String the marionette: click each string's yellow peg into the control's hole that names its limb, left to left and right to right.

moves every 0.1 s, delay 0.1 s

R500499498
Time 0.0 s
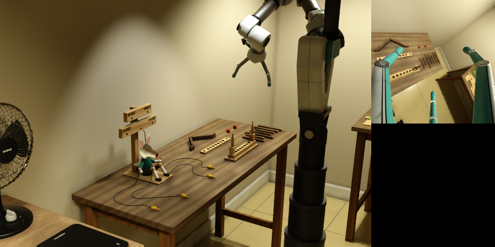C518 R580624831505565576597480511175t500404700i583548700m417548700e625528831

Rt500506500i495497500m505497500
Rt500512500i490494500m510494500
Rt500512500i490494500m510494500
Rt500511500i491495500m509495500
Rt500511500i490495500m510495500
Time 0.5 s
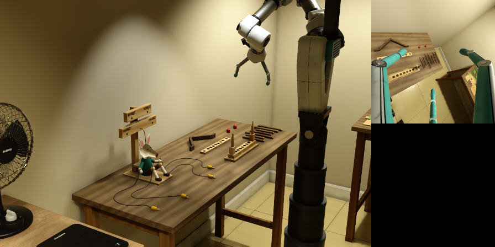C518 R580624831505565576597480511151t500419700i571541700m429541700e625528831

Rt500511500i491495500m509495500
Rt500511500i491495500m509495500
Rt500511500i491494500m509494500
Rt500511500i491494500m509494500
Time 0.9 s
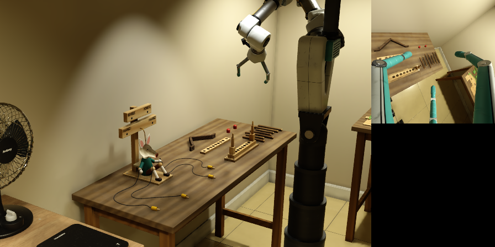C518 R580624831505565576597480511126t500432700i560535700m440535700e625528831

Rt500511500i490494500m510494500
Rt500511500i490495500m510495500
Rt500511500i490495500m510495500
Rt500512500i490494500m510494500
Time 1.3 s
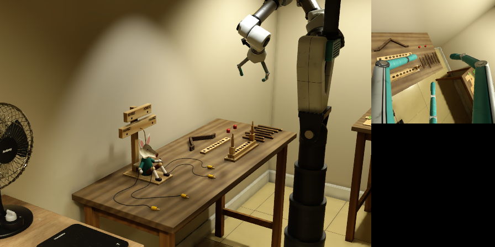C518 R580624831505565576597480511096t500447700i548528700m452528700e625528831

Rt500512500i490494500m510494500
Rt500512500i490494500m510494500
Rt500512500i489494500m511494500
Rt500512500i489494500m511494500
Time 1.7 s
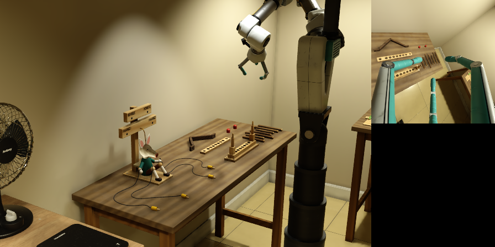C518 R580624831505565576597480511066t500463700i535520700m465520700e625528831

Rt500512500i489494500m511494500
Rt500506500i490494500m510494500
Rt500504500i495497500m505497500
Rt500504499i497498499m503498499
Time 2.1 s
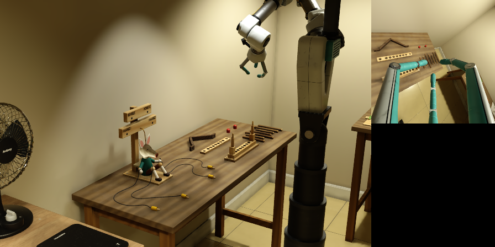C518 R580624831505565576597480511037t500475700i522513700m478513700e625528831

Rt500502500i499499500m501499500
hold
Rt500499500
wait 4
R501498498
R501498497
R501497497
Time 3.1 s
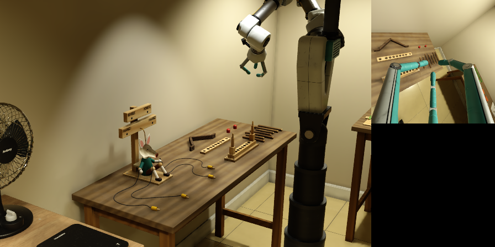C518 R580624831505565576597480511033t500477699i520511700m480511700e625528831

hold
hold
hold
hold
B502505499
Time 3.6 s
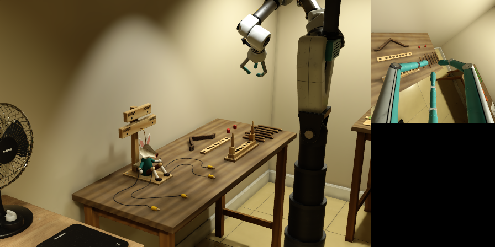C518 R580624831505565576597480511033t500477699i520511700m480511700e625527831

B506514497
R499499496 B511526495
B516536494
B519545492
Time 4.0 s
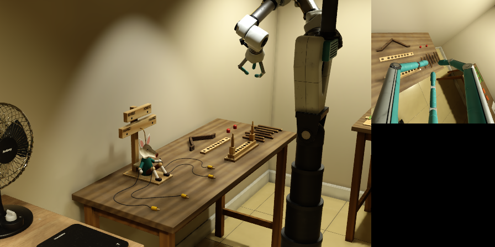C518 R575624826505565575598481510033t500477699i520511700m480511700e617527824

B522552491
B525557490
B527560489
B528561488
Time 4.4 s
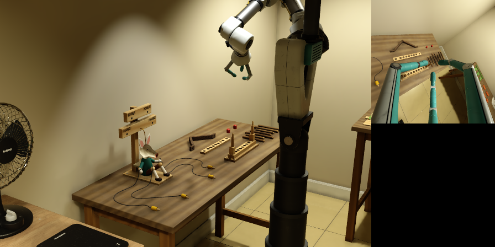C518 R557624809508565576598480507033t500477699i520511700m480511700e600527807

B528561488
B527560489
B526557490
B523552491
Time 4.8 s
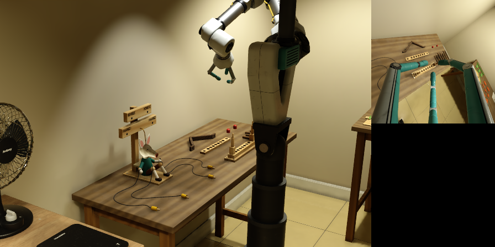C518 R539624794510565575598480503033t500477699i520511700m480511700e584527792

B520545492
B516537493
B512527495
B507517497
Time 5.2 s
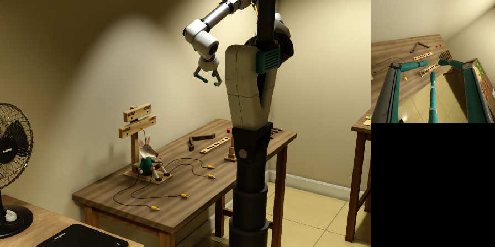C518 R527624785512565575598480501033t500477699i520511700m480511700e574528782

hold
hold
hold
hold
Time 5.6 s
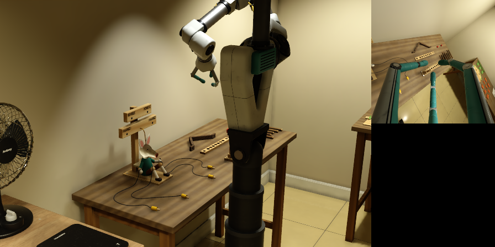C518 R527624785512565575598480501033t500477699i520511700m480511700e573528781

hold
hold
hold
hold
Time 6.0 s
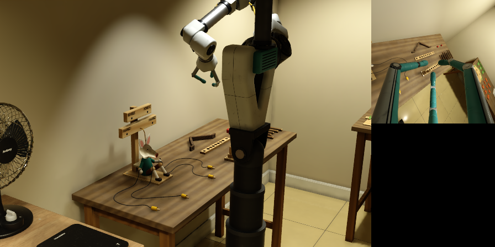C518 R526624784512565575598480501033t500477699i520511700m480511700e571527780

hold
hold
hold
hold
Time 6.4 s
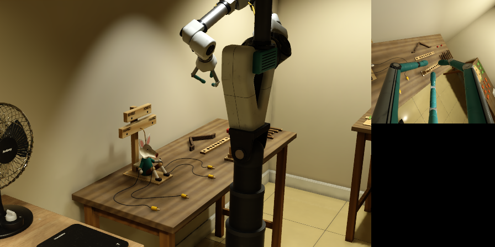C518 R526624784512565575598480501033t500477699i520511700m480511700e571527780

R502498499
R504497502500501501500
R507497505501503501500e514500501
R509496508501504502500e517498499
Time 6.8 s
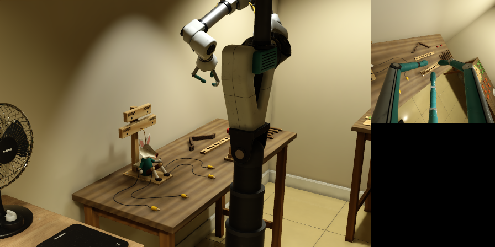C518 R527623785512565575598481500033t500477699i520511700m480511700e573528780

R512496510501505502500e521497499
R515495512501506503500e527498499
R518495514501507504500e532500499
R521496516501508505500e536501498
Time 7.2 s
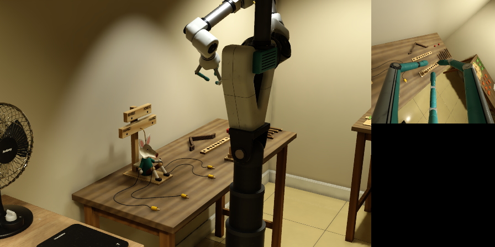C518 R532622790515565575599484493033t500477699i520511700m480511700e580526780

R523497516500509505500e539503498
R525499516499510505500e541505497
R526501515499510506500e543508497
R526503514498511507500e545511496
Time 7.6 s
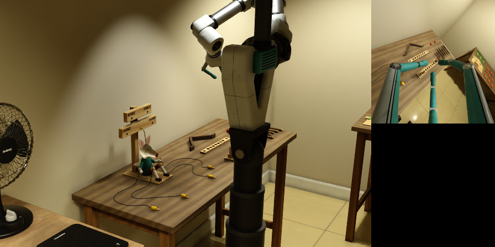C518 R541622796519567572598491482033t500477699i520511700m480511700e593527778

R526506512498511508500e546514496
R525510510497510509500e546518495
R523514507496510509500e546523497
R520517504495509509500e544526497
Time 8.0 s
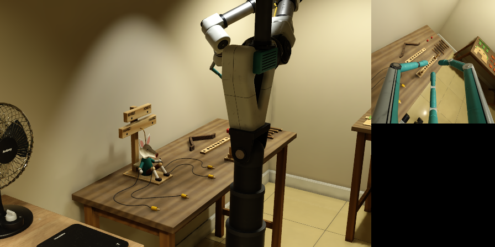C518 R551627800521572566595501469033t500477699i520511700m480511700e608532777

R516521501494508510500e541531497
R511524498493507510500e538534497
R505527495492506511500e534537498
R499529491492505511500e528539500
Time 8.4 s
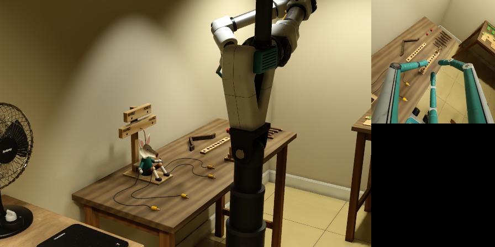C518 R554635800517579559592508462033t500477699i520511700m480511700e621543776

R493530489492503511500e523539500
R487530486492501511500e516539501
R481529483491500510500e511536503
R477527481491499510500e507534503
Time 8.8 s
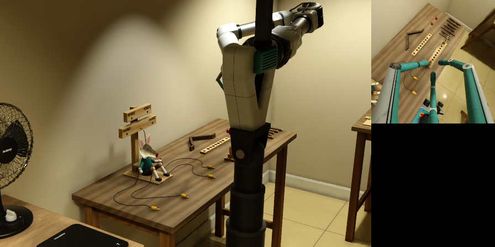C518 R550646796508586550589516458033t500477699i520511700m480511700e627558777

R473526480492497510500e502531503
R470524479493496510500e500529504
R468521477493495509500e494525506
R466518477494494508500e491522508
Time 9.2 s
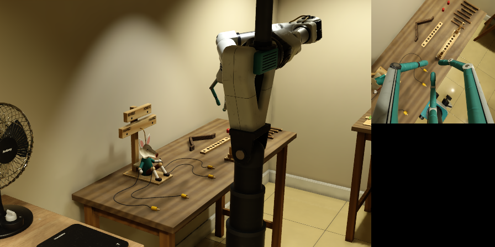C518 R540655789496591542589522460033t500477699i520511700m480511700e626571780

R466515477494493507500e488519507
R467513477495493507500e488518507
R468510478496493506500
R471508479497493506500e488513506
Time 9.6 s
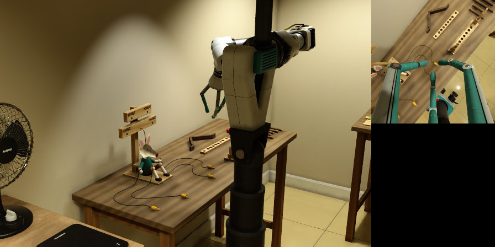C518 R526661780485593535590528466033t500477699i520511700m480511700e621580783

R473506480497493505500e487507506
R475504482498494505500e488501506
R478503484499494504500e487500505
R481502486499495503500e489501504
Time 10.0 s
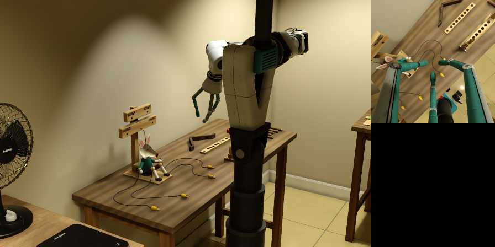C518 R518663775478592531591531471033t500477699i520511700m480511700e614583786

R485501488499495502500e493500503
R489500490
R492499492500497501500
R494499494500498501500
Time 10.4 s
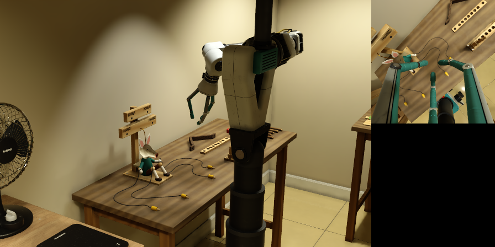C518 R513663772475592530591533475033t500477699i520511700m480511700e610584787

hold
hold
hold
R494503487499499501500
R487509474499496502500
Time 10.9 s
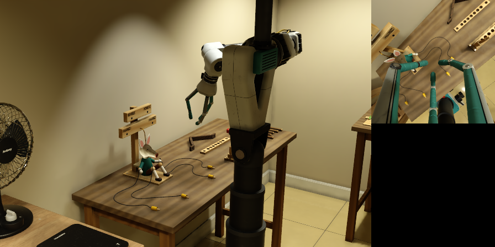C518 R512663771474592529591533476033t500477699i520511700m480511700e609584788

R475518458499490503500
R466525448500484504500e459525507
R462528440500482506500
R463529435500482508500
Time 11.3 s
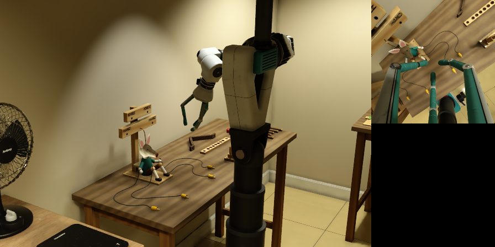C518 R503670757467591525592536488033t500477699i520511700m480511700e595593790

R467528431498484510500
R472527429497485512500
R477524426495488513500e471539490
R480522425493490513500e473539487
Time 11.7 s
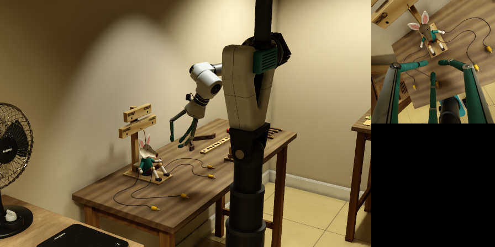C518 R491680733453587515588547504033t500477699i520511700m480511700e580608788

R478524427491495510500e468543482
R473528429489498506500e463547476
R469532432488503498500e450549469
R466534435487508489500e439546461
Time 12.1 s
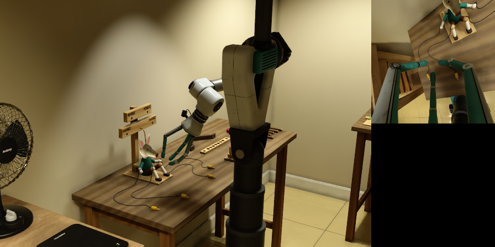C518 R482689708444583503583556504033t500477699i520511700m480511700e566624780

R466536440488514478500e426541452
R468536446490519469500e422535443
R474532457493521465500
R481527469496521467500
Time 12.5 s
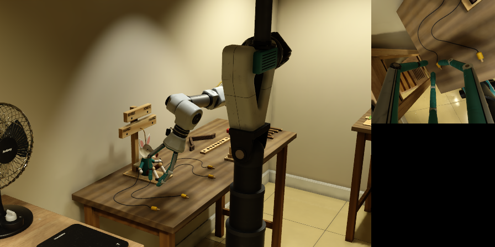C518 R471704686473596499594526479033t500477699i520511700m480511700e539638761

R489521481498518474500
R494517490499514481500
R498510496500508489500
hold
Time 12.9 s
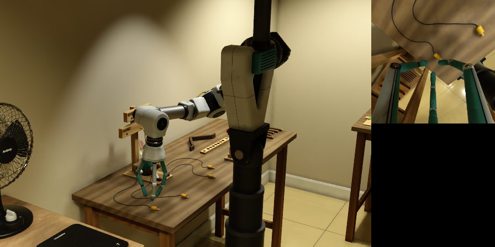C518 R469711682498600500593502462033t500477699i520511700m480511700e528641749

R501501500500501499500
hold
R500499499
hold
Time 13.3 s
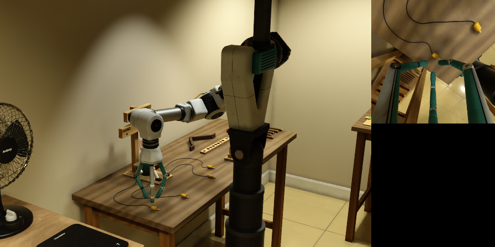C518 R470711682500600499592500460033t500477699i520511700m480511700e528641749

hold
R499500499
hold
hold
hold
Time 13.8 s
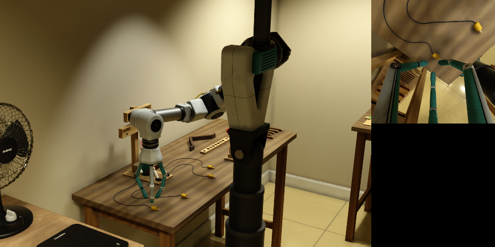C518 R469712682500600499592500460033t500477699i520511700m480511700e528641749

R499511508501502500500
R498523516501503500500i499499500m501499500
R499531518501504500500t500504499i494497498m506497498
R500530513500504501500t500502500i498499500m502499500
R500524505t500502500i497498499m503498499
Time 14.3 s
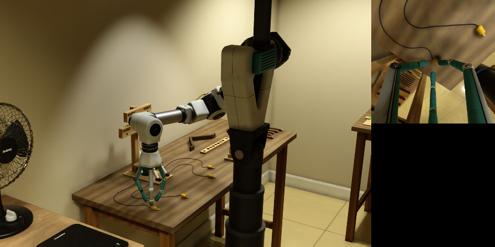C518 R469719687500600500590500457026t500479699i517509699m483509699e531643750

R500518502t500503499i496498499m504498499
R500510500t500500501i501501500m499501500
R500504499t500499501
Ri503502501m497502501
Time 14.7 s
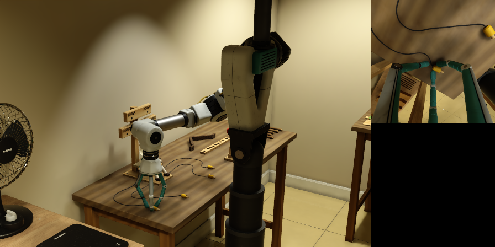C518 R469725688500600500590500456023t500481699i515509699m485509699e533644749

Rt500502501i499499501m501499501
Rt500505500i497498500m503498500
Ri496498500m504498500
Ri496498500m504498500
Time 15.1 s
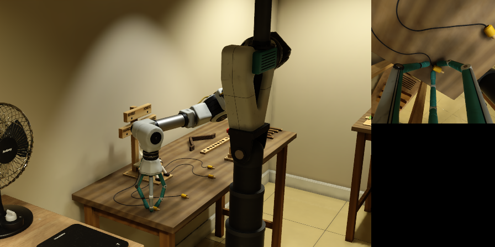C518 R468725688499600500590501456019t500485700i514508699m486508699e533644749

Rt500504499i495497499m505497499
Rt500504499
Rt500504499i495497498m505497498
hold
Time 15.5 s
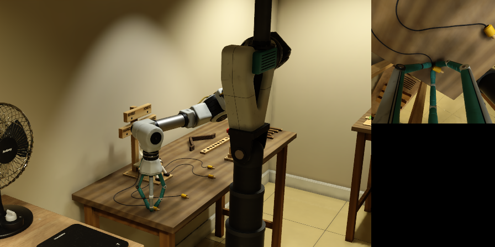C518 R469725688499600500590501456013t500489699i513507699m487507699e533644749

hold
hold
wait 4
R500497499
R500492499
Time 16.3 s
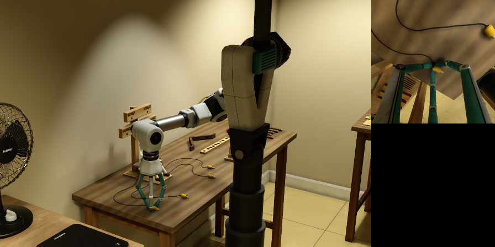C518 R469725688499600500590501456013t500489699i513506699m487506699e533644749

R500481500500498501500
R501470502501494502500
R502463506502480508500
R503460509503465514500
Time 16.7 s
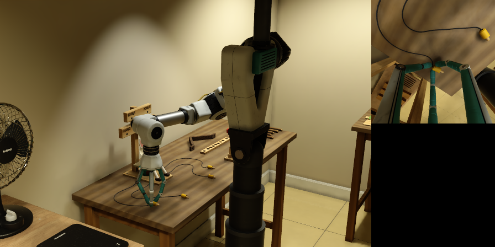C518 R468717689496600501593504463013t500489699i513506699m487506699e533641753

R504462512505455519500
R505465515508451520500
R505469517511450520500
R504472518515450520500
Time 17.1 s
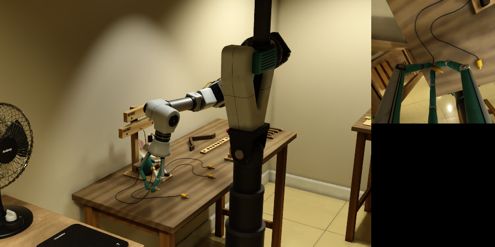C518 R468704694472596500594527519013t500489699i513506699m487506699e539630767

R503474519519451519500
R502475519522452518500
R501476520525453516500
R500478521528454513500e510458524
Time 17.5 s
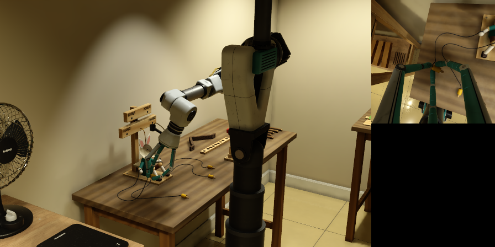C518 R467695701451587500560533573013t500489699i513506699m487506699e545618778

R499479522531455509500e502456520
R498479523534456505500e495454516
R496479524536458500500e487452511
R495479524537459496500e479447506
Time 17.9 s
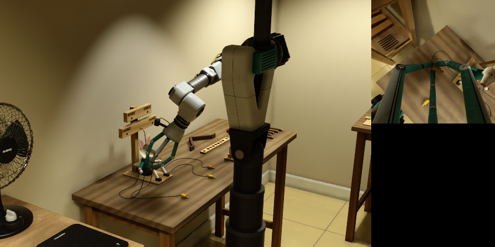C518 R466688710443582505510501599013t500489699i513506699m487506699e544603784

R493480525537461489500e470443500
R491480526537463482500
R488480527536466475500
R485481527534469469500
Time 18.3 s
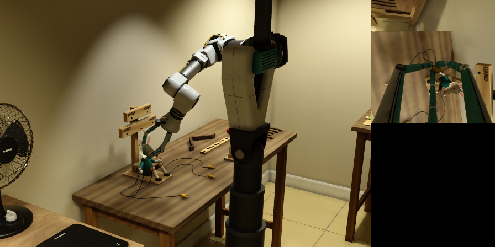C518 R464682720452586518463462585013t500489699i513506699m487506699e531583782

R483482528531475462500
R480483528528480456500
R475485528525487452500
R472488527523492451500
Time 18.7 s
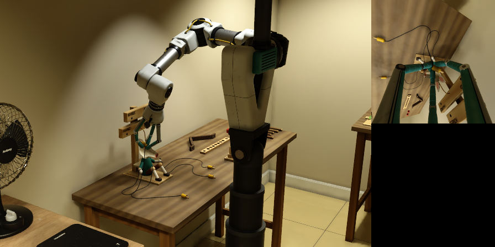C518 R460677733488591541425465556013t500489699i512506699m487506699e511569767

R472492524520498455500
R473495520517501462500
R476497516514503472500
R481498512511504481500
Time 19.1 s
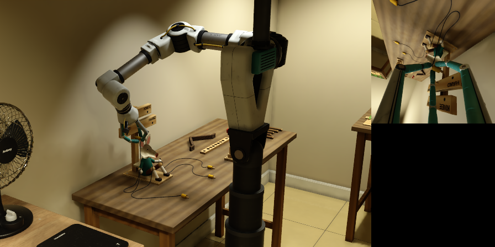C518 R453674742530575559414494551013t500489699i512506699m487506699e494575745

R488498507507503490500
hold
R499499501502500499500
hold
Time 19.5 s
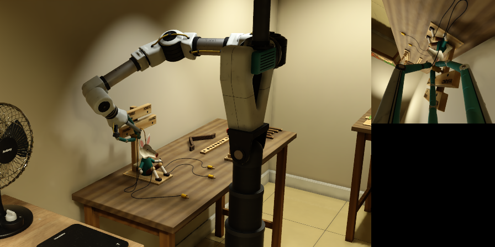C518 R450673744538569562416498554013t500489699i513506699m487506699e490579738

hold
hold
R497498500
R494498501500499501500
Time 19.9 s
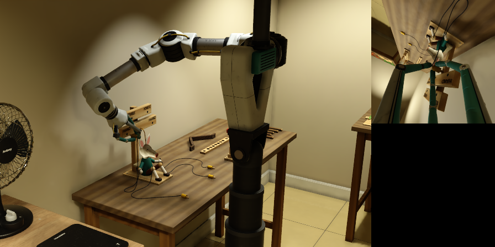C518 R450673744538568562415498553013t500489699i513506699m487506699e490579738

R492498502
R493498502
R494498502
R496499502
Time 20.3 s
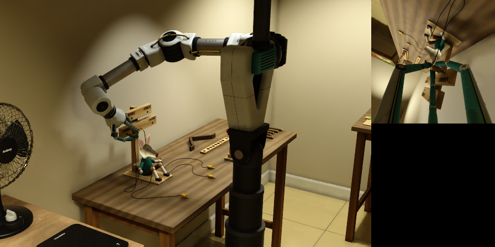C518 R447673745537569563415498553013t500489699i513506699m487506699e489579737

R496499502
R497499501
R497499500
R497499501m505499499
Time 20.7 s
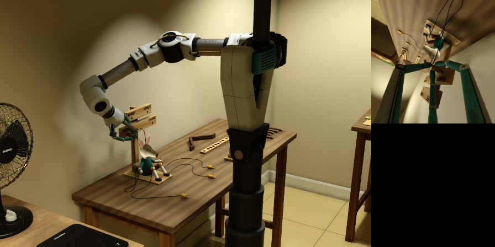C518 R446673746537569563415498553013t500488699i512505698m487505699e489580736

Rt500503499
hold
hold
R503499497
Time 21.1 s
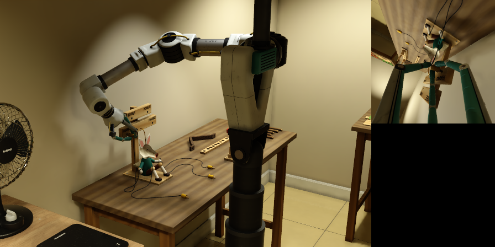C518 R446673746537569562415498553013t500487699i512504698m487504699e489580736

R506499495
R508499493
R508498493
R506498495t500497501i499501501m501501501
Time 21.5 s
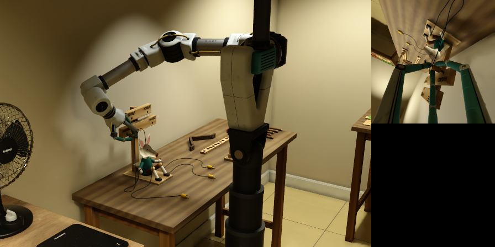C518 R448673745537569563415498552012t500489698i513506699m488506699e489579737

Rt500496501
Rt500496501i498501501m502501500
Rt500499500
Rt500501500i497500500
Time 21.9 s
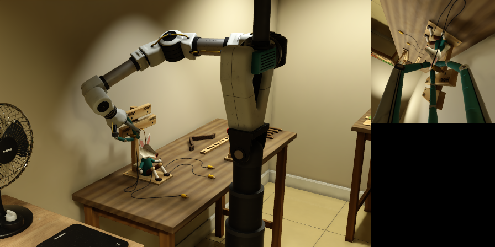C518 R448673745537569563415498553017t500485699i513507700m487507700e489579737

hold
Ri496500499
R501499498m503500499
hold
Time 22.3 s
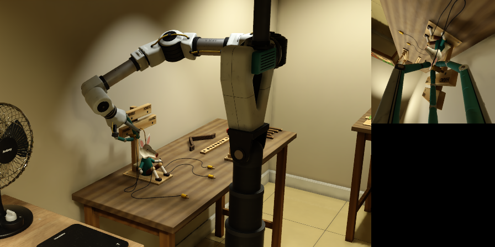C518 R448673745537569563415498553016t500487699i513508700m487507700e489579737

Ri496499498
Rm504500499
hold
Ri496499499
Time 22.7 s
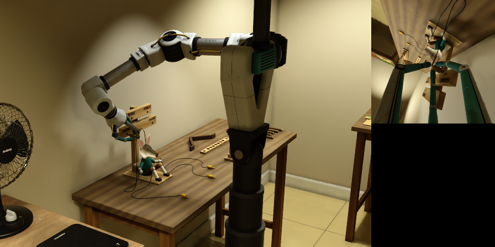C518 R449673744537569563415498553015t500487699i512507700m487507700e489579737

Rm505499499
hold
R501499500i496498499
R500499502501500499500
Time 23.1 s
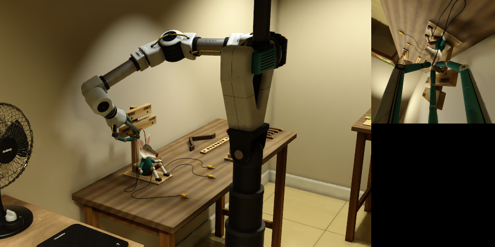C518 R449673745537569563415498553015t500487699i513507700m488507700e489579737

R499499503i495498498m505499498
R497499503
R496499502
R495499502i494500499
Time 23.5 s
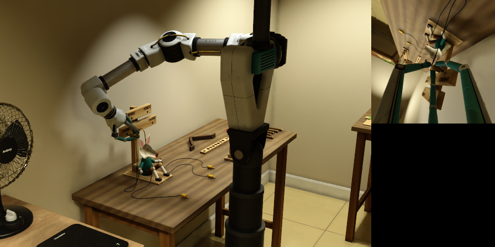C518 R448673746538568563415498553015t500487699i513506699m488507699e489579737

R496499502m505500499
R497499501m506500499
R497499501
R497498501
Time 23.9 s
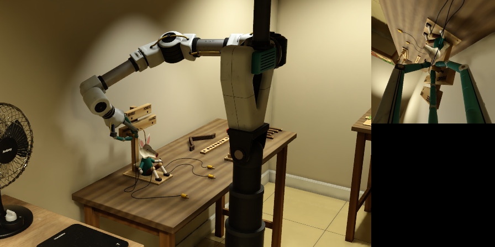C518 R446673747538568563415498553014t500487699i512506700m488507700e489580736

hold
hold
Ri493501498
R500499499
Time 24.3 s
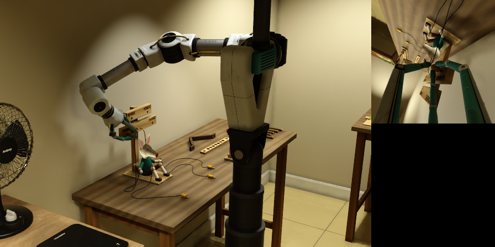C518 R446673747538568563415498553014t500486699i512506700m488507700e489580736

hold
Rm507500498
hold
Ri493502498
hold
Rt500503500i497501499m503500499
R499499499t500505498i492497497m508496497
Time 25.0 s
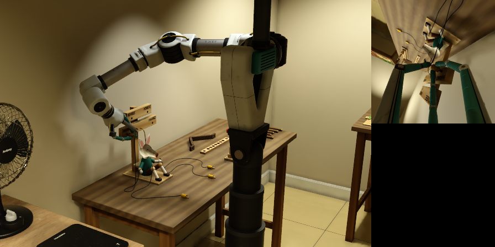C518 R446673747538568563415498553014t500487700i512506699m488507700e489580736

R498499500t500513495i482491493m518490493
R496499501t500522491i471485487m529484486
R494498502t500524490i467484484m533483484
R492498504t500523490m532485484
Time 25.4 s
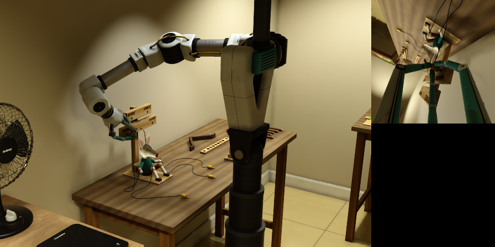C518 R445673748538568563415498553009t500489698i511502699m489502699e488580735

R491498505t500522491i470487486m530486485
R490499507m529488486
R489499507501500501500t500523491
R489499508m530490486
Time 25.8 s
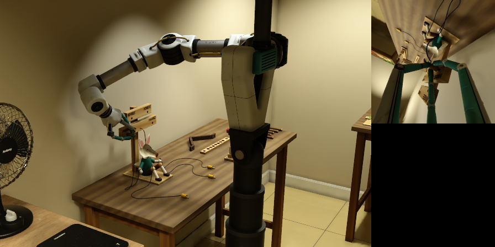C518 R444673749538568563415499553012t500486699i511498698m489497698e488582734

Rt500527489i469491485m532491485
R491498507i468491485
Rt500530488i467491484m533492484
hold
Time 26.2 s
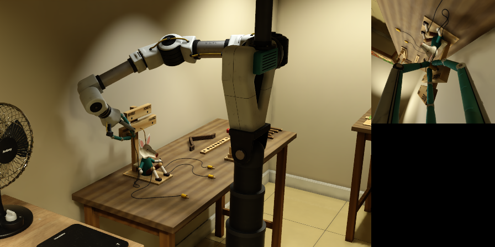C518 R443673749538568563415498553014t500484699i511496698m489494698e488582733

R493498505
R498498502
R502498499i469489485m532492485
R505498496t500522493i479494491m523497491
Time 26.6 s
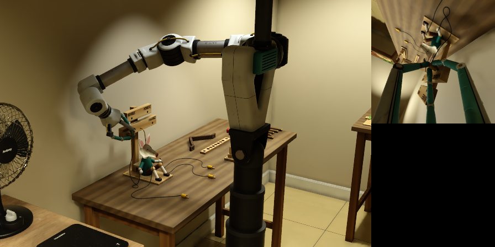C518 R443674749538568563415498553012t500485698i511497698m489496698e488582734

R507498495t500509498i493502498m507502498
Rt500501501i501507501m499507501
Rt500498502i501507501m499507501
Ri499507501m501507501
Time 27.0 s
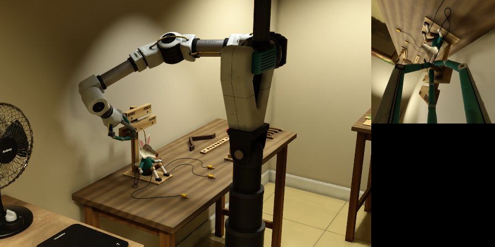C518 R445673748537568563415498553013t500488699i513503699m487504699e488580735

Rt500498501i498506500m501506500
R501499499i498505500m502505500
Ri497503500
hold
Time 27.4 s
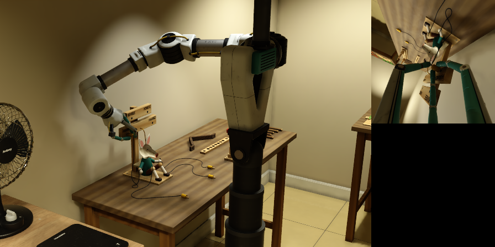C518 R445673748537568563415497553017t500486700i513509700m487507699e489580735

hold
Rt500502499i497500499
R499499500t500504499i495496498m504499499
R498499501t500512496i485490494m514493495
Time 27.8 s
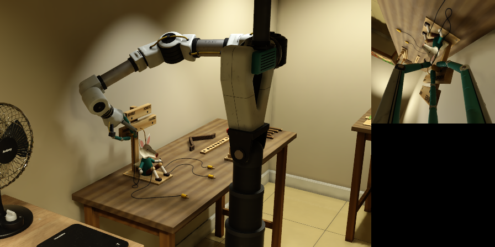C518 R445673748537568563415497553016t500487699i513509700m487507699e489580735

R497499502t500520492i474484488m525486489
R496499502t500526488i466481482m533483483
R494499503t500520492i472486487m527488488
R491499505i473488488m526489488
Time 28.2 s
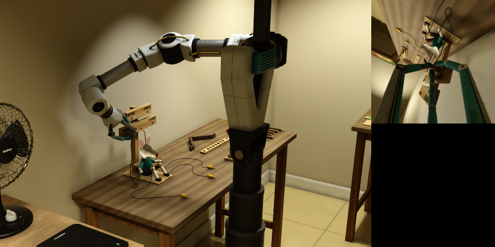C518 R445673748538568563415498553009t500490698i511502698m489502698e488581735

R489499506t500521491i471488487m528488487
R489498508t500523491
R489498508
R490498508t500527489i470489485m530493486
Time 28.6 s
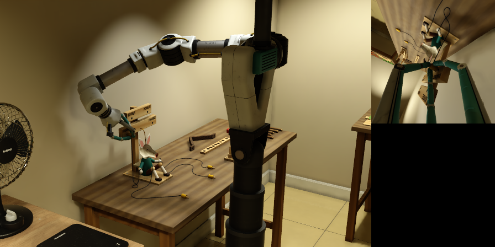C518 R443674749538568563415498553013t500485699i511499698m489495698e488582733

Ri469490485
Rt500529489
Rt500531488i468490484m532495485
R493497506i467490484m533494485
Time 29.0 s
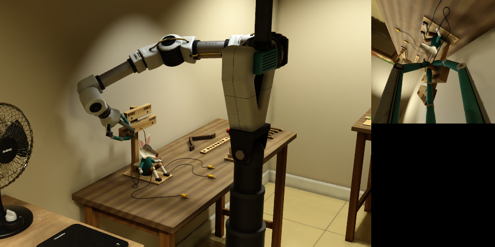C518 R443674749538568563415498553014t500484699i511498698m489493697e488582733

R497497503
R502497499i469488484m531493485
R506497497t500524492i476492490m524497490
R508497495t500511497i490500497m511504497
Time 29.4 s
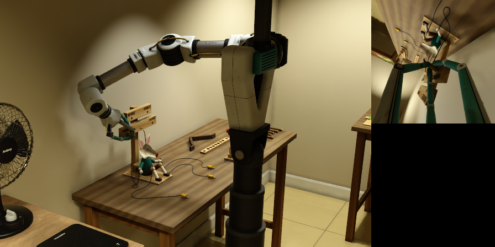C518 R444674748538568563415498553011t500487699i511499698m489497698e488581734

Rt500501501i500506501m499506502
R504498497t500498501i500506501m499507502
Rt500497501i499505500m500507501
Rt500497501i497504500
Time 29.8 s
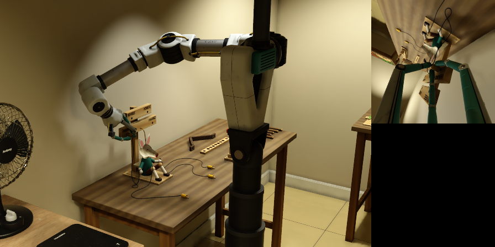C518 R445673748537568563415498553015t500487699i514506700m488505700e488580735

R501499499m501505500
Rt500499500
Rt500501499i496501499
hold
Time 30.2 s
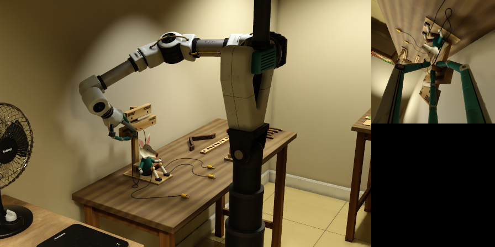C518 R445673748537568563415498553016t500486700i514508700m488507700e489580736

Rt500501500
Rt500503500i498500499m501501500
R499499500t500505498i492495497m508496497
R498499501t500514494i479488491m520489491
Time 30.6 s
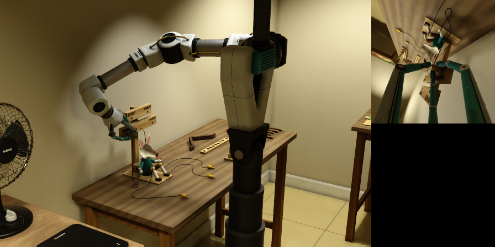C518 R445673748537568563415498553014t500489699i513507699m488506699e489580735

R497499502t500522490i468482484m531483484
R495499502t500524490i464482482m535482482
R493499504t500526489i463482481m537482481
R491499505t500525489m536484481
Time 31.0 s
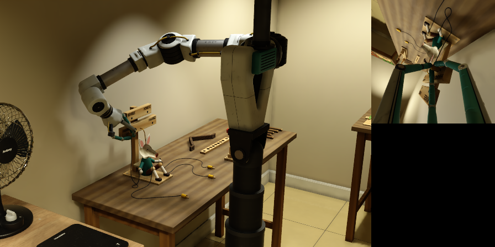C518 R444673748538568563415498553008t500490698i511502698m489501698e488581735

R489498507i465485482m535485482
R489498507t500526489i466486483m535488483
R489498508i465486483m535489483
R491498507i466487483m531497486
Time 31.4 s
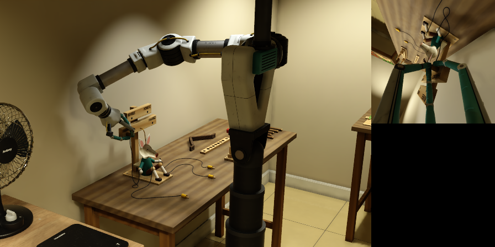C518 R443674749538568563415499553011t500488698i510499698m492489695e488582733

Rt500525490i468488484m530498487
hold
Ri469490485m529499488
R494498505
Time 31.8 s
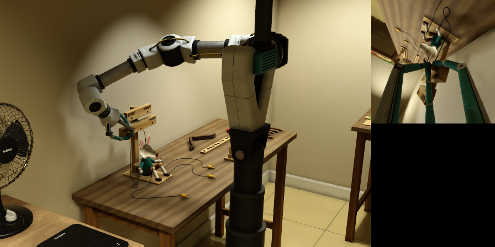C518 R443674749539568562415499553012t500487698i511498698m492488695e488583733

R499498501i468490485
R504498498t500525491i470489486m526497489
R507498496t500517495i479494492m518501494
R508497495t500504500i493501499m503509501
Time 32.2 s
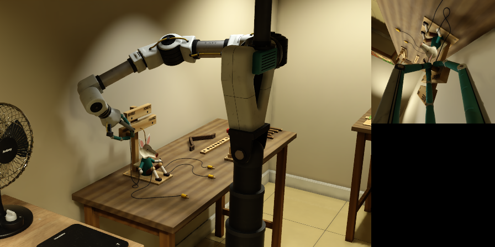C518 R444674748538568563415498553005t500492697i508500698m492491696e488581734

R506496497t500496502i503507502m495513504
Rt500494503i504507502m495514504
Rt500493502i503506501m494512504
Rt500497501m498511502
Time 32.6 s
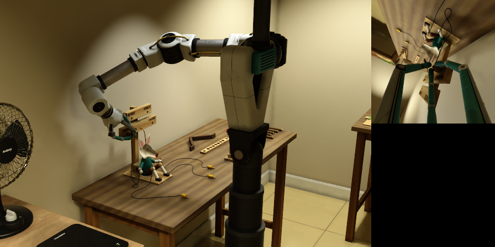C518 R445673748537568563415498553016t500486700i513507700m486505700e489580736

R501499499t500500499m501507501
Rm502507500
Rt500501500
Ri498500499m502505499
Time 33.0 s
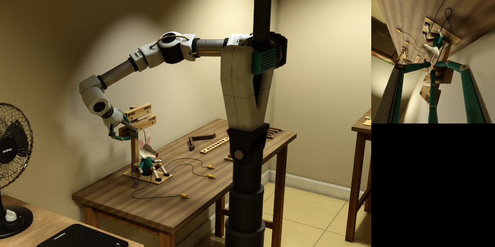C518 R445673748537568563415497553017t500486699i514509700m487507700e489580736

Ri498499499
Ri497499499m502505500
Rm502505500
Ri497498499
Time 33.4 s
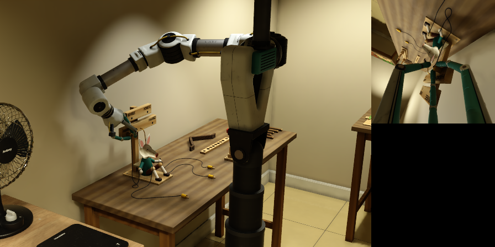C518 R445673748537568563415497553017t500487700i513509700m487507700e489580736

Ri496498499m503504500
hold
Rt500499500i497498499m502505500
Rt500493500i502501499m497508500
Rt500491500i506503499m493510500
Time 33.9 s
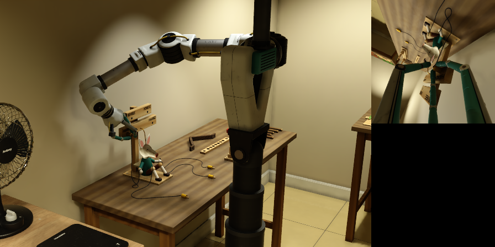C518 R445673748537568563415497553020t500482700i514508699m487508699e489580736

R500499499i507504500m492511500
Ri505503500m491511500
Rm491511501
Rm491511501
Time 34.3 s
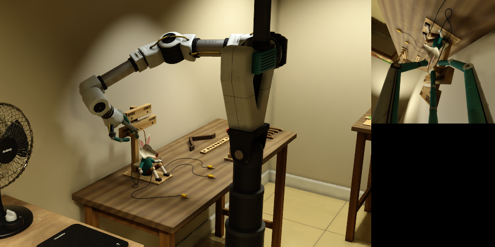C518 R446673747537568563415497553030t500477700i520512699m483509698e489580736

R499498500m490511502
R500498500m490512502
R508498495m490512502
R519499489
R532501480496497503500
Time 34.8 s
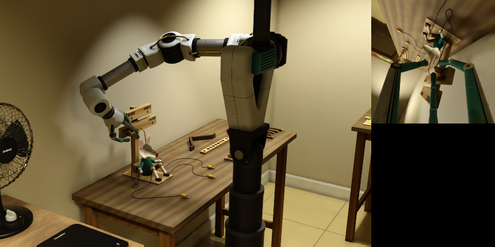C518 R448673746537568564415497553039t500477700i520512699m475520700e489579737

R544504473491493509500m501497500
R549504470487490516500m505492500
R550506472484490525500m506492500
R548507474482492532500
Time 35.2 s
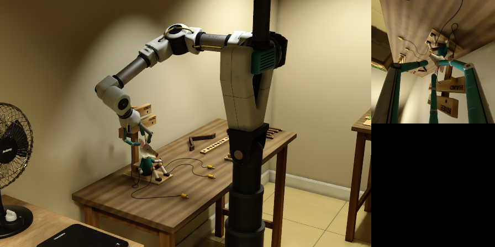C518 R463677736513582556411485544035t500477700i520512699m479513700e498572753

R546510476480498540500m502498500
R544512476478506545500e561505560
R541514477475515545500
R537515478472523542500
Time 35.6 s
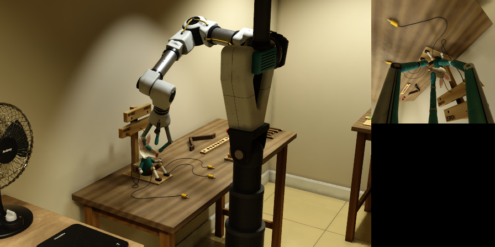C518 R474681728475589537427457554034t500477700i520512699m480512700e518571773

R531514480470530537500
R526514482467535532500
R522513484466538526500
R521513487464540521500
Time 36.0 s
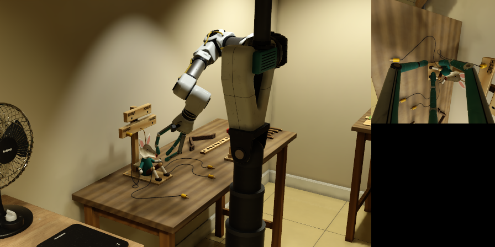C518 R482686721450585519473464589033t500477700i520512699m480512700e540588786

R519513488464542516500
R517514488463543511500e559536507
R515514489463544506500e548529502
R513514489464545502500e540525500
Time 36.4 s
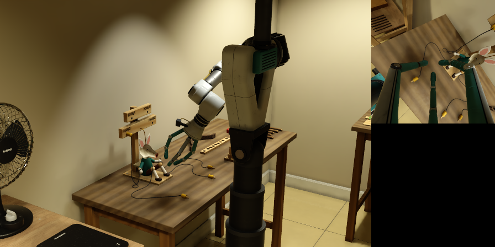C518 R488691717445583509525506597033t500477700i520512699m480512700e560603788

R512514490465546498500e531522497
R511513490467547494500e522520496
R510513490470548491500e513520494
R508514490472549488500e506521492
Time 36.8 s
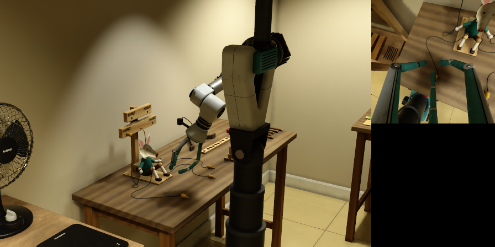C518 R492697713455589503577537552033t500477700i520512699m480512700e567611787

R507515490476550485500e498522491
R506516491478551483500e493523488
R505517492482551481500e488525485
R504518493486551480500e486526484
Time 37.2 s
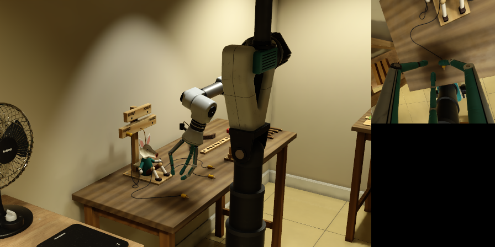C518 R495703711473596501596527497033t500477700i520512699m480512700e564619782

R502518494490547481500e484524484
R501517495494541483500
R500514496496532486500
R500511497498524489500
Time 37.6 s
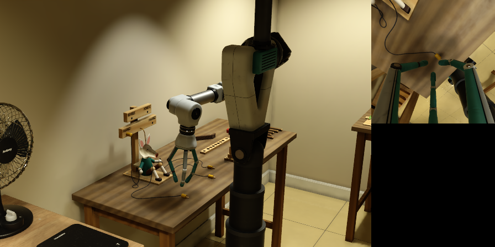C518 R497709709494600500585505448033t500477700i520512699m480512700e558627777

R500507498499515494500
hold
hold
hold
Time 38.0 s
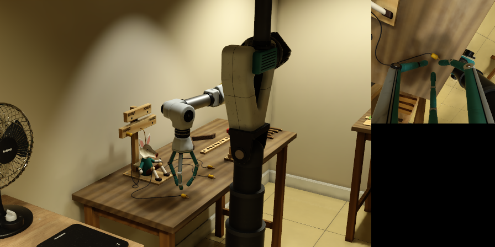C518 R498711709500600499577500437033t500477700i520512699m480512700e557629775

R499511507501500500500
R499523515501501500500t500501500i499499501m501499500
R499531517i498499501
R500530512501501500500t500502499i499499500m502498499
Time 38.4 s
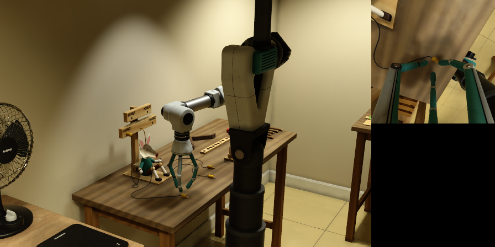C518 R497717713500600500577500436032t500478700i520511700m481511700e559630775

R500524506t500504499i497498499m505497499
R500518501t500501500i498499500m502499500
R500510500
hold
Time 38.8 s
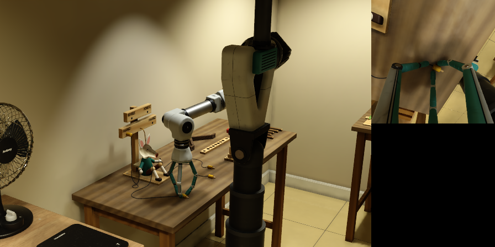C518 R497725715500600500577500436026t500480700i517510700m483510700e560632774

hold
Rt500503500i497498500m503498500
Rt500505500i496497500m504497500
Rt500505500i495497500m505497500
Rt500502499i497498499m503498499
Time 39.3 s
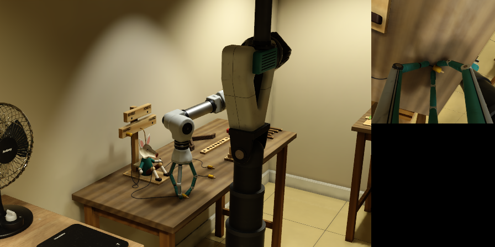C518 R497725715500600500577500436019t500484700i514508700m486508700e560632774

Rt500504499i494497498m506497498
Rt500504499i494497498m506497498
hold
hold
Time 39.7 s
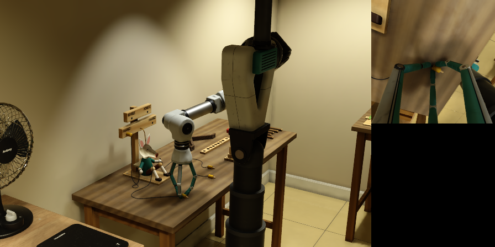C518 R497725715500600500577500436013t500488699i513506699m488506699e560632774

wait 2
R500496498
R500492499
R499481499500499500500t500501500
R499471501501495502500
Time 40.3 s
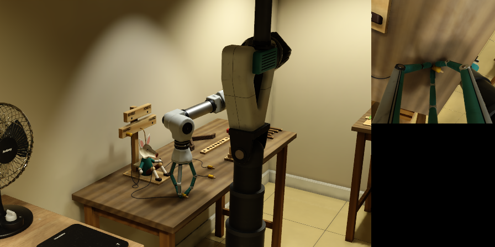C518 R497724715500600500577500436013t500488698i513506699m488506699e560632774

R498462502503482507500i494498499
R498458504506468511500t500498501i499501501m501501501
R497458505509457514500e509466521
R496461506511452515500t500498501e511465521
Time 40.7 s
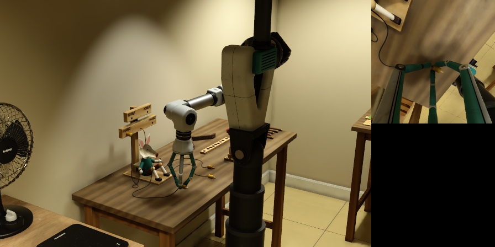C518 R495709717488599504592513463015t500487699i513507700m487507700e562624780

R495465507514451514500i498500499m502501499e511466519
R494467507517452514500i497500499e512468517
R493468508519453513500m503500499
R492469509522453512500
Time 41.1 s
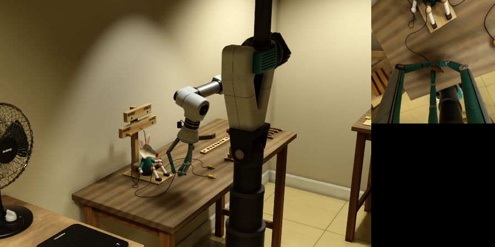C518 R492699720470595509595529515016t500486700i513507700m487508700e565613785

R491470509524453509500i497499499
R489471510526454507500
R488472511528455505500i496499499e500468510
R487472512530456503500m504499499e496466509
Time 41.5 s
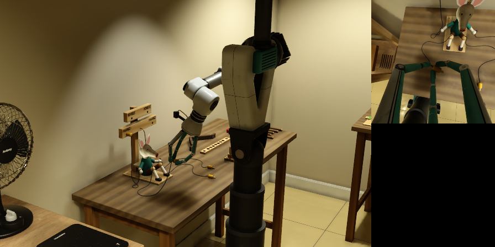C518 R487687724452587513562523575016t500486700i513507700m487507700e566603789

R486472513531457500500i496499499
R484472514531458496500
R482472515531458492500m505499499
R480472516531459488500
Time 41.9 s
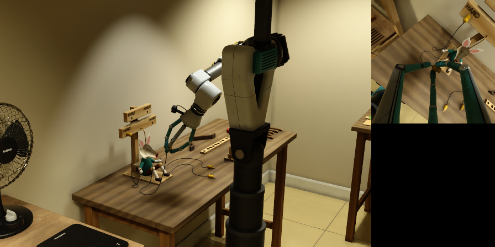C518 R482679729446582517522494597016t500486700i512507700m487507700e561591791

R477471517529460483500i496499499e476448501
R475471518527461478500
R471470520524463472500i495499499
R467470522520465467500i495499498
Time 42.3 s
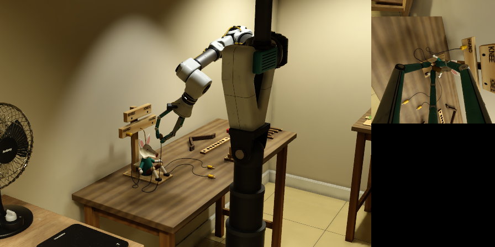C518 R474669737456587522465461585015t500486700i513507700m488507700e551573790

R462471524514469462500m505499498
R458473525509473459500i495499498
R459478523505479461500m506499498
R462483520502484466500i494499499
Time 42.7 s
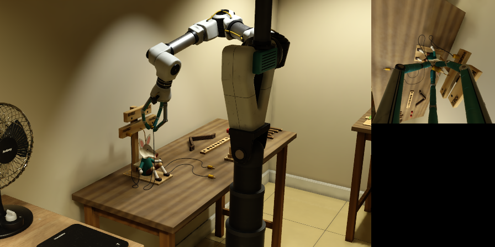C518 R464661745486596526428472563015t500486700i513507699m488507699e533560781

R470490516501489473500
R477494513500493481500
R486497507500496489500
hold
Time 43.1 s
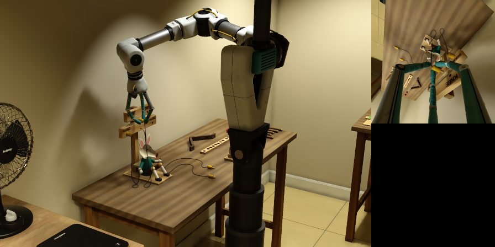C518 R455658751513596526415497553015t500486700i512507700m488507699e519561773

Rm506499499
R501499499i493499498
hold
hold
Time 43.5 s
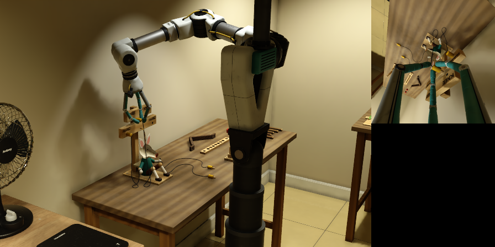C518 R455658752515595526415499552015t500486700i512507700m488507700e519562773

Rm507499498
hold
R498499500501502501500i493499498
R496499501502503501500
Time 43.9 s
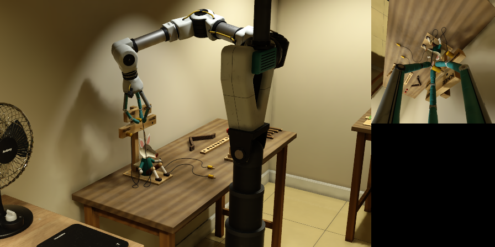C518 R455658752515595526415499552015t500486700i512507700m488507700e519562773

R494499502502503501500
R494499502i492499498
R494499502
R495499502
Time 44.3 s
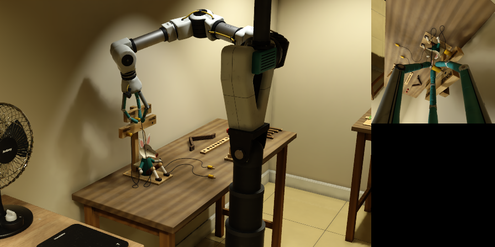C518 R453658753515595528416497555015t500486700i512507700m488507700e517562772

R496499501i492499497m508499497
R497499501
R498499500
R498499501
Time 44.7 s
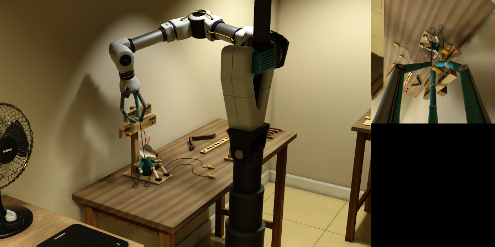C518 R451658754515595528416497555014t500486700i512506699m488506699e517562771

R498499500i492500498
Rm508500498
hold
Ri492501498m508501498
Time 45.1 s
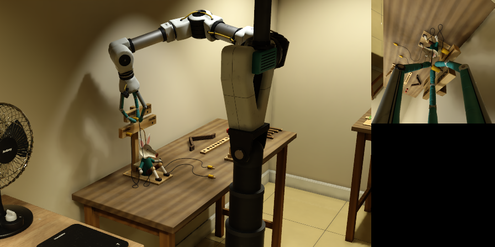C518 R451658754515595528416497555014t500486700i512505699m488505699e517562771

Ri492502498
hold
Rt500501500i492502499
Rm509502499
Rt500504500i496502500m504502500
R499498500t500507497i491497497m508497497
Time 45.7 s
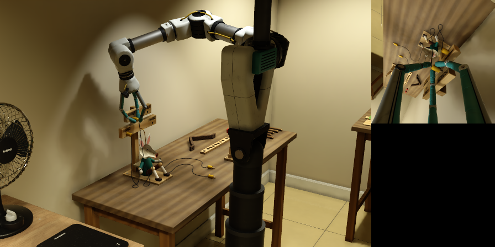C518 R451658754515595528416497555014t500487700i512506700m488506700e517562771

R498498500t500514495i483492493m517492493
R496498502t500518493i477489490m522489490
R494499503i476489490m523489490
R492499504t500516493m524490490
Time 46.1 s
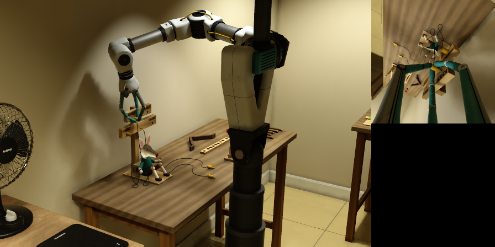C518 R450658755515595528416497555008t500491698i511502699m489503699e516563771

R490499505t500515494i477491491m523491491
R489498506i478492491m522492491
R488498507500500501500
R489498507
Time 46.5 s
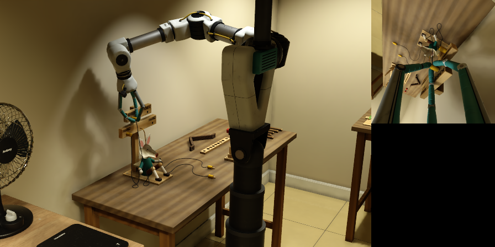C518 R448658756516595527416498555011t500488699i511499698m489498698e515563770

R491499505t500519493i477494491m523495491
R492499505i476494491m524496491
hold
Rt500522492i475494490m525496491
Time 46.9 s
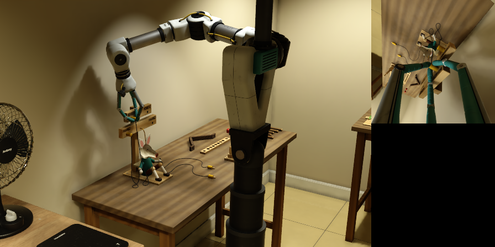C518 R447658757515595527417498555012t500486699i511497698m489496698e515564769

R494499504
R498499501
R502499497i477493490m522494491
R506499495t500517495i483496494m517497494
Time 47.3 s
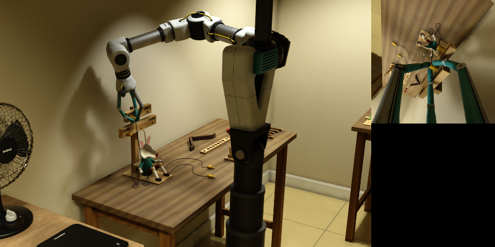C518 R448658756515595527417498555011t500488699i511498698m489497698e515564770

R508499493t500506498i493502498m506502498
R507499494t500498501i500506501m500506501
Rt500496501i500506501m500506501
Rt500495501i500505500m501506500
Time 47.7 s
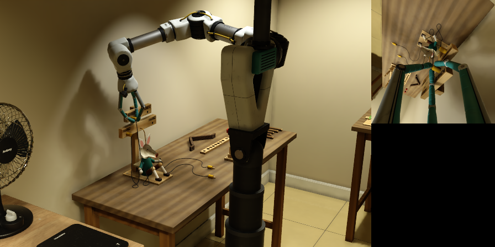C518 R449658755514595527416497555014t500488699i513505700m487505700e516563771

Rt500498500i499504500m502504500
hold
Rt500501500i498501500m503501500
hold
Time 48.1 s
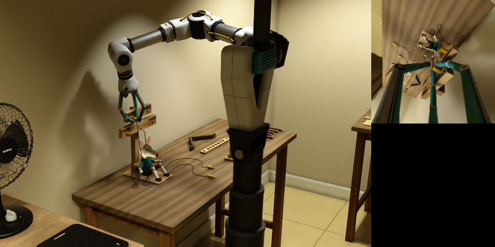C518 R449658755515595527416497555017t500486699i513508700m487508700e516563771

Ri497500499
Rm503500499
Ri497499499m504499499
Ri497499499
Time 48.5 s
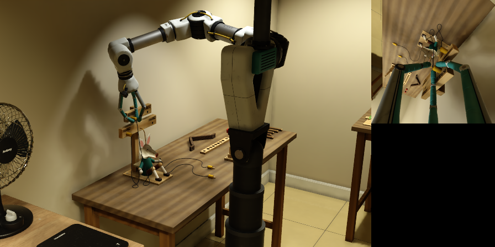C518 R449658755515595527416497555016t500487699i513508700m487508700e516563771

Rm504499499
Ri496499499
Rm504498499
Rt500494500i501501499m499501499
R501498498t500490500i506504499m494504499
Rt500492500i507505499m493505499
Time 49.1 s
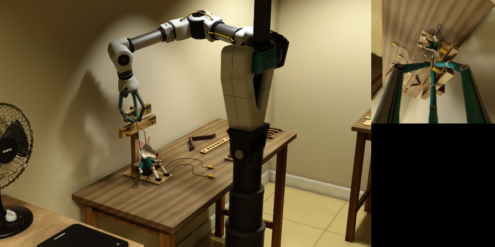C518 R450658755515595527416497555023t500481699i514509699m486509699e516563771

Ri506503500m494503500
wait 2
Ri500499501
R501499498m499501501
R507500496
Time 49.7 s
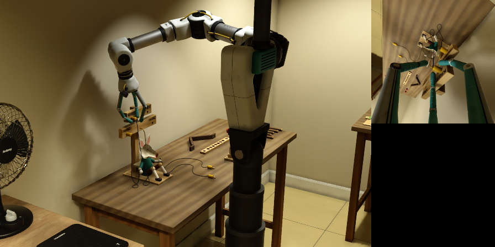C518 R450658755515595527416497555033t500477699i520512700m480511699e516563771

R518501491m499501501
R535504488501499503500
R554510488503496508500m501499500
R569517494505495516500
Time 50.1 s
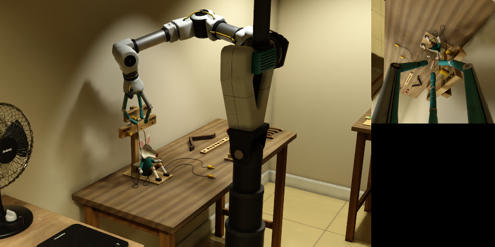C518 R459660752511595529416493554034t500477699i520511700m479512700e523561776

R576524503508497524500e573497539
R575528510508504530500
R570530513505514535500
R562530515499523536500
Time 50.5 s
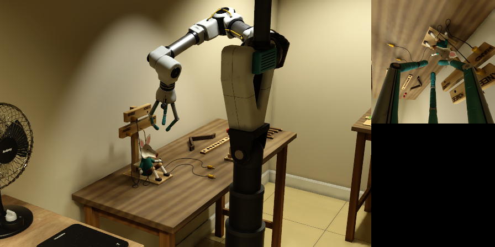C518 R483669756481590538425462554033t500477699i520511700m480511700e549563788

R554529517493531536500
R547527518488537534500
R542526519483540531500
R538525520479542527500
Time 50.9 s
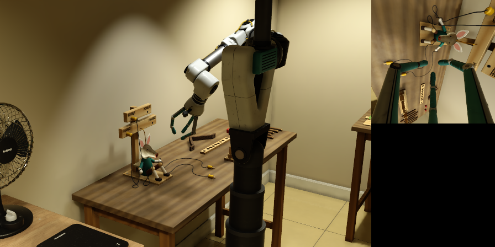C518 R498679763461583540472448581033t500477699i520511700m480511700e579577794

R535524520476543524500
R531523520474544520500e566509488
R528522520472545517500
R525521519471546513500
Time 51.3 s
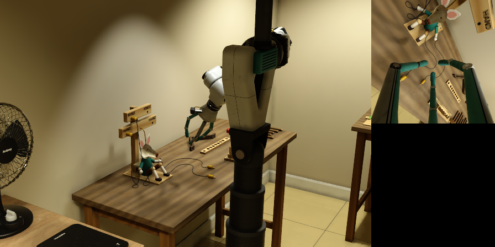C518 R510687770459584536530475592033t500477699i520511700m480511700e602582790

R523521518471547510500
R520520517472548507500
R518520516472549504500
R516519516474550502500
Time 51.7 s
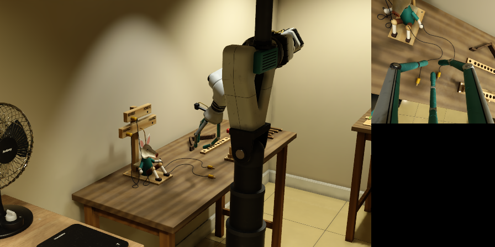C518 R519696777470592525582511557033t500477699i520511700m480511700e610582787

R515519515475551500500
R513519514477551497500e493500503
R512521513478552494500
R509520512481549492500
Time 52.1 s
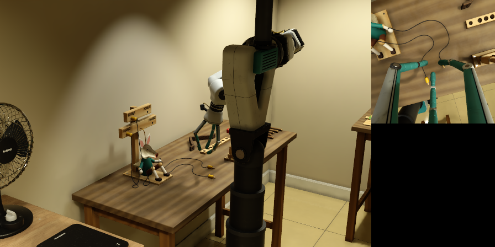C518 R524703781484598513599516503033t500477699i520511700m480511700e608583788

R507520509485544491500
R505517506489536491500
R502514503492528492500
R501510501495519494500
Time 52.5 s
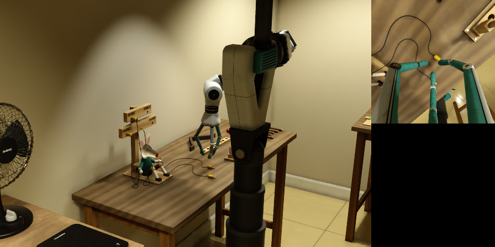C518 R527710783499600501588501453033t500477699i520511700m480511700e601586790

hold
R501502499
hold
R500499498500500500500
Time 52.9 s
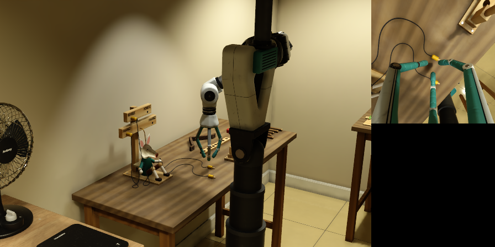C518 R527712783501600500586499448033t500477699i520511700m480511700e598587791

hold
hold
R499511506500500501500
R499523512i499500500m502499500
R499530512t500501500e485509502
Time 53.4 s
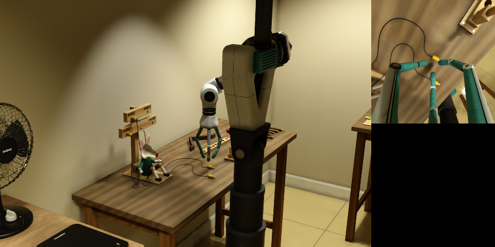C518 R526715785500600499586499448033t500477699i520511700m480511700e597588791

R499528508t500503500i498499500m502499500e486511501
R499522503t500504499i494497498m505497498e488508501
R500516501t500501500i499499500m501500500
R501510499
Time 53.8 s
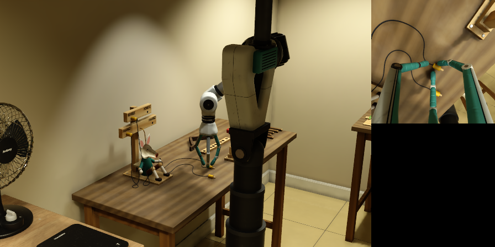C518 R526724787500600499586499448024t500480699i516509699m484509699e592591791

Ri502501501
hold
Rt500502500i497499500m503498500
Rt500504500i495498500m505497500
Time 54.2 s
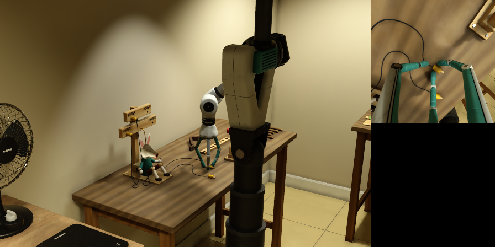C518 R526725788500600499586500448026t500480699i517510700m483510700e592591791

Rt500504500i495497500
Rt500504500
Ri497498499m504498499
Rt500504499i494497498m507496498
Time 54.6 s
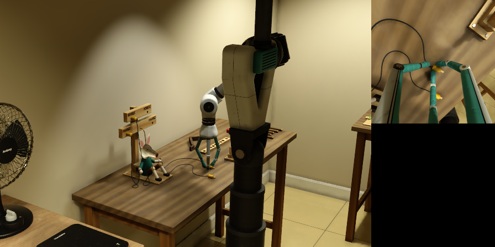C518 R526725788500600499586500448017t500485699i513507700m487507700e592591791

Ri493497498
hold
Rt500501500i494497498m506497498
Ri494498498
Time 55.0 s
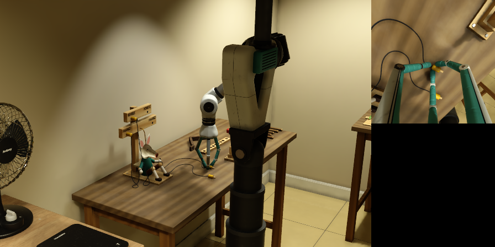C518 R526725788500600499586500448014t500487699i513506699m488505699e592592791

Rm507498498
Rt500499501i499501500m500502500
hold
Ri498502500m501503500
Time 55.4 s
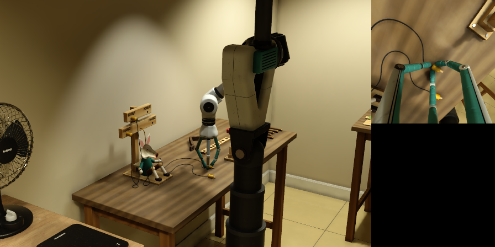C518 R526725788500600499586500448015t500486699i513506699m487506699e592592791

hold
hold
Ri497501500
Rm503501500
R500497499
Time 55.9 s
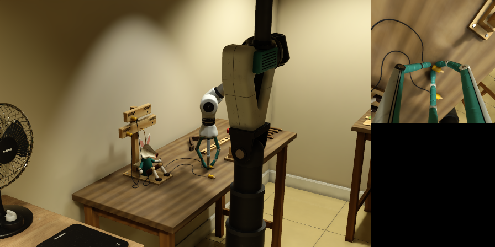C518 R526725788500600500586500448016t500486700i513507700m487507700e592591791

R500494498m503500500
R499484498501501501500i497500500
R498472497502502501500i496499499m504499499
R495457494510498505500
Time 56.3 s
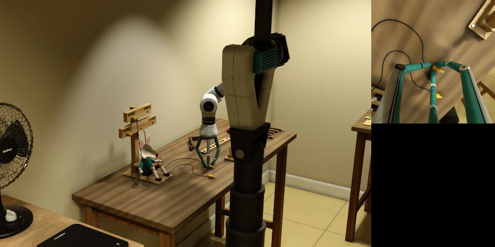C518 R526721788499600500585501447016t500486700i513508700m487508700e594590791

R491446489520493510500m504498499
R483440484529494516500i496498499
R474440481532501521500m505498498
R467445482526514527500i495498498
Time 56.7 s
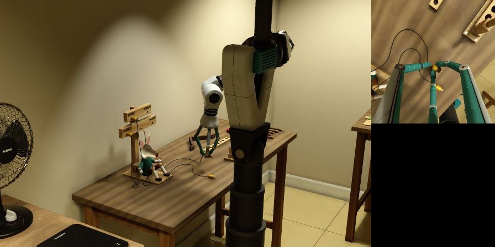C518 R522704786486596523586523455016t500486700i513507700m487507700e603584790

R463452484514526531500
R464461488498534533500e498500500
R468468491485538532500
R472475495476539528500
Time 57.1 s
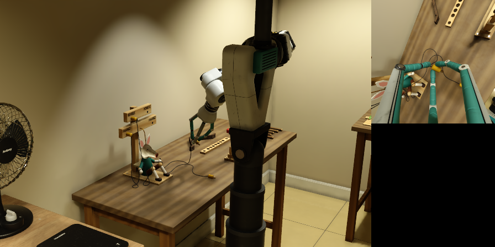C518 R508688782465583543556555438015t500486700i512506700m487507700e601585790

R475479497469539525500m505499498
R478483499465538521500
R480485499463538519500i495500498m506499498
R482487500462539515500
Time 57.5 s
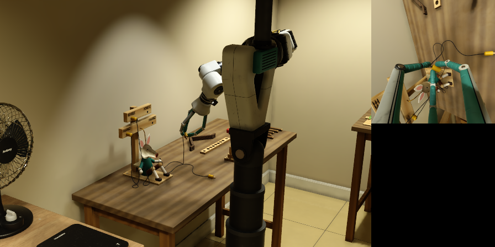C518 R499681781458586530504535407015t500486700i512506700m488506699e605583789

R483488501461539512500i494500499m506500499
R483489502461540509500
R484490502461540507500i494499499
R485492502461540504500e498498501
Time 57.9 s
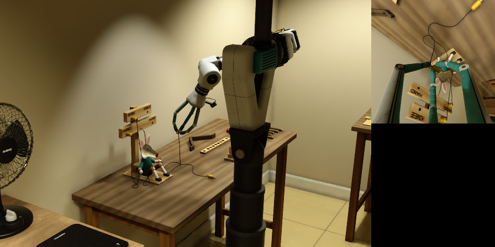C518 R493678780456589510457489411015t500486700i512507700m488507700e607583789

R485493503460539501500i493499498e496502501
R484493504460539498500e493504502
R484494504459538495500m507499498e489507503
R485494504459537492500
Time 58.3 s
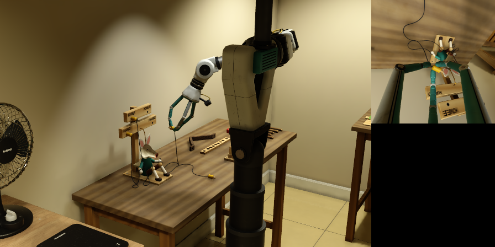C518 R488676780456589489423456454015t500486700i512507700m488507700e604584789

R484494505459536490500
R482494506458535487500
R480496507457533485500
R480497508460528484500
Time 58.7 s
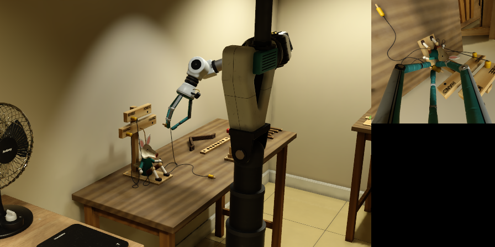C518 R482674781457583464410460514015t500486700i512507700m488507700e595588791

R481498508465523484500
R485498507472517487500i492498497
R488498506479513489500m508499498
R493499503487508493500
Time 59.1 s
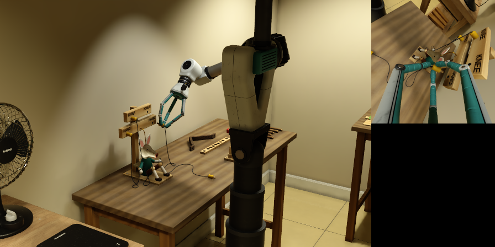C518 R476673783459571443413490549015t500486700i512507699m488507700e584593792

R496498501
Rm508498498
R500498498
hold
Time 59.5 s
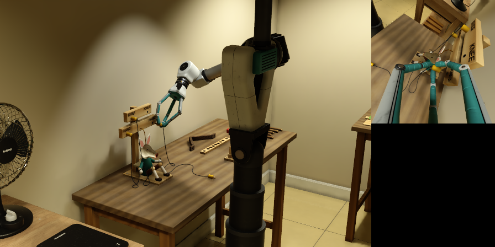C518 R474673784460568439416498554015t500486700i512506699m488507700e582594792

Rm509499497
R500499498500500500500
R499498499499501499500
R497498499498503498500i492499498
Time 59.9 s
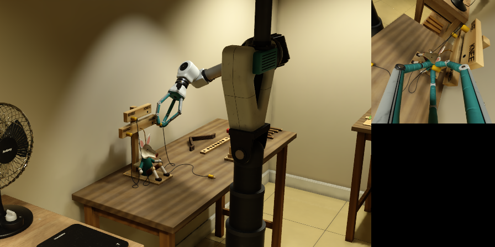C518 R474673784459568439416498554014t500486700i512506699m488506699e581594792

R495498500
R494498501
R494498502
R495498502
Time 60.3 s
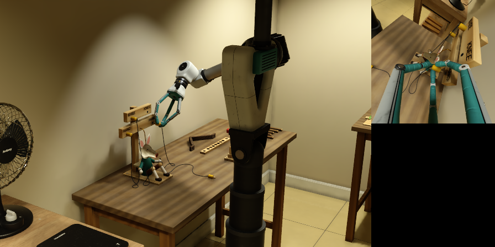C518 R472673784459568439417501556014t500486700i512507699m488506699e579595792

R496498501
R497498501
R497499500i491499498
R497499500
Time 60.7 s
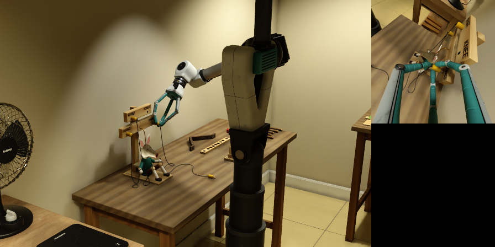C518 R471673785459568439417501556014t500486700i512506699m488506699e578595792

Rm509500498
Ri491500498
hold
hold
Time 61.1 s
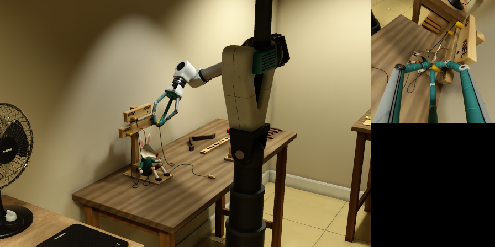C518 R470673786459568439417501556014t500486700i512506700m488506699e577595792

hold
Ri491500497m509501498
hold
Rt500503500i494500498m506501499
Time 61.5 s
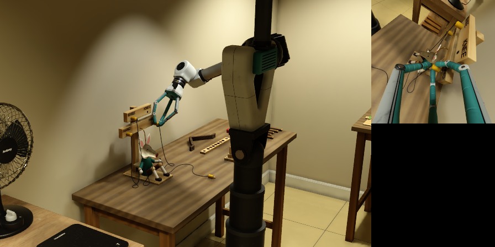C518 R470673786459568439417500556014t500486700i512506700m488506700e577595792

R499498500t500505498i492497497m508498497
R498498500t500512496i484491494m516492494
R496498501t500519492i475486489m525487489
R495499502t500520492i472486487m528486487
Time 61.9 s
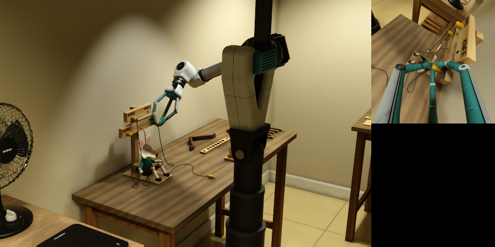C518 R470673786459568439417500556009t500490698i512504699m489503699e577595792

R493499504t500516494i475490490m524491490
R490498505t500513495i476492490m523493491
R488498506t500513495i477494491m522494491
R487498507t500513495i478495492m521496492
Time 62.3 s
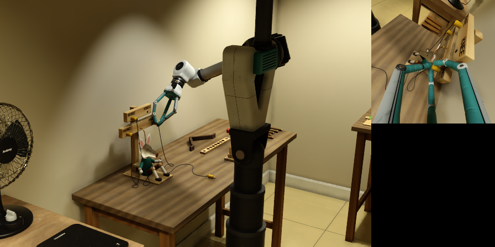C518 R469673787460568439417501556009t500490698i512498699m490498698e574596792

R489498507t500515495m521497492
R490497506i477497492m522496492
hold
Ri477499491m521498492
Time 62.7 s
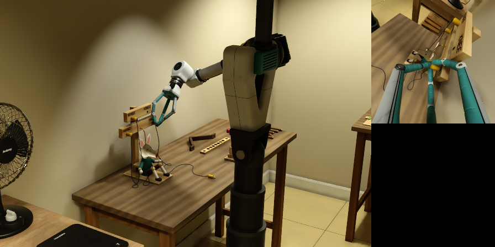C518 R468673788460568439417501555012t500488699i512495699m490496698e572597791

R492496503t500516495i479500492m519499493
Rt500515495i480501493m518500494
R496496499i481502493m517500494
R501496496t500515495i484497493m515497494
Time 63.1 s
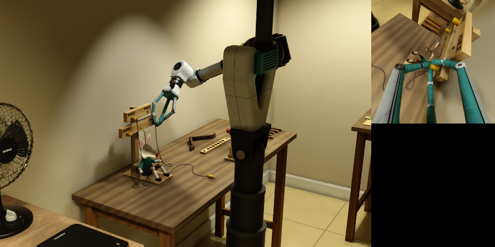C518 R467673788460568439417501555012t500487699i512494699m490496698e572597791

R505496493t500511496i488499495m512499496
R507496492t500504499i495503498m504503499
R506496493t500498501i500506500m499507501
Ri500507501m499507501
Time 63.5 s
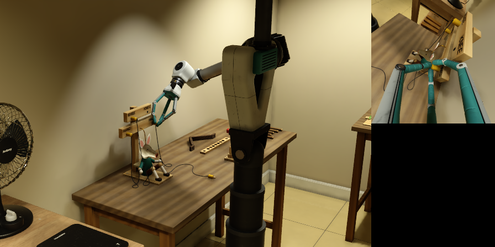C518 R469673787459568439417500556010t500490698i513499699m488501699e576596792

Rt500496502i499507501m500506501
Rt500498501i498507501m502505500
Ri498507500
Rt500501499m503502499
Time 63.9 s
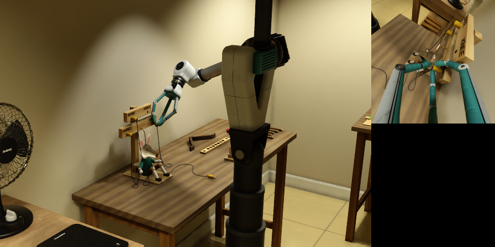C518 R469673786459568439417500556016t500486700i513505700m486508700e576595792

Ri498506500
R500499499m504500499
hold
Rm504499499
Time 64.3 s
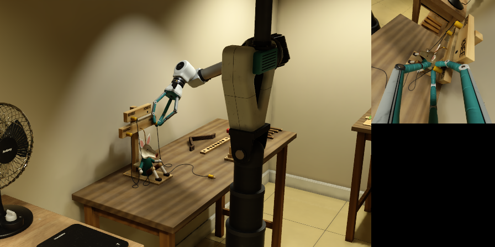C518 R470673786459568439417500556016t500487699i513506700m487509700e577595792

hold
Ri497505499m505498498
hold
hold
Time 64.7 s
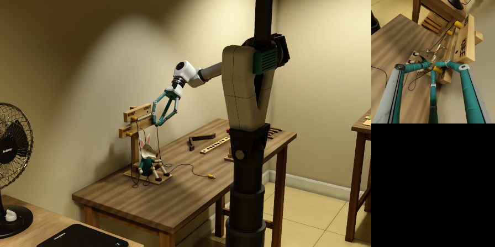C518 R470673786459568439417500556015t500487699i513507699m487508700e577595792

Rt500494500i502508500m500501499
Rt500490500i507511500m495503499
Ri508512500m494504499
Ri509512501m494503500
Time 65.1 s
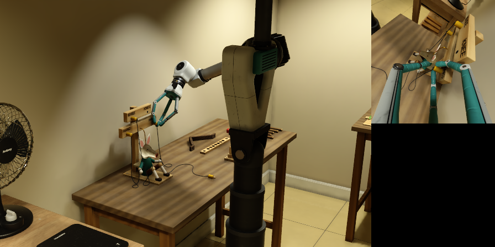C518 R470673786459568439417500556024t500479699i514508698m485510699e577596792

Ri509512501m497501501
Ri510512502
R498497499i510513501
Ri510513502m500499500
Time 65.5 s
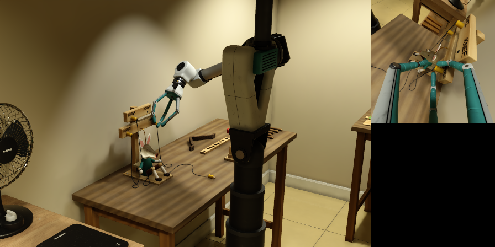C518 R470673786459568439417500556030t500477699i516509698m480512700e577596792

R503497496i511513502
R513497489i510513502
R526499481504498501500i510512502
R539502473514493506500
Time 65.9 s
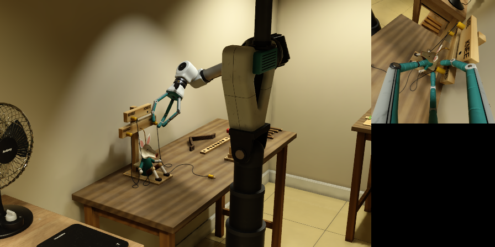C518 R474673783459568440417499556041t500477699i526522700m480512700e582594792

R544504471525487512500i496493500
R541504472535479517500i493490499
R533503476540473519500i493491499
R525503480541469518500
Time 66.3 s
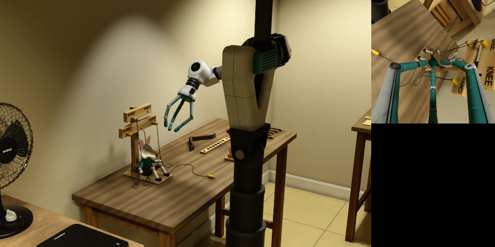C518 R488676776456580458411468531035t500477699i521513700m480511700e602588790

R521504483541466516500
R519504484541464513500
R517504485541462511500
R516504486541461508500i500499500
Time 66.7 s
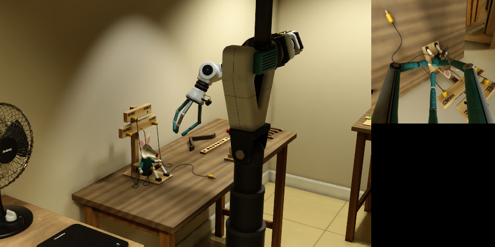C518 R494678772454587481417450473034t500477699i520512700m480511700e611584787

R515504487540460506500
R515505487540460503500
R515506488540460500500
R515507488540460497500e498497501
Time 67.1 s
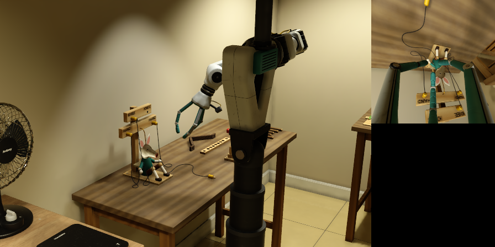C518 R500680769453588501447473420033t500477699i520511700m480511700e614583786

R514507488540461494500
R514507488540461492500
R516509487540461489500
R518510486539462486500
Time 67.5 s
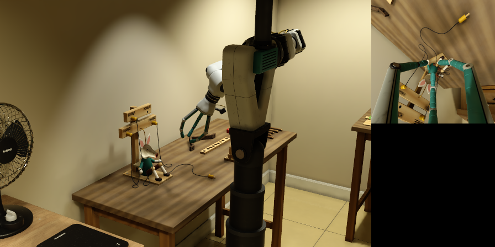C518 R505684767454586521491519402033t500477699i520511700m480511700e611584787

R519512485538463483500
R520515484536463480500e467514508
R522518484532463476500e465515507
R524521484526462471500e468512507
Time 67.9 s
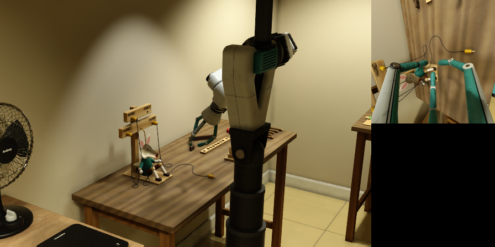C518 R512689763459583538540554426033t500477699i520511700m480511700e600589790

R527526486514463467500e477504504
R528532488498466465500
R525535491484475467500
R518534494474487473500
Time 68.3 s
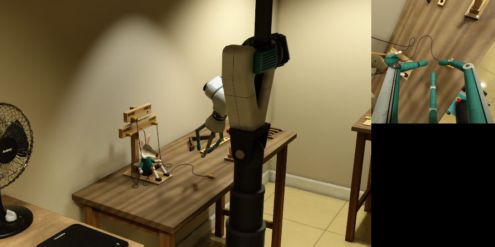C518 R523700759480593530583533455033t500477699i520511700m480511700e593589791

R510530497473498480500
R503525500477505487500
R500518500484506492500
R500510499491504496500
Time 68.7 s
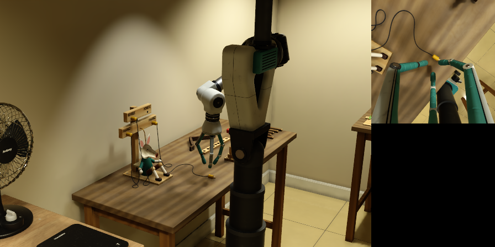C518 R527710757499600503586502450033t500477699i520511700m480511700e592589792

hold
hold
hold
R499511507500501500500
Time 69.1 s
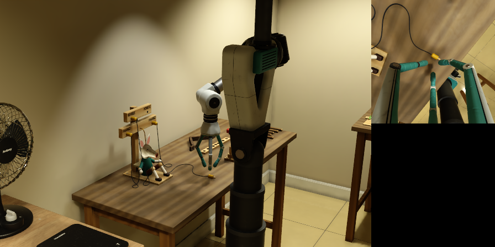C518 R527711757500600500586500449033t500477699i520511700m480511700e592589792

R498522515500502500500t500501500i498499500m501499500
R497530517t500504499i494497498m506497498
R498528512501502501500t500501500i498499500m502499500e491508500
R499523505t500501500i498499500m502499500
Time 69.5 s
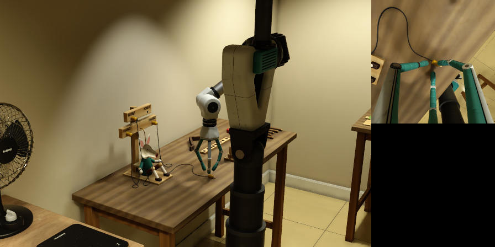C518 R526720762500600499585499447026t500479699i516509698m484509698e589592791

R500517501t500503499i497498499m503498499
R500510499t500501500i499499500m501499500
Rt500503500i496498499m504498499
Rt500499501i503502501m497502501
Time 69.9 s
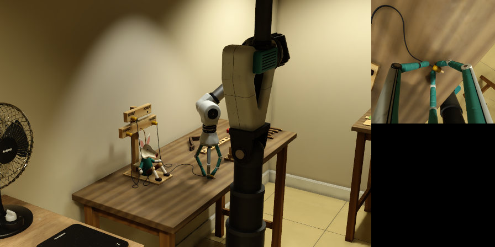C518 R526725762500600500584500446022t500481699i515508699m485508699e587594791

Rt500500501i500500501m500500501
Rt500503501i498499501m502499501
Rt500504500
Rt500501500i499500500m501500500
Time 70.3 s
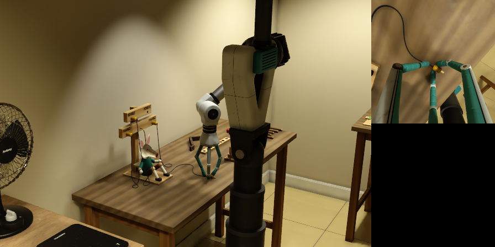C518 R526725762500600500584501446018t500484699i513507700m486508700e587594791

Rt500505498i494497498m506497498
hold
Rt500504499
hold
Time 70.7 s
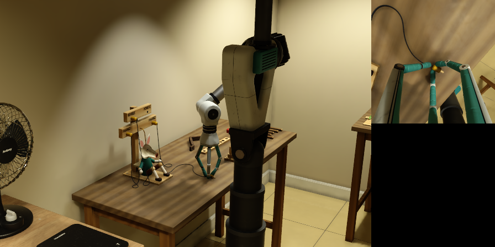C518 R526725762500600500584500446013t500488698i512506699m487506699e587594791

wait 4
R500496499
R500491499
R499480499500499500500
R498470498502495501500
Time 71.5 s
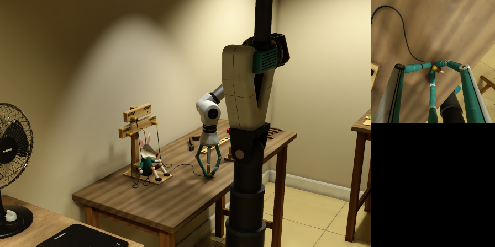C518 R526723762500600500584500446013t500488698i512506699m487506699e588593791

R495461498506481504500
R494458497510466507500
R493460496514455508500m505498499e519482498
R492463496517450507500
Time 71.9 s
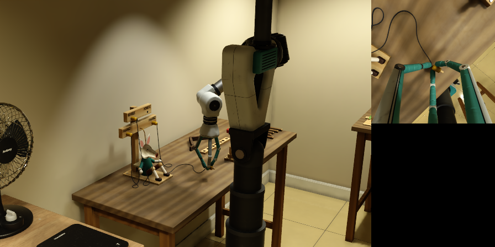C518 R524711763493600507595508469013t500488698i512506699m487506699e595587791

R490466497519449505500
R488468497521449503500t500501500
R487470498523450501500
R486470498524451499500m506499498e501491500
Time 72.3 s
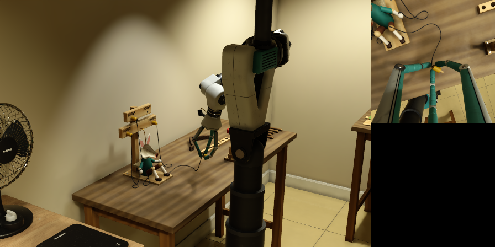C518 R519699763479596520594514532013t500488698i512506699m487505699e598584791

R484471498525452497500i494498499e495490501
R483471498526452495500t500501500e494489502
R482471499527453493500e496493501
R481471499527453491500t500498501i499502500m501501500e498494501
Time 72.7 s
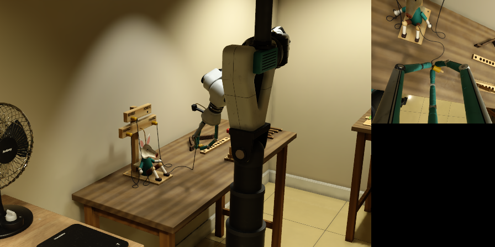C518 R513689764466589532560494580012t500489698i512505699m488505699e595580792

R478470500526454489500t500497501
R475469501525454487500m501502500
R471468504523454484500t500499500m502501500e496485502
R468467505519454482500e498482500
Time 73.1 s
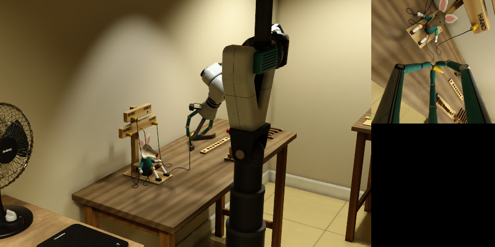C518 R505679765458583537507462592016t500486699i513507700m487507700e591576793

R462465508512454479500t500501500i497500499m503500500
R457463511504455478500
R451463515494460478500
R447465518485466478500m504500499
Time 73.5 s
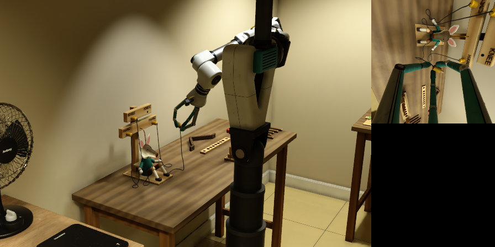C518 R492668767462589526450457575016t500487699i513507700m487508700e587567793

R448470520480472480500i497500500m504499499
R451476520478477483500
R460484517480483488500
R469490514485488492500i496499499m504499499
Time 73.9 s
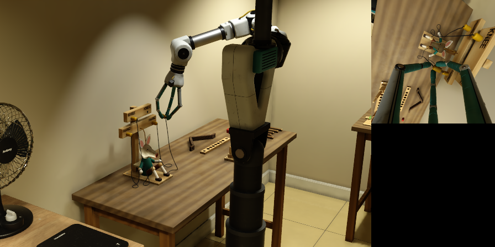C518 R476659773481598496421488560016t500487699i513508700m487507700e572564793

R481495508491493496500
R491497503i495499498
Rm504498498
Ri495499498m505498498
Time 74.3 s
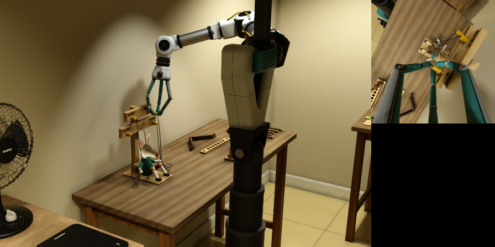C518 R470657776488598483416499554015t500487699i512507700m487507700e565565792

Ri495499499
R500499498500500500500
hold
hold
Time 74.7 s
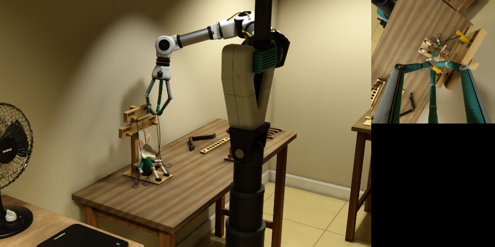C518 R470657775487598483416498554015t500487699i512507700m487506700e565565792

R499499500500499500500i495498498
R497500501500497501500m506500498
R495500502i494498498
R494500503501498500500
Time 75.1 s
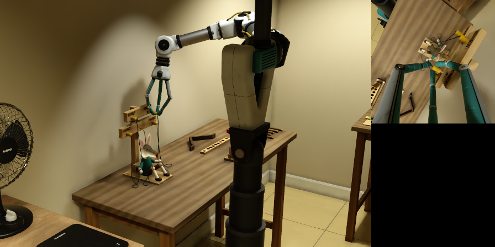C518 R469658776487598483415498553014t500487699i512506699m488506699e565566792

R494498503501499500500
R495498502i494500498
R496498501i494500499
R497499501m506499499
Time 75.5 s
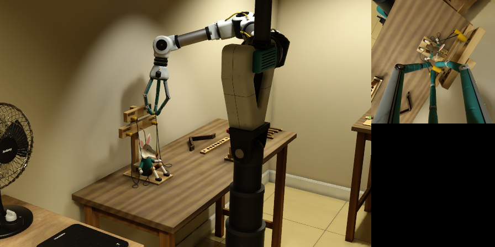C518 R467658777488598483414498551014t500487699i512506699m488507699e563566792

hold
R498499500i493499498m507499499
R498498500
Ri493500498
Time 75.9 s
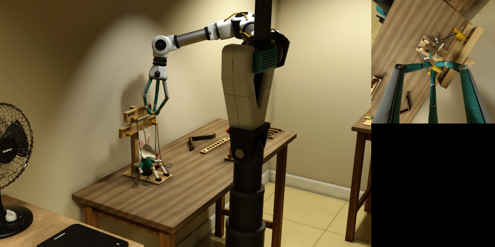C518 R466658778488598483414498551014t500487699i512506700m488506700e562566792

hold
Rm507501498
hold
Ri492501498
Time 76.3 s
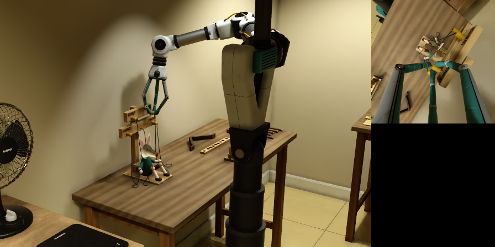C518 R466658778488598483414498551014t500487699i512506700m488506700e562566792

hold
Ri492502498m507502498
hold
Ri496501499m504501499
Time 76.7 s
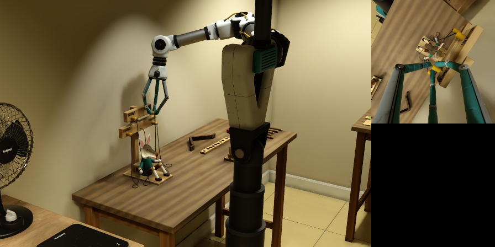C518 R466658778488598483414498551014t500487699i512506700m488506700e562566792

R499499499t500505498i491497497m509496497
R497499500t500514495i481491492m519490492
R495499501t500522491i471485486m530485486
R494499503t500524490i467484484m533484484
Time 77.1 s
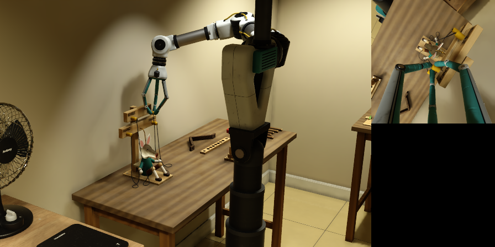C518 R465658778488598483414498551009t500490698i512502698m489502699e561566792

R492499505t500521491i469487485m530487485
R490499506t500519492i470488486m530488486e492498498
R489499506m529489486e491499498
R488498507t500521492m530489486
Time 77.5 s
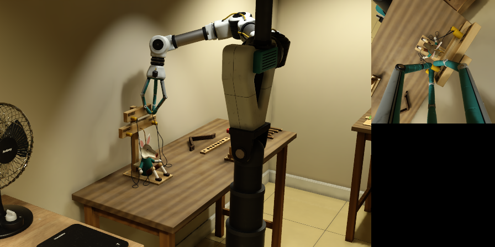C518 R464658780488598483414499551009t500489698i512499698m490499698e558566791

R489497506t500524490i468490485m531489485
R491498505
hold
hold
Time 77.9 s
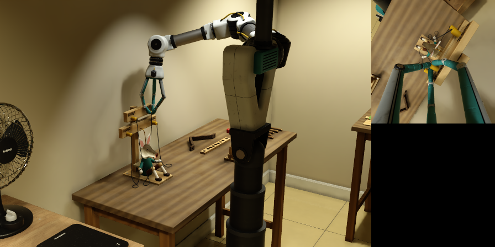C518 R462658780488598483414499551011t500487698i512495698m489497698e557566791

Rt500526490i467492485m532490485
R495498503
R499498499
R503498496t500525490i470489485m530489485
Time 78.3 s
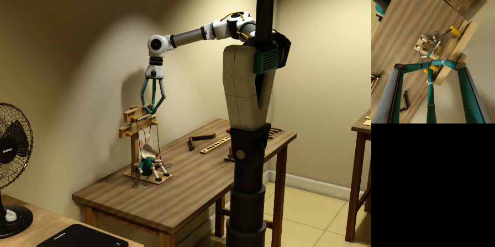C518 R463658780488598483414498551010t500488698i511496698m489498698e557566791

R507498494t500516495i480495492m520495492
R508498493t500504500i494503499m506503499
Rt500497502i501506502m499507502
Rt500494502i500507501m500506501
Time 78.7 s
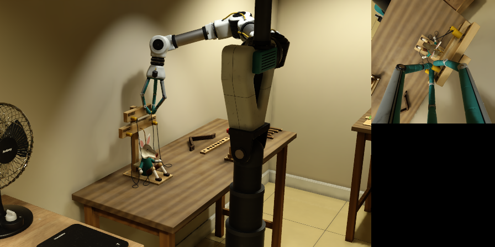C518 R464658779487598483414498551010t500491698i513502699m488504700e560566792

Rt500493502i499506500m500505500
Rt500498501i498505500
Rm502502500
Rt500501500i497502500
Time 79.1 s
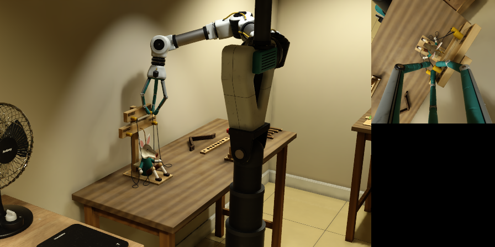C518 R465658779487598483414498551017t500486700i513508700m487508700e561566792

Ri497501499m503501499
Ri497500499m503500499
Ri497499499
Rm503499499
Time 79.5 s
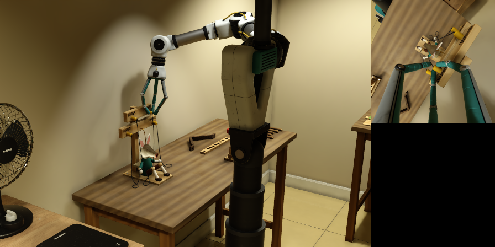C518 R465658779487598483414498551017t500486700i513509700m487508700e561566792

Rt500497499i500501499m499501499
R501499498t500491499i506504499m494504499
Rt500492500i507505499m493505499
Ri507504499m494503500
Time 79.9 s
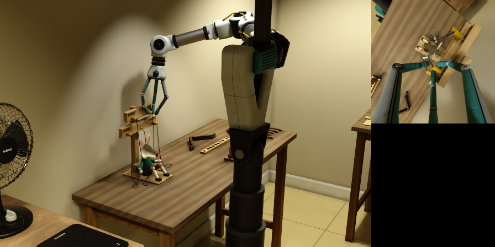C518 R465658779488598483414498551029t500478699i517511699m482512699e561566792

Ri505503500
Ri504503501m500499501
Ri503502501
R501499498i502502501
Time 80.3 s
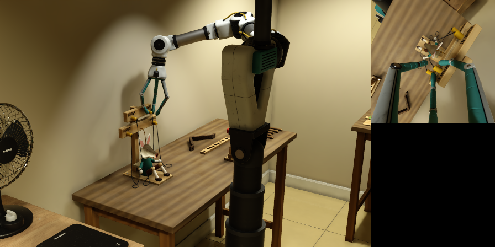C518 R465658779487598483414498551034t500477700i521512699m480512700e561566792

R504499496i501502501
R512498491
R521498485501499501500t500496500i503502501m496502500
R530497478505496503500t500490500i506503500m491505500
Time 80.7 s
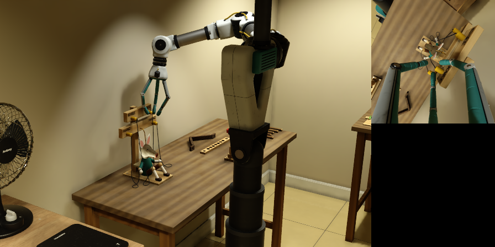C518 R468658777487598484414497551036t500476700i523514700m480512700e564565792

R536497475511495506500t500487500i509504500m489506500
R537496474516498509500e545490501
R535497474519502512500
R532496474521505513500
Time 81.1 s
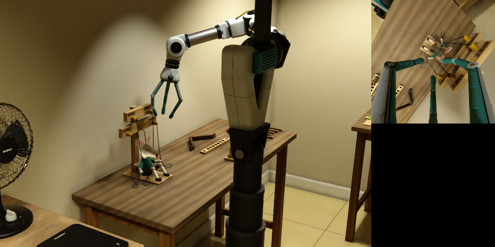C518 R480657770478598499414481547059t500464700i531518700m469518700e578563793

R530497475520506513500
R526496478518505512500
R523497481515504511500
R519496484512503508500
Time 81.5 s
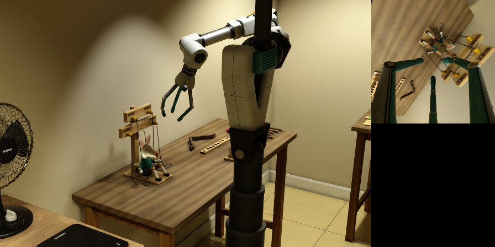C518 R488656764464591522421458545059t500463700i531518700m469518700e586562792

R516497488509502505500
R509497492
R504498496502501501500
hold
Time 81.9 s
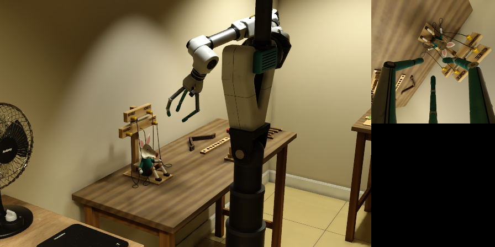C518 R492655762460587530424451543059t500463700i531518700m469518700e586562792

hold
hold
hold
hold
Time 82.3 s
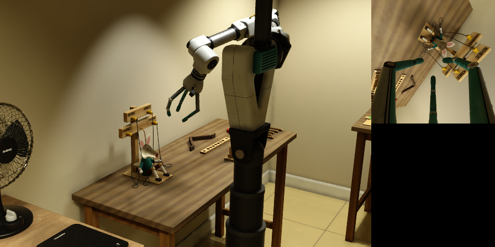C518 R492655762460587530425451544059t500463700i531518700m469518700e586562792

hold
hold
hold
hold
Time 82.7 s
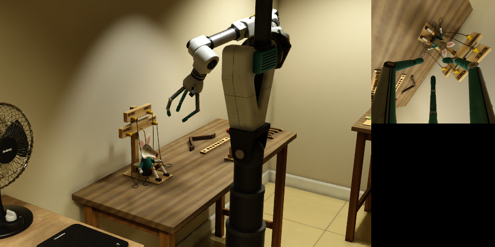C518 R492655762460587530425451544059t500463700i531518700m469518700e586562792

done
